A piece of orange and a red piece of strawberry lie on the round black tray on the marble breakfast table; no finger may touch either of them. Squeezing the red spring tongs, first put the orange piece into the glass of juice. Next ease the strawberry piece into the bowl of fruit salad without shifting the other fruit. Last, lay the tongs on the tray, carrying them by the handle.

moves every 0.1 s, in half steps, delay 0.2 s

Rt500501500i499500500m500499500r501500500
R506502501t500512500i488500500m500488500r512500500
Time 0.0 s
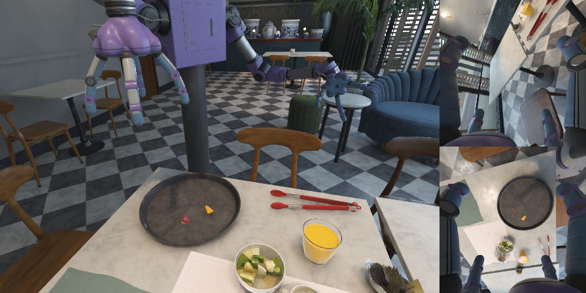C528 R451538384500600500597500526195t500390679i609500679m500609679r391500679 L638574494490529405406528518195t500610679i610500679m500390679r390500679

R514506500
R516506500t500510499i489500499m500489499r511500499
Rt500506499i490500499m500490499r510500499
Rt500505500i489500500m500489500r511500500
Rt500506500i488500500m500488500r512500500
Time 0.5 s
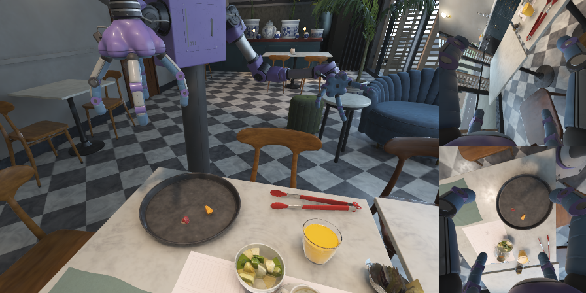C528 R453539385500600500597500526170t500404679i594500679m500594679r406500679 L638574494490529405406528518195t500610679i610500679m500390679r390500679

Rt500507500i487500500m500487500r513500500
Rt500508500i488500500m500488500r512500500
Rt500508500i488500500m500488500r512500500
Rt500509500i488500500m500488500r512500500
R504502501500500498500t500509500i488500500m500488500r512500500
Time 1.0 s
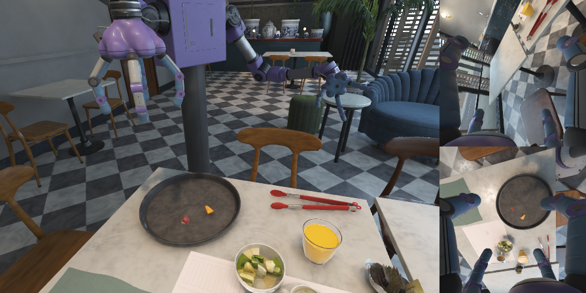C528 R453539385500600500597500526140t500415679i576500679m500576679r424500679 L638574494490529405406528518195t500610679i610500679m500390679r390500679

R508504501501502494500t500510500i488500500m500488500r512500500
R510504503503502492500t500510500i488500500m500488500r512500500
R514506504503502490500t500512500i488500500m500488500r512500500
R520508505504502488500t500512500i495500500m500495500r505500500
R524508505504504486500t500512500i495500500m500496500r505500500
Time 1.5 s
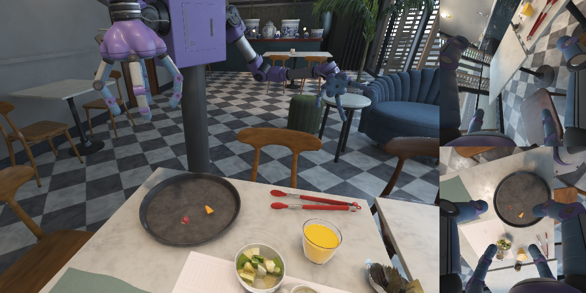C528 R455540385505600502597495525107t500431679i558500679m500558679r442500679 L638574494490529405406528518195t500610679i610500679m500390679r390500679

R526508505506504483500t500511500i498500500m500498500r502500500
R529508506507504481500t500505499i488500498m500488498r512500498
R533508506507506479500t500504500i499500500m500499500r501500500
R537508507507508475500t500507499i490500498m500490498r510500498
R540506505508508473500t500502501i505500501m500505501r495500501
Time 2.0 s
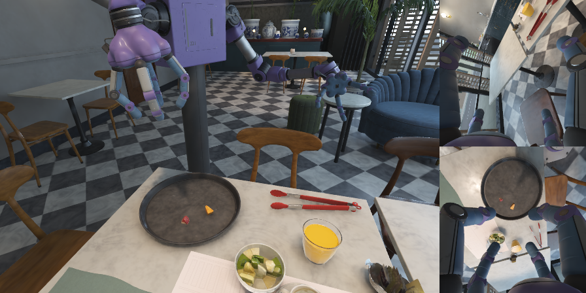C528 R463542387520598506596479520084t500445678i548500678m500549678r452500678 L638574494490529405406528518195t500610679i610500679m500390679r390500679

R544504506508508471500m500504501
R548502506508510469500
R550498505510512467500t500499500
R552494503513514465500
R554490501513516463500
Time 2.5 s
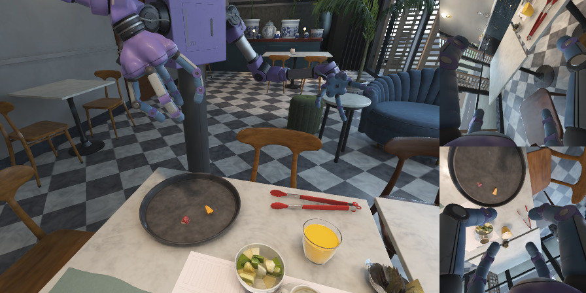C528 R476543389545588511588454510086t500447679i553500679m500553679r447500679 L638574494490529405406528518195t500610679i610500679m500390679r390500679

R555486497513518461500
R555482495515518462500
R556476491515520460500
R552474487518522458500
R549470482520524456500
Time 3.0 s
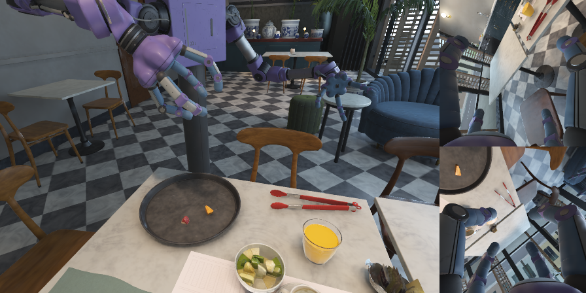C528 R491538388573568511568428489086t500447679i553500679m500553679r447500679 L638574494490529405406528518195t500610679i610500679m500390679r390500679

R547468478522526458500
R544464474522528456500
R537466467524528457500
R531466462526530457500
R526468459530530458500
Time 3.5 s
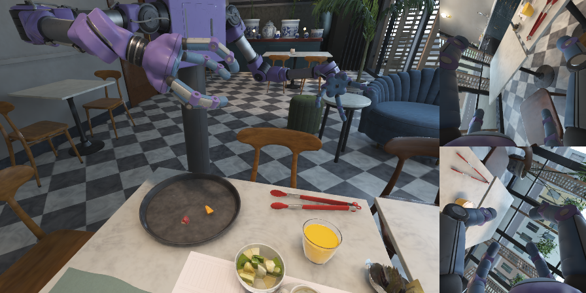C528 R502529383592538503537414464086t500447679i553500679m500553679r447500679 L638574494490529405406528518195t500610679i610500679m500390679r390500679

R518472454532532458500
R513478449536532458500
R507486448538532459500
R503494448539532461500
R499504447541532463500
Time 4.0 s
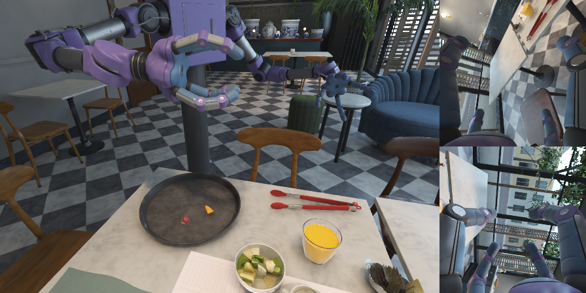C528 R507520369598502480488426433086t500447679i553500679m500553679r447500679 L638574494490529405406528518195t500610679i610500679m500390679r390500679

R497514447545532464500
R496526451547530466500
R496536455549528466500
R499546460551526468500
R502558466552524471500
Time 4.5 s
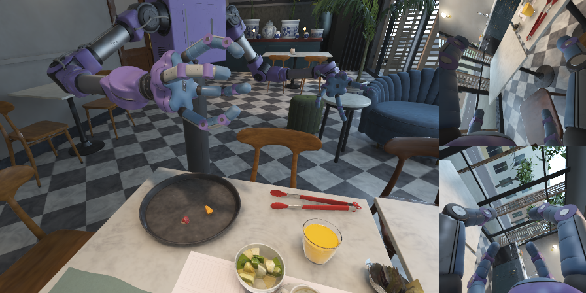C528 R506524355587486452451467419086t500447679i553500679m500553679r447500679 L638574494490529405406528518195t500610679i610500679m500390679r390500679

R507566475554522473500
R514574486556520473500
R523580495556516475500
R529584506557512477500
R536586517557510479500
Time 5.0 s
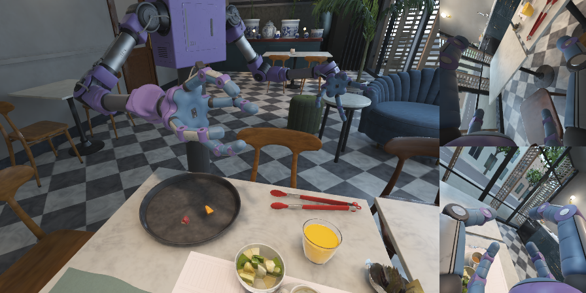C528 R507539349575493434435516426086t500447679i553500679m500553679r447500679 L638574494490529405406528518195t500610679i610500679m500390679r390500679

R543584526557506483500
R550584533554504485500
R556580538552502489500
R561574542549500492500
R567568543547496498500
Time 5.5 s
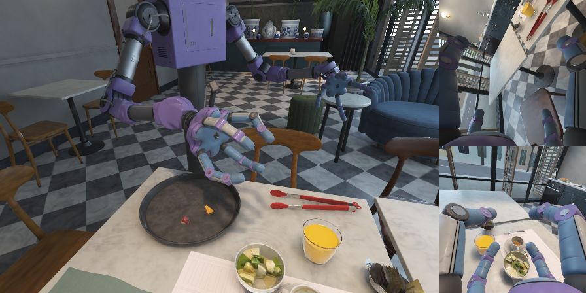C528 R519564356571518432438563453086t500447679i553500679m500553679r447500679 L638574494490529405406528518195t500610679i610500679m500390679r390500679

R569560541540494503500
R570552535533492508500
R567544531528490514500
R563536527522486517500
R559526524516484518500
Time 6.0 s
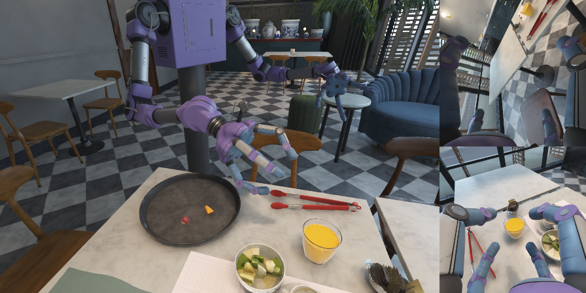C528 R537581366572542445437573473086t500447679i553500679m500553679r447500679 L638574494490529405406528518195t500610679i610500679m500390679r390500679

R558520522513484520500
R554514519509484521500
R550510519507482523500
R546506520505482523500
R544500522505480521500
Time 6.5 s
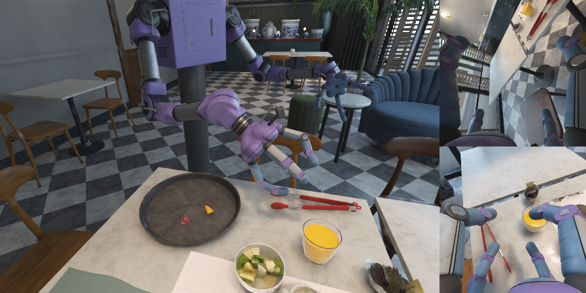C528 R552587373570560461429564470086t500447679i553500679m500553679r447500679 L638574494490529405406528518195t500610679i610500679m500390679r390500679

R541498524504480519500
R537494523504482517500
R535494525504482517500
R533490525502482516500
R531490524500482514500
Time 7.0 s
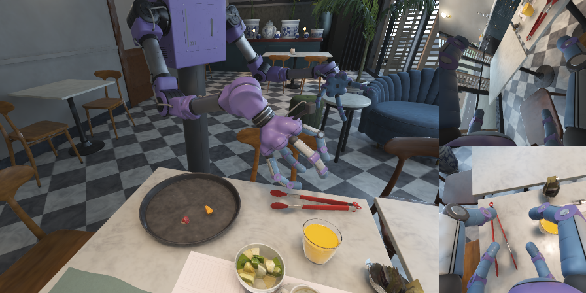C528 R562586379565572475425553459086t500447679i553500679m500553679r447500679 L638574494490529405406528518195t500610679i610500679m500390679r390500679

R527490522500484512500
R523490521503484510500
R520488519501486510500
R518490518501486510500
R516490516501488508500
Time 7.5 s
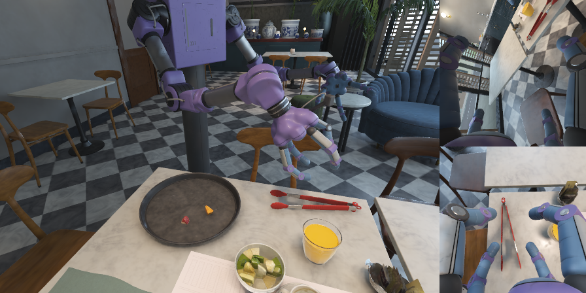C528 R569584385559579484427545448086t500447679i553500679m500553679r447500679 L638574494490529405406528518195t500610679i610500679m500390679r390500679

R514492514501490506500
R511492511499492506500
R509494509499494504500
R505494507499496504500
R503496504500496502500
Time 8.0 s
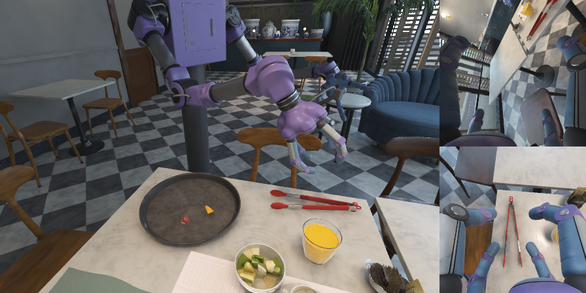C528 R572582389556582489429540442086t500447679i553500679m500553679r447500679 L638574494490529405406528518195t500610679i610500679m500390679r390500679

hold
hold
hold
R500504500
R504522499
R506542497
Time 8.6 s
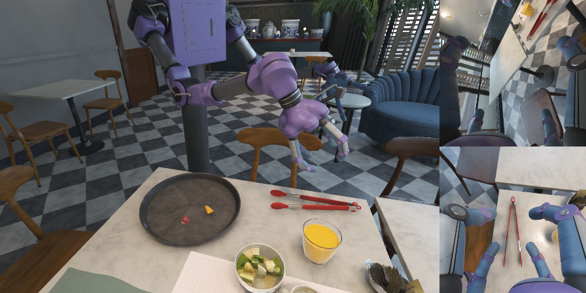C528 R573582390555583490430540441086t500447679i553500679m500553679r447500679 L638574494490529405406528518195t500610679i610500679m500390679r390500679

R510562497
R512576498
R514586498
R514586498
R512580498
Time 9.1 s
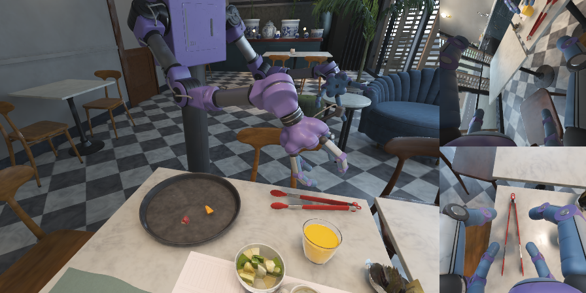C528 R575596389555583490430540441086t500447679i553500679m500553679r447500679 L638574494490529405406528518195t500610679i610500679m500390679r390500679

R510572499
R508562499
R504554501
R502542498
R500534500
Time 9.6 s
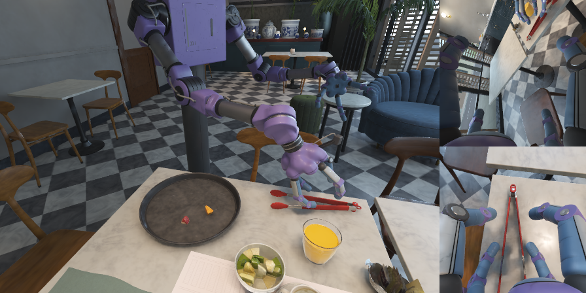C528 R578617389555583490430540441086t500447679i553500679m500553679r447500679 L638574494490529405406528518195t500610679i610500679m500390679r390500679

R500518500
hold
hold
R498502500t500506500i494500500m500494500r506500500
R496504499t500512500i488500500m500488500r512500500
R496506499t500512500i488500500m500488500r512500500
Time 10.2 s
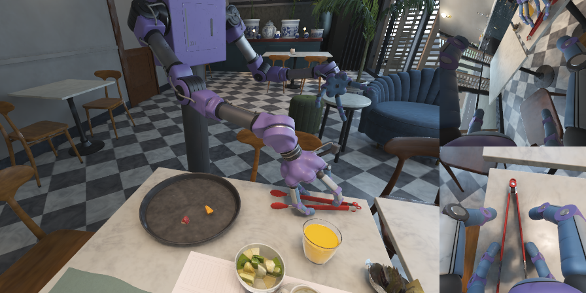C528 R578621389555583490430540441086t500447679i553500679m500553679r447500679 L638574494490529405406528518195t500610679i610500679m500390679r390500679

R496504501t500512500i488500500m500487500r512500500
R496504501t500500499i499500499m500498499r502500499
R496504499t500500498i497500498m499495497r505501497
R496504499t500502497i494500496m499492495r508502495
R496506501r509502496
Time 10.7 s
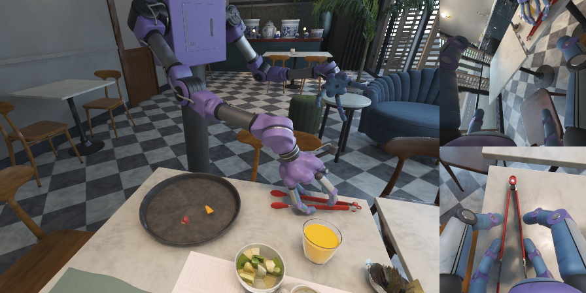C528 R577622389555583490430540441061t500460678i540500678m501541679r458498679 L638574494490529405406528518195t500610679i610500679m500390679r390500679

R496504501t500505499i493500498m499490497r510502497
R496504501
Rt500503500
R496502501t500503500i497500500m498494499r506502499
R498502500t500503500m498494499r506502499
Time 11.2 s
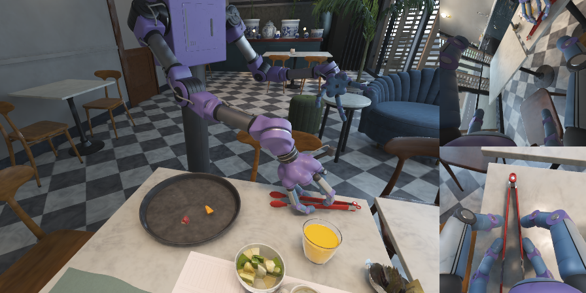C528 R576624389555583490430540441049t500465676i532500675m502534676r465498676 L638574494490529405406528518195t500610679i610500679m500390679r390500679

R498500500t500503500i497500500m498494499r506502499
R494488499501494504500m498494498r506502498
R488476500501488506500t500503499i497500499m498493498r507502498
R484474500501480508500i497500500m498493498
R478486501501476510500t500502500r507502498
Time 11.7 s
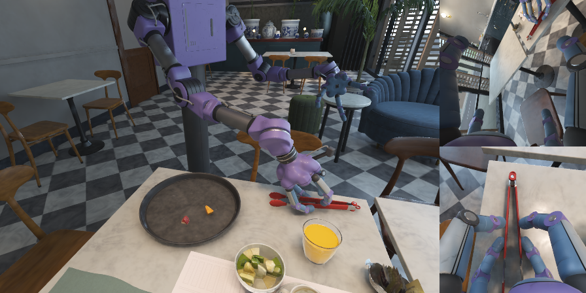C528 R574623389554584491431538439042t500469676i528500675m502532676r468498676 L638574494490529405406528518195t500610679i610500679m500390679r390500679

R476492499501474510500r505502498
R474498499502472512500t500493503i509500504m498507503r494502503
R474500499500470512500t500493503m497509504r492502504
R476500501500470512500m497508503r492503504
R474500501498472512500m496503501
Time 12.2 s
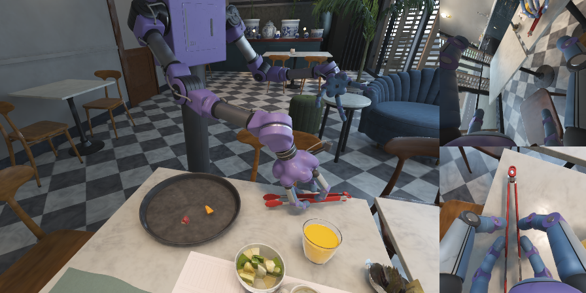C528 R569620390548588502441534426041t500470676i527500676m502531677r469498677 L638574494490529405406528518195t500610679i610500679m500390679r390500679

R474498499498472512500m497499500r501503500
R472500498498470512500m497497499r504503499
R472500498496470512500m498495498r505503498
R472502500496470512500m498493498r506502498
R472502500496470512500r507502497
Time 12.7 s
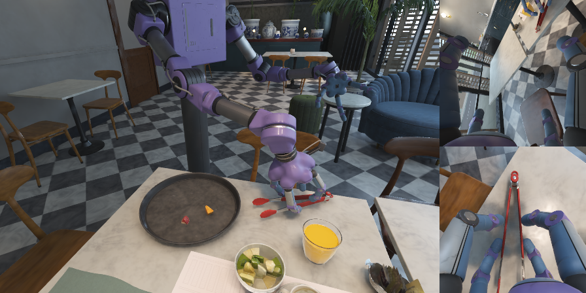C528 R561620390536593513462527411057t500465679i535500679m500541681r459500681 L638574494490529405406528518195t500610679i610500679m500390679r390500679

R472500496495472509500m498493497r507502497
R470500496495472509500m498493497r507502497
R466500496495470509500r507502498
R466500496495470509500m498494498
R463502493495470509500
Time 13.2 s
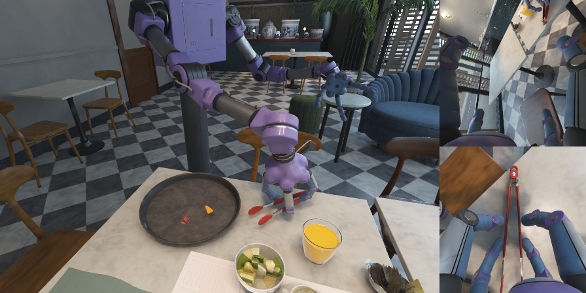C528 R553621389524596516485520403052t500465679i535500679m500537679r463500679 L638574494490529405406528518195t500610679i610500679m500390679r390500679

R461500491493470507500
R457500488493472505500
R455504488495474505500
R461510487495478505500m499496499
R467518490497482504500
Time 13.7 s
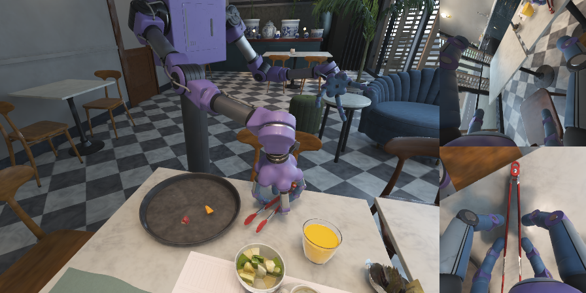C528 R543621387514598516508515401051t500465679i535500679m500535679r465500679 L638574494490529405406528518195t500610679i610500679m500390679r390500679

R477522493498488502500r503501498
R485518494498492502500m498496499
R494510497
hold
Rm496498499r500503500
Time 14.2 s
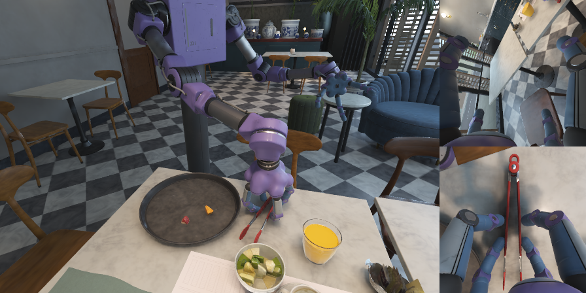C528 R536625385510598515523512403049t500465679i535500679m502534678r467499677 L638574494490529405406528518195t500610679i610500679m500390679r390500679

Rr500504501
Rm495499500r499504501
R500502502t500488500i512500500m495512500r486504501
R501500504t500486500i515500500m495518500r481503500
R503498504t500488500m496519499r480503500
R503498504m497514500r485502500
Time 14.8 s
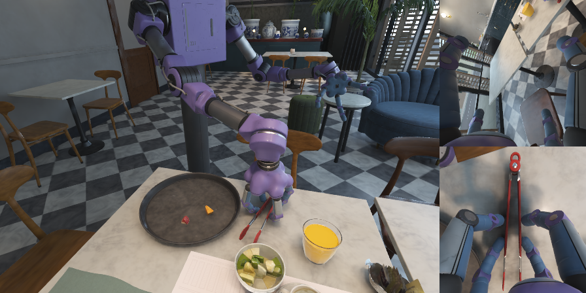C528 R536626385509599514523512403061t500458679i540500679m500539678r461500678 L638574494490529405406528518195t500610679i610500679m500390679r390500679

R503496506i502500500m499509500
R503496506m502499501r494500501
R503496504m503495501r502498501
R503496504m503494501r506498501
R501492504r507498500
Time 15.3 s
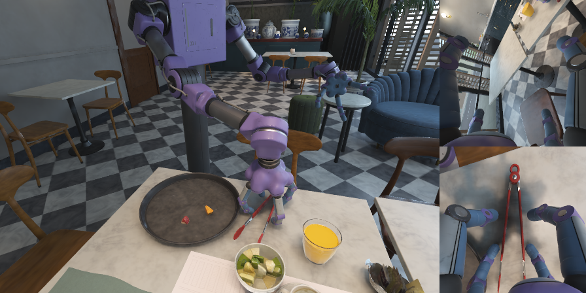C528 R536625386509599514523512403085t500450679i550500679m498555678r442503679 L638574494490529405406528518195t500610679i610500679m500390679r390500679

R502484502r505499500
R502470500
R500454500
R500440500
R500426500
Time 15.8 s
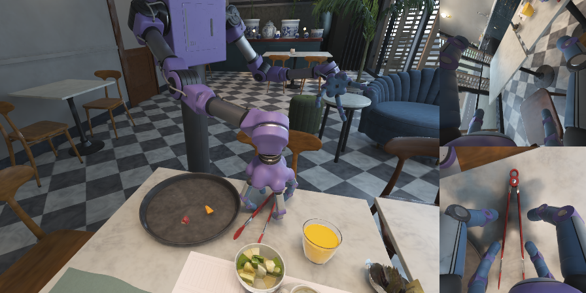C528 R537620387509599514523512403080t500450679i550500679m500550679r450500679 L638574494490529405406528518195t500610679i610500679m500390679r390500679

R498432498500494500500
R498450498496482501500
R499464496492468503500
R499460496488456502500
R497454494485446504500
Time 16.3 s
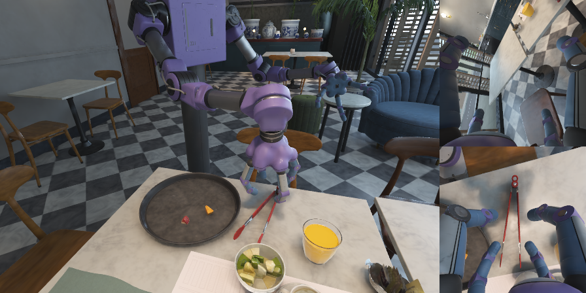C528 R536605386508599512531509405080t500450679i550500679m500550679r450500679 L638574494490529405406528518195t500610679i610500679m500390679r390500679

R497456496485442506500
R499458496485440506500
R497462496485440508500
R497466494487440510500
R497468494488442513500
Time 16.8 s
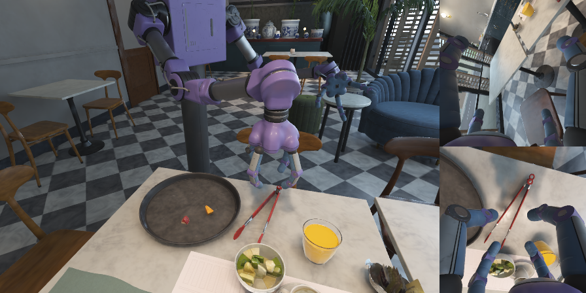C528 R535593385501600501573500432080t500450679i550500679m500550679r450500679 L638574494490529405406528518195t500610679i610500679m500390679r390500679

R497470494488442515500
R497474496488442515500
R498480498490440517500
R499482496492440517500
R497486496493442519500
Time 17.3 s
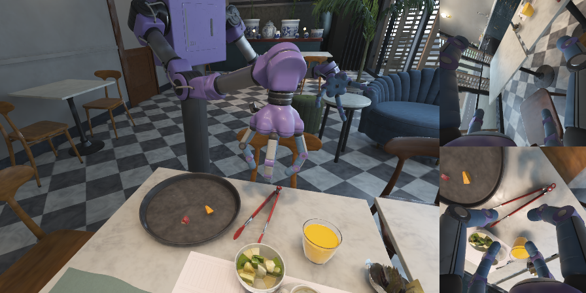C528 R534585383493599488598505479080t500450679i550500679m500550679r450500679 L638574494490529405406528518195t500610679i610500679m500390679r390500679

R497488496493444521500
R498494498493444521500
R499496496495442524500
R497500496495442526500
R498502498497444526500
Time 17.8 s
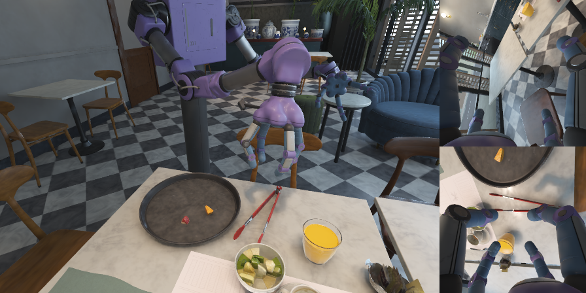C528 R533582381485596476592523531080t500450679i550500679m500550679r450500679 L638574494490529405406528518195t500610679i610500679m500390679r390500679

R496506497496446528500
R499508496496446528500
R498514498498446530500
R498516498500446532500
R498520498501446534500
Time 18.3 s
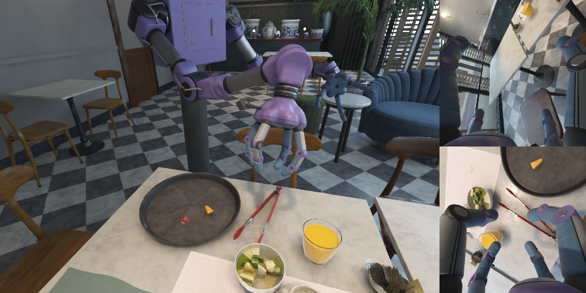C528 R532583380477590464558543569080t500450679i550500679m500550679r450500679 L638574494490529405406528518195t500610679i610500679m500390679r390500679

R498522498501448534500
R496528497501450534500
R498532498503450537500
R500530500503454535500
R500528500502462531500
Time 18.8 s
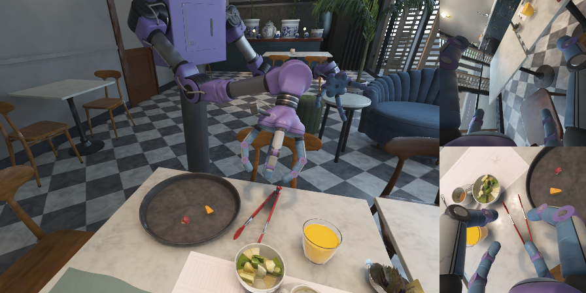C528 R531588379470584454510551586080t500450679i550500679m500550679r450500679 L638574494490529405406528518195t500610679i610500679m500390679r390500679

R498524498501472524500
R500516498502482516500
R500506500501490508500
hold
hold
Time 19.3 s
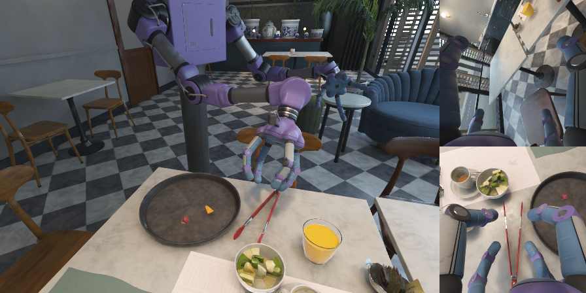C528 R531595378465577446470545584080t500450679i550500679m500550679r450500679 L638574494490529405406528518195t500610679i610500679m500390679r390500679

R500502500
R500502500
R500504500
R500526500
R500552500
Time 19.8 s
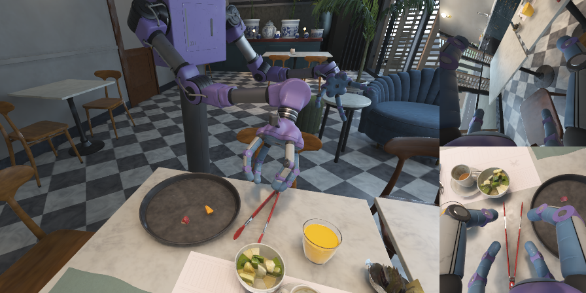C528 R531595378465576446469545584080t500450679i550500679m500550679r450500679 L638574494490529405406528518195t500610679i610500679m500390679r390500679

R500574500500502500500
R500582498
R499578496
R497564494500500498500
R497550494
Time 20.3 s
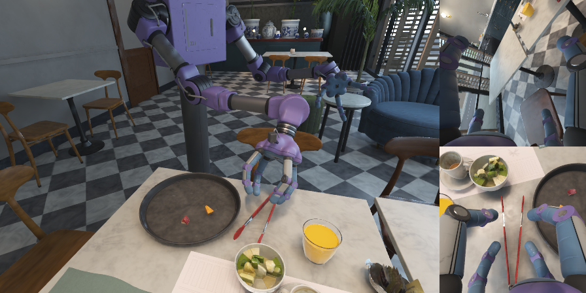C528 R531611378464576446470545584080t500450679i550500679m500550679r450500679 L638574494490529405406528518195t500610679i610500679m500390679r390500679

R497538494
R497522496
R498508498
hold
hold
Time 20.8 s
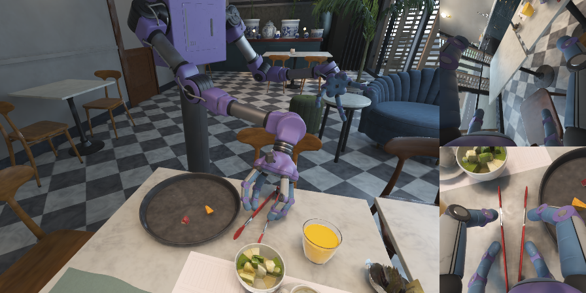C528 R530621376465577446471545584080t500450679i550500679m500550679r450500679 L638574494490529405406528518195t500610679i610500679m500390679r390500679

hold
R500502500t500512500i488500500m500488500r512500500
R500504500m500487500
Rt500512500i488500500m500487500r513500500
R500502500t500502500i499500499m500497499r502500499
Rt500501499i497500498m499495497r505501497
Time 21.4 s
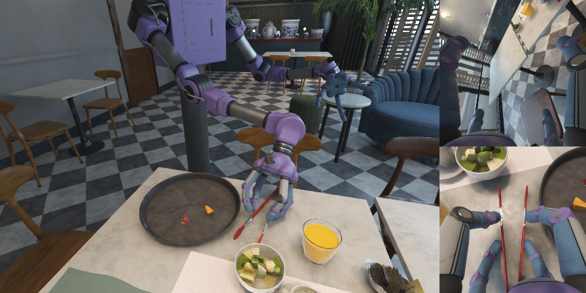C528 R530622376465577446471545584064t500459679i542500679m500543680r457500679 L638574494490529405406528518195t500610679i610500679m500390679r390500679

Rt500503497i494500496m499491495r509501495
Rt500505497i491500496m499488495r512501495
R500496500t500506498i492500497m499488496r512501496
R498480498i495500499
R495462493502500498500i497500500m498493498
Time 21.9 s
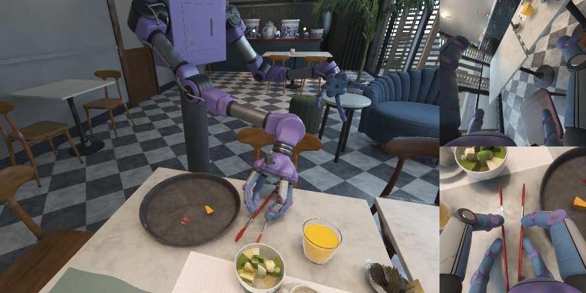C528 R530622376465577446471545584049t500466676i532500675m502535677r465498676 L638574494490529405406528518195t500610679i610500679m500390679r390500679

R493446489504500497500t500502500i497500500m498494498r506502499
R493436489504500497500m498494498r506502499
R493428489506500497500t500502500i498500500m498494498r506502498
R493426491508500497500i498500500m498494498r506502498
R493430489509500495500
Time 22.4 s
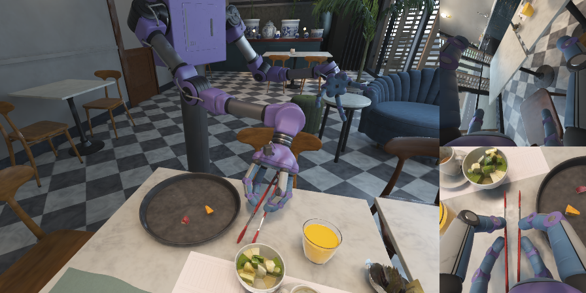C528 R529610374467579448471544585040t500471676i527500674m502530676r469498676 L638574494490529405406528518195t500610679i610500679m500390679r390500679

R495440491509500495500
R497452494506502497500
R499466496504502499500
R500482498
hold
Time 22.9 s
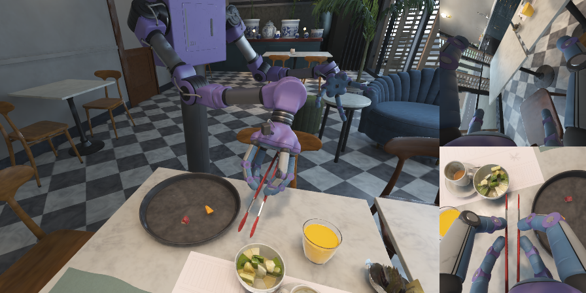C528 R528595373470583454473539588038t500472676i525500674m502529676r470498676 L638574494490529405406528518195t500610679i610500679m500390679r390500679

R500498500
hold
hold
hold
hold
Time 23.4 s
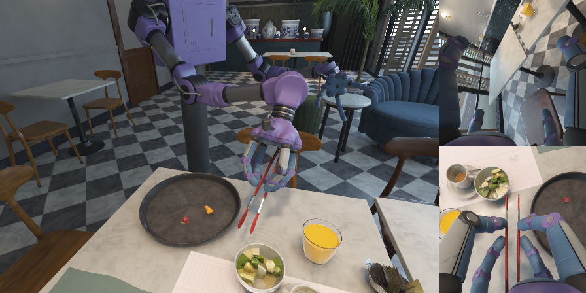C528 R528593372470584454473539588038t500472676i525500674m502529676r470498676 L638574494490529405406528518195t500610679i610500679m500390679r390500679

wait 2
R480498515502490500500t500498501i504500502m498499500r501502500
R460498531502480498500t500495502i508500503m498503502r497502501
R442498543504472499500
R435494546504468501500i504500501
R431494547504464501500
R429494545506462501500
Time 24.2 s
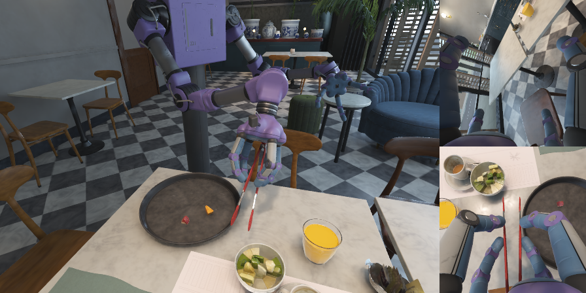C528 R518592380480585451458537583048t500467678i532500677m502535679r464498678 L638574494490529405406528518195t500610679i610500679m500390679r390500679

R428496541506462501500
R428496539506462501500
R429498537506462499500
R429498535506462499500
R431500533506464501500
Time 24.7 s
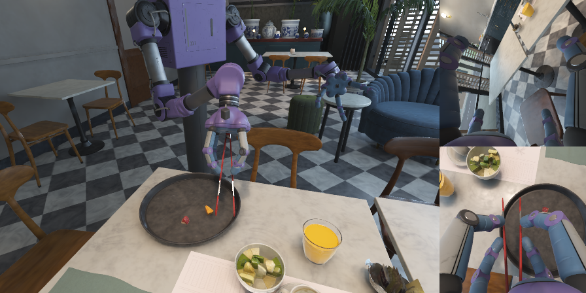C528 R500591391497587450432535564049t500467678i532500677m502535679r464498678 L638574494490529405406528518195t500610679i610500679m500390679r390500679

R434504530506466501500
R446506525506472499500
R459506519506480499500
R478504511m498497498
hold
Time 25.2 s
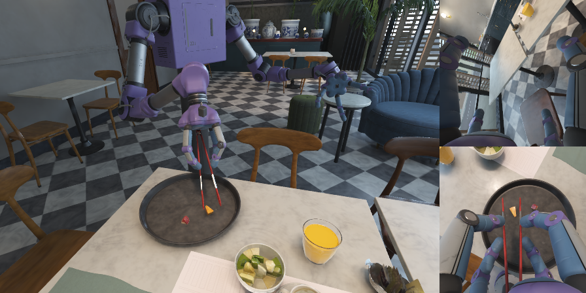C528 R485592399511588454417533544049t500467678i532500677m502535679r464498678 L638574494490529405406528518195t500610679i610500679m500390679r390500679

hold
hold
hold
hold
hold
hold
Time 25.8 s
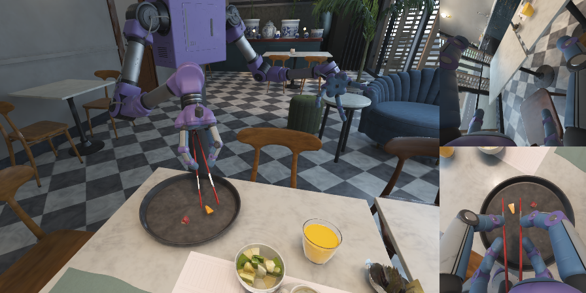C528 R484592399511589455416533544049t500467678i532500677m502535678r464498678 L638574494490529405406528518195t500610679i610500679m500390679r390500679

R494506503500492500500
R487512506500486500500
R483514508500484500500
R485514508500484500500
R485518508500484500500
R485522508500486500500
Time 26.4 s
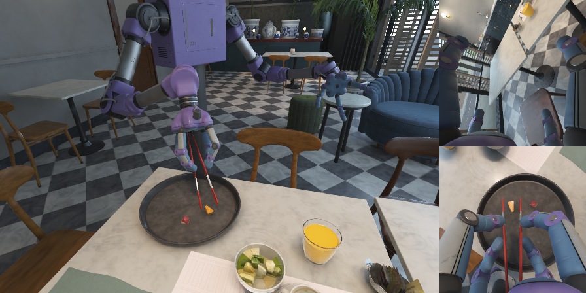C528 R481595400515589456412532535049t500467678i532500677m502535678r464498678 L638574494490529405406528518195t500610679i610500679m500390679r390500679

R489526505500490498500
R496528501
R498528500
R502524500
R500514502
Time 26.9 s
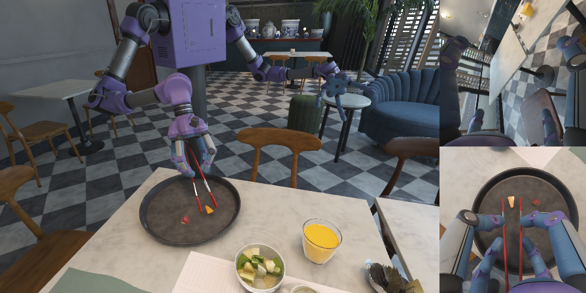C528 R479602401519589458410533528049t500467678i532500677m502535678r464498678 L638574494490529405406528518195t500610679i610500679m500390679r390500679

R500506502
hold
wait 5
R500502500
R500504500t500503499i496500499m498493498r507502498
R500506500t500506497i491500496m498488495r512502495
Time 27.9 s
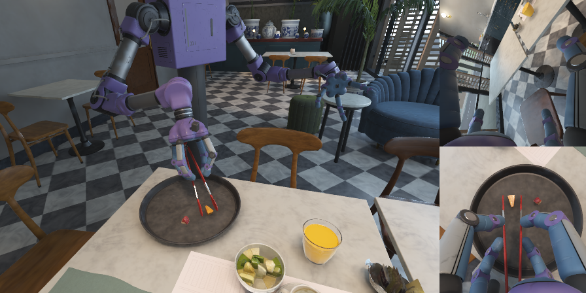C528 R479604402519588457410533528049t500467678i532500677m502535678r464498678 L638574494490529405406528518195t500610679i610500679m500390679r390500679

R500506500t500507497i490500496m498486495r514502495
Rt500506498i492500497m498488495r512502495
hold
Rt500503499i497500499m498492497r508502497
R500494500t500502500i498500500
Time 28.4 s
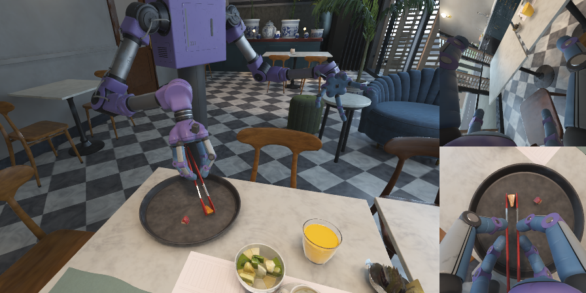C528 R479605402519588458410533528031t500475675i522500673m502526675r473498675 L638574494490529405406528518195t500610679i610500679m500390679r390500679

R500476500
R504454499
R519432492502504502500
R541420483502506502500
R562422474502508500500
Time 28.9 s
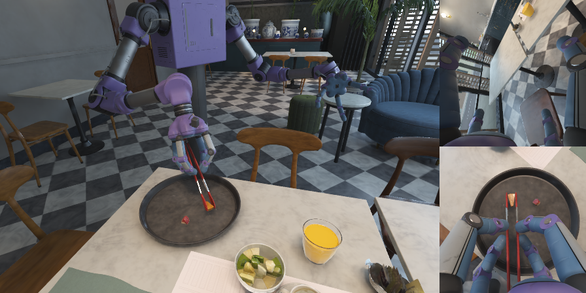C528 R481597401519589458410533529028t500477675i520500673m503525675r474497675 L638574494490529405406528518195t500610679i610500679m500390679r390500679

R575432468502510500500
R588444463500512502500
R596452460500510502500
R600460459500510502500
R601466457500510502500
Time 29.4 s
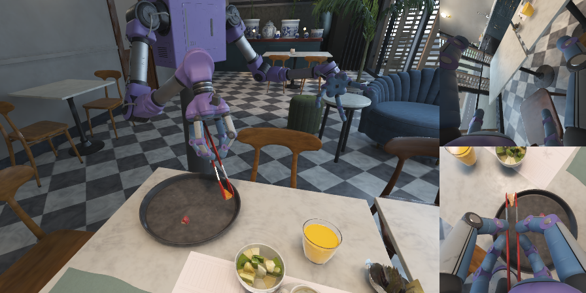C528 R500581392515590458413532537028t500477675i520500673m503525675r475497675 L638574494491529405406528518195t500610679i610500679m500390679r390500679

R604474459500510500500
R605478457498510500500
R605484455498510500500
R605488455498510500500
R605494455498510500500
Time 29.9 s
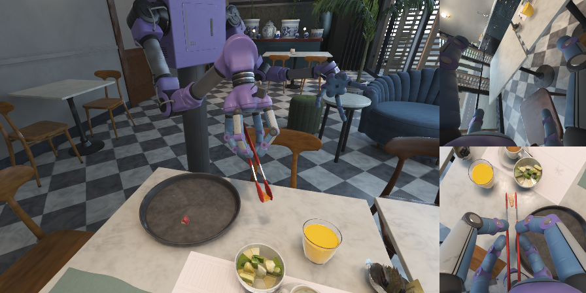C528 R527574381510590458416530546028t500477675i520500673m503524675r475497675 L638574494491529405406528518195t500610679i610500679m500390679r390500679

R603500455498508500500
R590506459498506500500
R575510468498504498500
R555510477496504497500
R536508485
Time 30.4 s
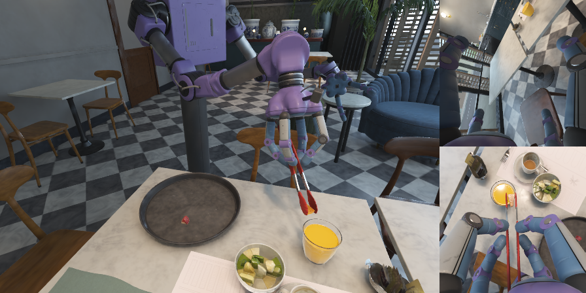C528 R550575370506591459420529552028t500477675i520500673m503524675r475497675 L638574494491529405406528518195t500610679i610500679m500390679r390500679

R519506492
hold
hold
hold
hold
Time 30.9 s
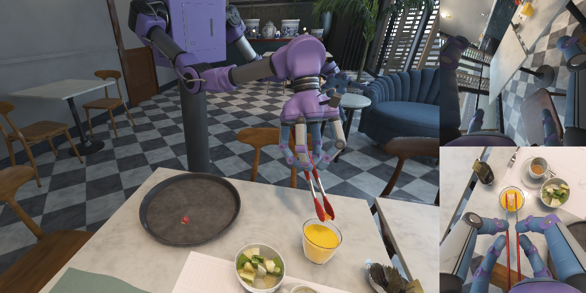C528 R555576368506590457420530552028t500477675i520500673m503524675r475497675 L638574494490529405406528518195t500610679i610500679m500390679r390500679

hold
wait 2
R501512494
R499524490
R499530490
R499528494
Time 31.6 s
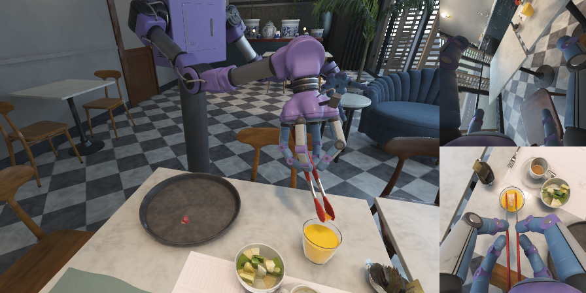C528 R556578367506590457420530552028t500477675i520500673m503524675r475497675 L638574494490529405406528518195t500610679i610500679m500390679r390500679

R501526496
R500522498
R500520500
R500518500
R500512500
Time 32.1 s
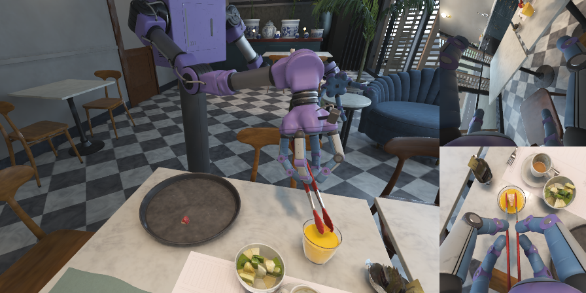C528 R555585366506590457420530552028t500477675i520500673m503524675r475497675 L638574494490529405406528518195t500610679i610500679m500390679r390500679

hold
hold
R500498500
hold
hold
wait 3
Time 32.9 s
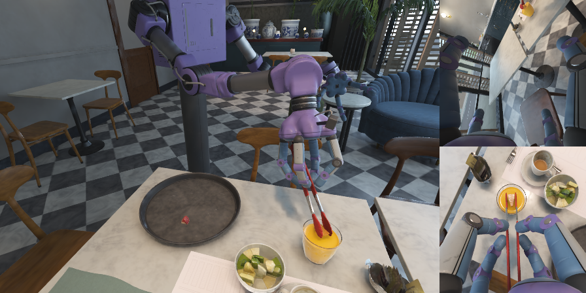C528 R555587366507590457420531552028t500477675i520500673m503524675r475497675 L638574494490529405406528518195t500610679i610500679m500390679r390500679

R500496498t500499500i501500500m497496498r505503498
R500494498t500497501i504500501m497498499r502503499
R500492498i505500502m497500500r501503500
R500494498t500497502i505500503m497501501r500503501
R501494496t500497502i504500503r500502501
R501494496i504500502m497499500r500502500
Rt500498501m497498499
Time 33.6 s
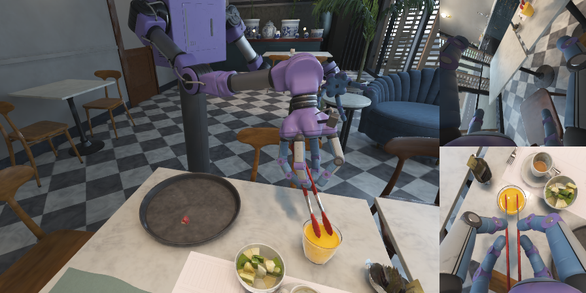C528 R556586365507590457420531552037t500473677i525500676m503529677r471498678 L638574494490529405406528518195t500610679i610500679m500390679r390500679

R500494500m497498499
R500478500i501500500m497498499r502502499
R496456501500502500500t500499500i501500500
R479446509500510500500
R457452521500518500500
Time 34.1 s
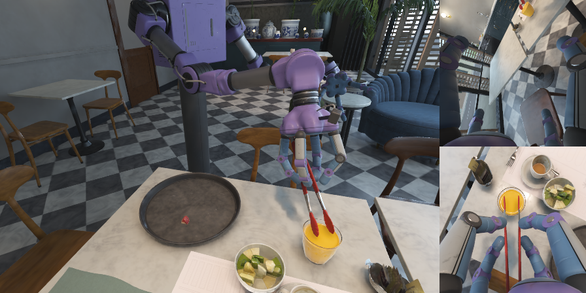C528 R555581365506590457421531552041t500471678i528500677m503531678r468498678 L638574494490529405406528518195t500610679i610500679m500390679r390500679

R432472529500522500500
R413492535500524502500
R401510535500524502500
R401518533500522502500
R403522534500522502500i501500500
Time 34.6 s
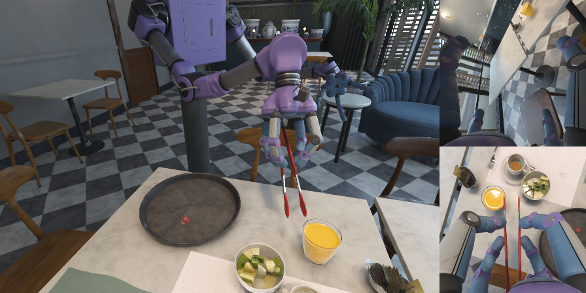C528 R537574372499589455432532566041t500470678i529500677m503531678r467498678 L638574494490529405406528518195t500610679i610500679m500390679r390500679

R403524534502522502500m497497499
R403528532502520502500
R403528530502520502500
R403530532502518502500
R403532532500518502500
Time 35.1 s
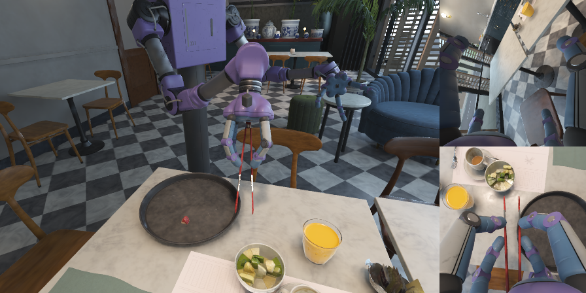C528 R512581381491589455444533576042t500470678i529500677m502532678r467498678 L638574494490529405406528518195t500610679i610500679m500390679r390500679

R403536530500518502500
R406536528502518502500
R412534525502516502500
R422530522502514502500
R445524517
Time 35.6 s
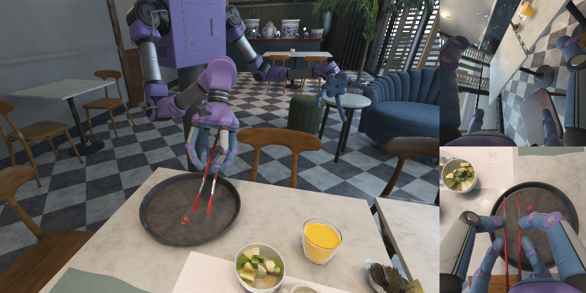C528 R487589388484589456456533583042t500470678i529500677m502532678r467498678 L638574494490529405406528518195t500610679i610500679m500390679r390500679

R466516510502506500500
R485508504
R494502501
hold
hold
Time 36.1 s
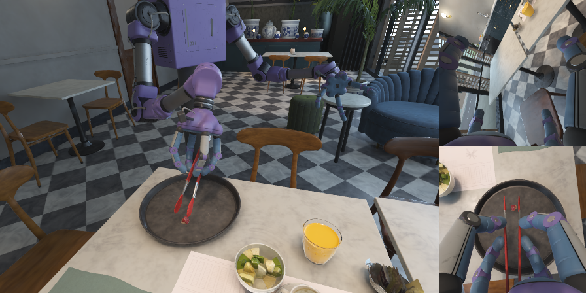C528 R479592391482589458460533586042t500470678i529500677m502532678r467498678 L638574494490529405406528518195t500610679i610500679m500390679r390500679

hold
hold
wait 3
R502510512
R505522525
R505530527
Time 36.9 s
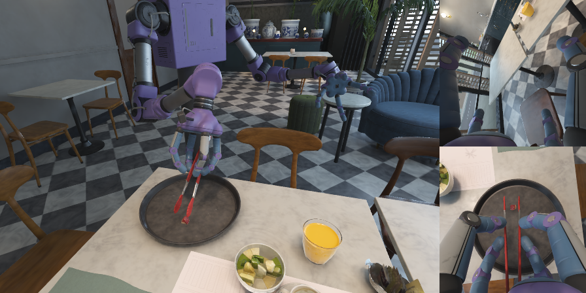C528 R479593391482589458460532586042t500470678i529500677m502532678r467498678 L638574494490529405406528518195t500610679i610500679m500390679r390500679

R503530521
R502530514
R501528508
R502526502
R500524500
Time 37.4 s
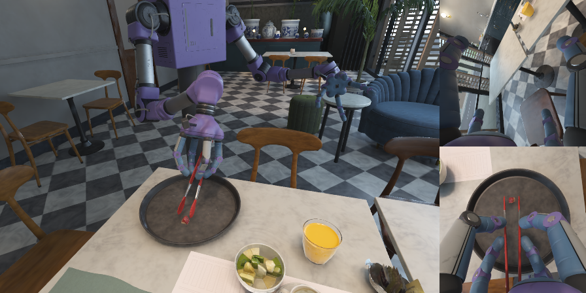C528 R479600396482589458460532586042t500470678i529500677m502532678r467498678 L638574494490529405406528518195t500610679i610500679m500390679r390500679

R500514500
hold
hold
hold
hold
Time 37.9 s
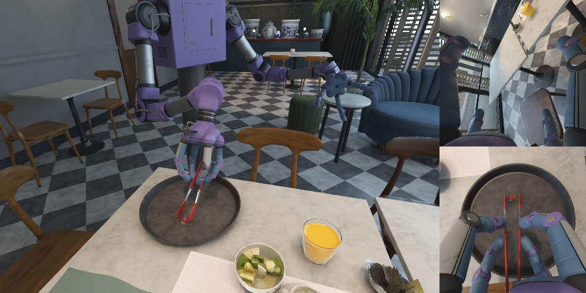C528 R480604396482589458460532586042t500470678i529500677m502532678r467498678 L638574494490529405406528518195t500610679i610500679m500390679r390500679

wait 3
R500502500t500501500i498500500m498495498r505502498
R500504500t500504498i493500498m498490496r510502496
Rt500507497i490500496m498486494r514502494
hold
Rt500505498i494500497m498489495r511502495
hold
Rm497492497r508503497
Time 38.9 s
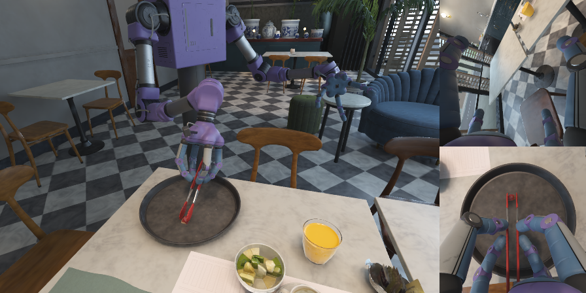C528 R480605396482589458460532586028t500477675i520500673m503525676r474497676 L638574494490529405406528518195t500610679i610500679m500390679r390500679

R500496500i499500500
R500478500m496493497
R502456498500498500500t500500501
R512438485500492500500
R524430471500484500500
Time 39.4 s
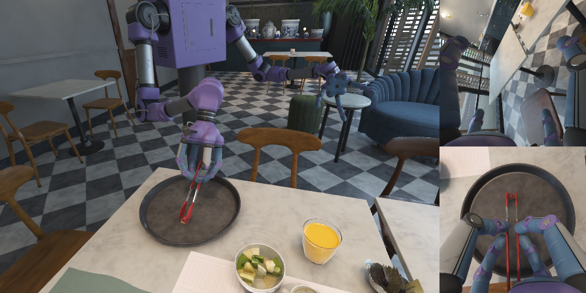C528 R480602396482589458460533586025t500479674i518500673m504523676r476496676 L638574494490529405406528518195t500610679i610500679m500390679r390500679

R541434453500480500500
R555444439502476500500
R564456430502476500500
R566466426500476500500
R567476424498476500500
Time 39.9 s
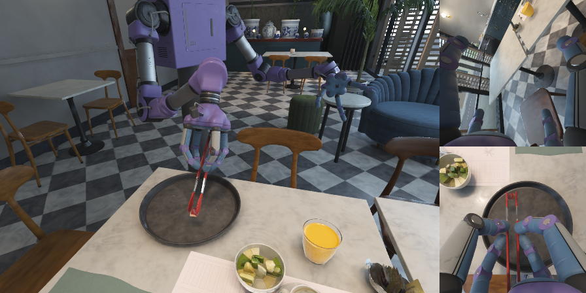C528 R489586385489589456446532578025t500479675i518500673m504523676r476496676 L638574494490529405406528518195t500610679i610500679m500390679r390500679

R569482422498476498500
R569490424498478498500
R568496426498480498500
R561504433498482500500
R550508444498486500500
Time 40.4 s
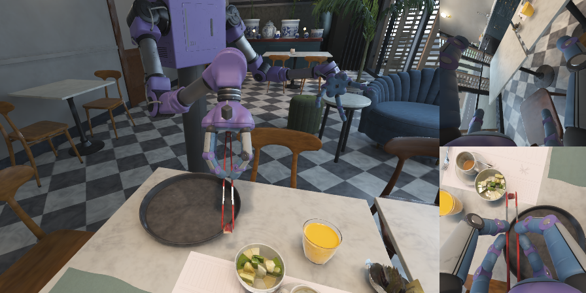C528 R507582365498590456432531566025t500479675i518500673m504523676r476496676 L638574494490529405406528518195t500610679i610500679m500390679r390500679

R535510462496490497500
R523510477496494497500
R511508489
hold
R500500500
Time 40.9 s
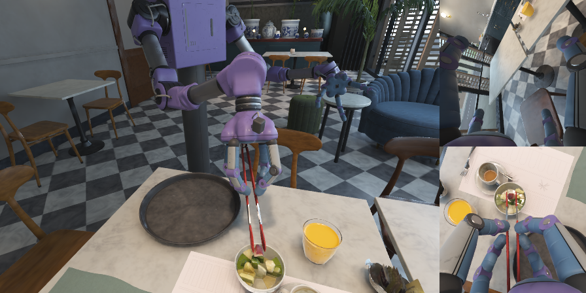C528 R517583354502590456426531560025t500479675i518500673m504523676r476496676 L638574494490529405406528518195t500610679i610500679m500390679r390500679

hold
hold
hold
hold
hold
hold
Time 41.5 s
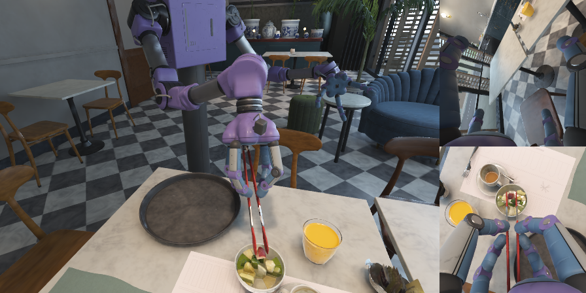C528 R518584354502589455426532559025t500479675i518500673m504523676r476496676 L638574494490529405406528518195t500610679i610500679m500390679r390500679

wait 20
R496496518508498501500
R494492533514498500500
R494500533514500500500
R495512526512502502500
R496524514508500501500
R499528506
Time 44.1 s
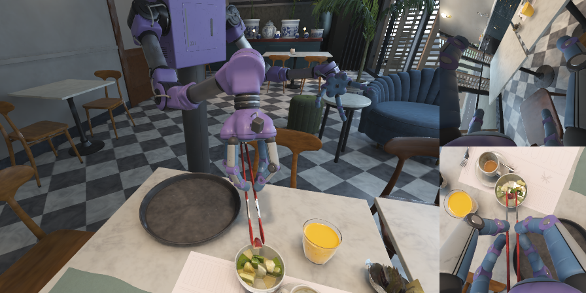C528 R517584360502593462426527561025t500479675i518500673m504523676r476496676 L638574494490529405406528518195t500610679i610500679m500390679r390500679

R498526502
R500522500
R500518500
R500514500
hold
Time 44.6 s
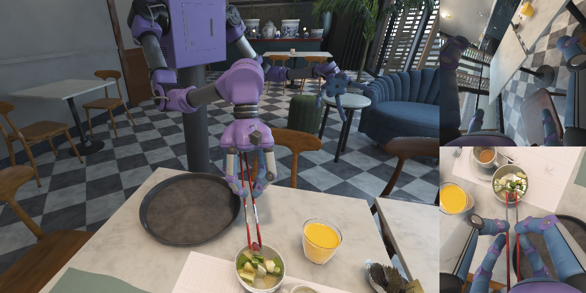C528 R516591361502594465425525562025t500479675i518500673m504523676r476496676 L638574494490529405406528518195t500610679i610500679m500390679r390500679

R500502500
hold
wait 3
R500496498
R500494498t500498500i502500501m496495497r505504497
R501494496t500497501i503500502m496497499r503504499
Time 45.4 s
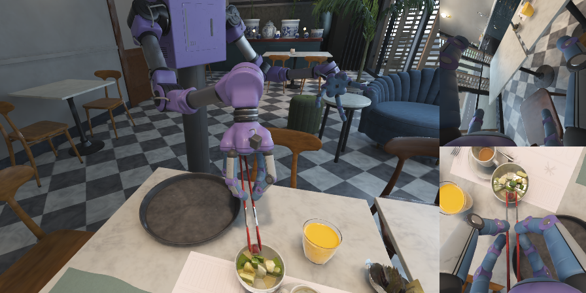C528 R516592361502594465425525562025t500479675i518500673m504523676r476496676 L638574494490529405406528518195t500610679i610500679m500390679r390500679

R501494496t500497501i504500502m496498499r502504499
R501492496t500498501i504500502m496498499
R500488498t500498501m497498499r502503499
R500476500i502500501m497498499
R500462502i502500501m497498499r502503499
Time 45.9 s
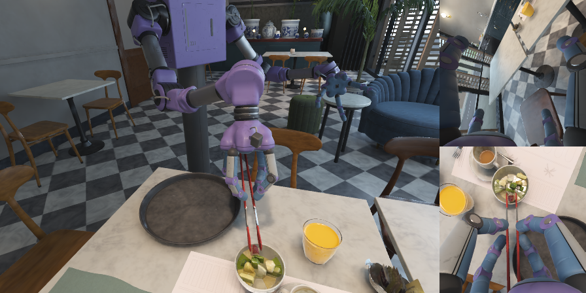C528 R517590360502594465425525562030t500475676i522500675m503526677r474497677 L638574494490529405406528518195t500610679i610500679m500390679r390500679

R500458502
R500464500
R500478500t500499500
hold
Ri501500500m497497499
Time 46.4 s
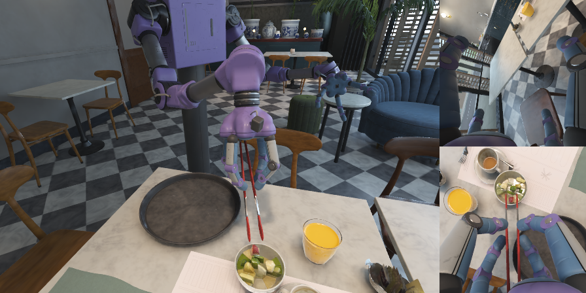C528 R517581360503593464425525562033t500474676i524500676m503527677r472498677 L638574494490529405406528518195t500610679i610500679m500390679r390500679

hold
hold
hold
hold
hold
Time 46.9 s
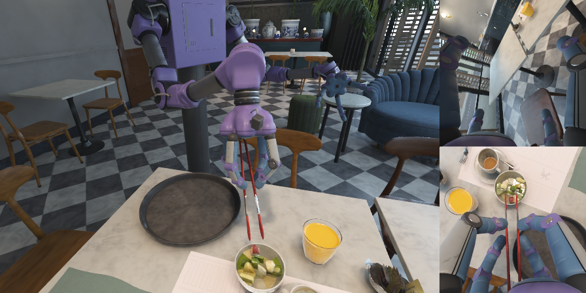C528 R516581360502593465425525562034t500474676i525500676m503528678r472498677 L638574494490529405406528518195t500610679i610500679m500390679r390500679

hold
R478502513498502500500
R452508526494502499500
R428520539490504501500
R417528548488504500500
R410534555488504500500
R408536554488504500500
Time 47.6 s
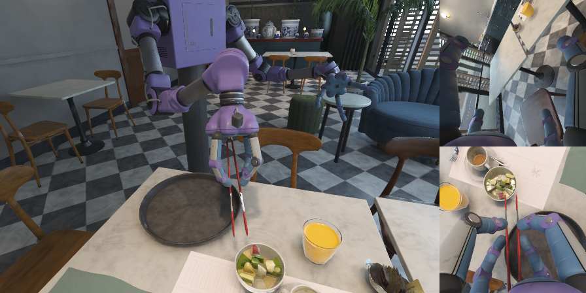C528 R503585368501591458427529562034t500474676i525500676m503528678r472498677 L638574494490529405406528518195t500610679i610500679m500390679r390500679

R412542553486506500500
R414546553486506500500
R417552551486506500500
R425554547486504500500
R449556532490504501500
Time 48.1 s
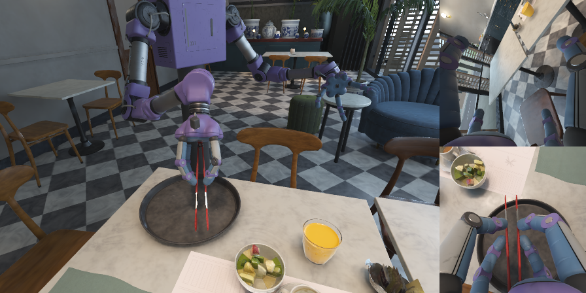C528 R480595381499584446430538560034t500474676i525500676m502528678r472498677 L638574494490529405406528518195t500610679i610500679m500390679r390500679

R475554519494502499500
R492550511496502499500
R497544510
R501540510498500500500
R501536508
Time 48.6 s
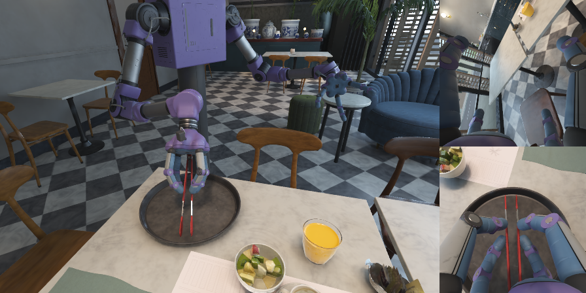C528 R473609386498581441431542559035t500474676i525500676m502528678r472498677 L638574494490529405406528518195t500610679i610500679m500390679r390500679

R499534510498500502500
R499530508
R501530508498498500500
R501526506
R499524506498500500500
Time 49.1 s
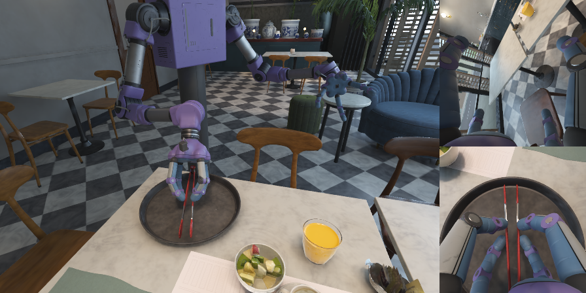C528 R473617388498580440431542559035t500474676i525500676m502528678r472498677 L638574494490529405406528518195t500610679i610500679m500390679r390500679

R501520506
R499512504
hold
hold
R500500500
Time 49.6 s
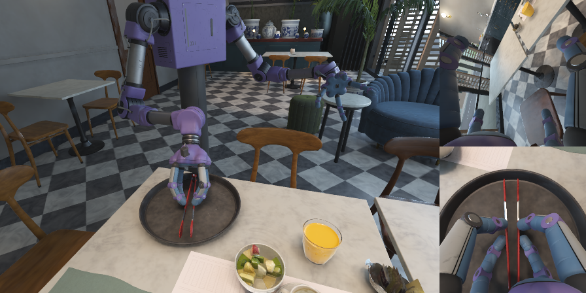C528 R473622389498579439431543558035t500474676i525500676m502528678r472498677 L638574494490529405406528518195t500610679i610500679m500390679r390500679

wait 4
R500498500r503502498
R500496500t500494501i506500501m498503499r497502500
R500494500t500482503i519500503m498516501r485502502
R500494500t500474502i527500503m498524501r476502501
R500494500t500479501i524500502m498521500r479502500
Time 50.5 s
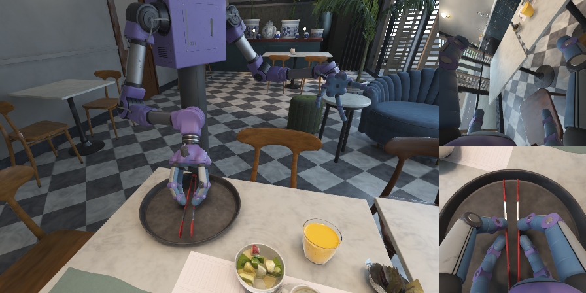C528 R473621389498579439431543558041t500470677i528500676m502531678r468498678 L638574494490529405406528518195t500610679i610500679m500390679r390500679

R500496500t500488500m498516500r484502500
R500496500m499506500r494500500
R500492500r498500500
R500470500
R500442500m500499500
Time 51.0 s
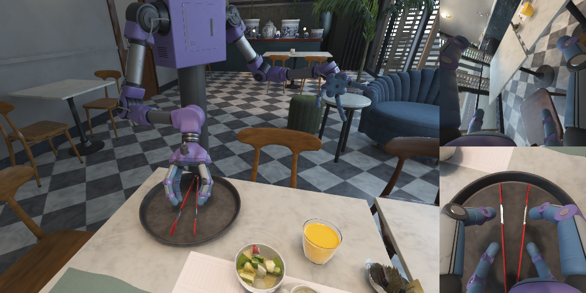C528 R473620389498579439431543558091t500445679i554500679m500556679r445500679 L638574494490529405406528518195t500610679i610500679m500390679r390500679

R500418498506500499500r501500500
R500404498514500500500
R501396496520500501500
R501400496524500501500
R501420496520500501500
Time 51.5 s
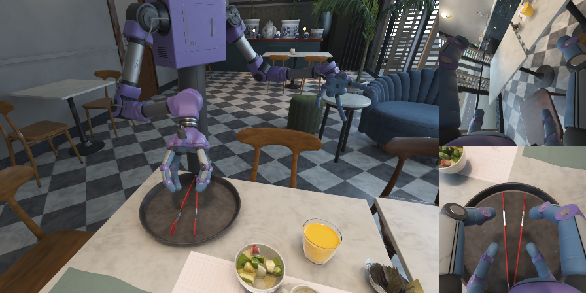C528 R473602389499582443431540560090t500445679i555500679m500555679r445500679 L638574494490529405406528518195t500610679i610500679m500390679r390500679

R500446498516500500500
R500472500
R500490498
hold
hold
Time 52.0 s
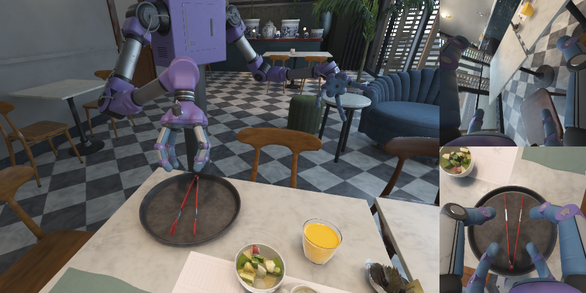C528 R473587389499589454431533564090t500445679i555500679m500555679r445500679 L638574494490529405406528518195t500610679i610500679m500390679r390500679

hold
hold
hold
hold
hold
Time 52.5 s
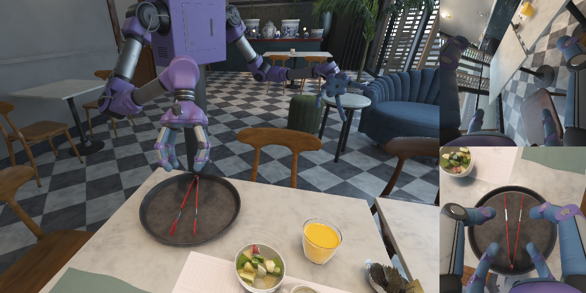C528 R473587389499589454431532565090t500445679i555500679m500555679r445500679 L638574494490529405406528518195t500610679i610500679m500390679r390500679

hold
hold
hold
hold
hold
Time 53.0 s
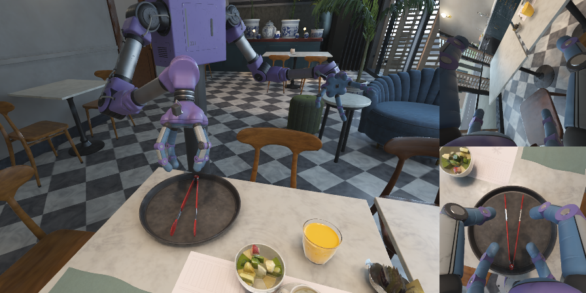C528 R473587389499589454431532565090t500445679i555500679m500555679r445500679 L638574494490529405406528518195t500610679i610500679m500390679r390500679

done
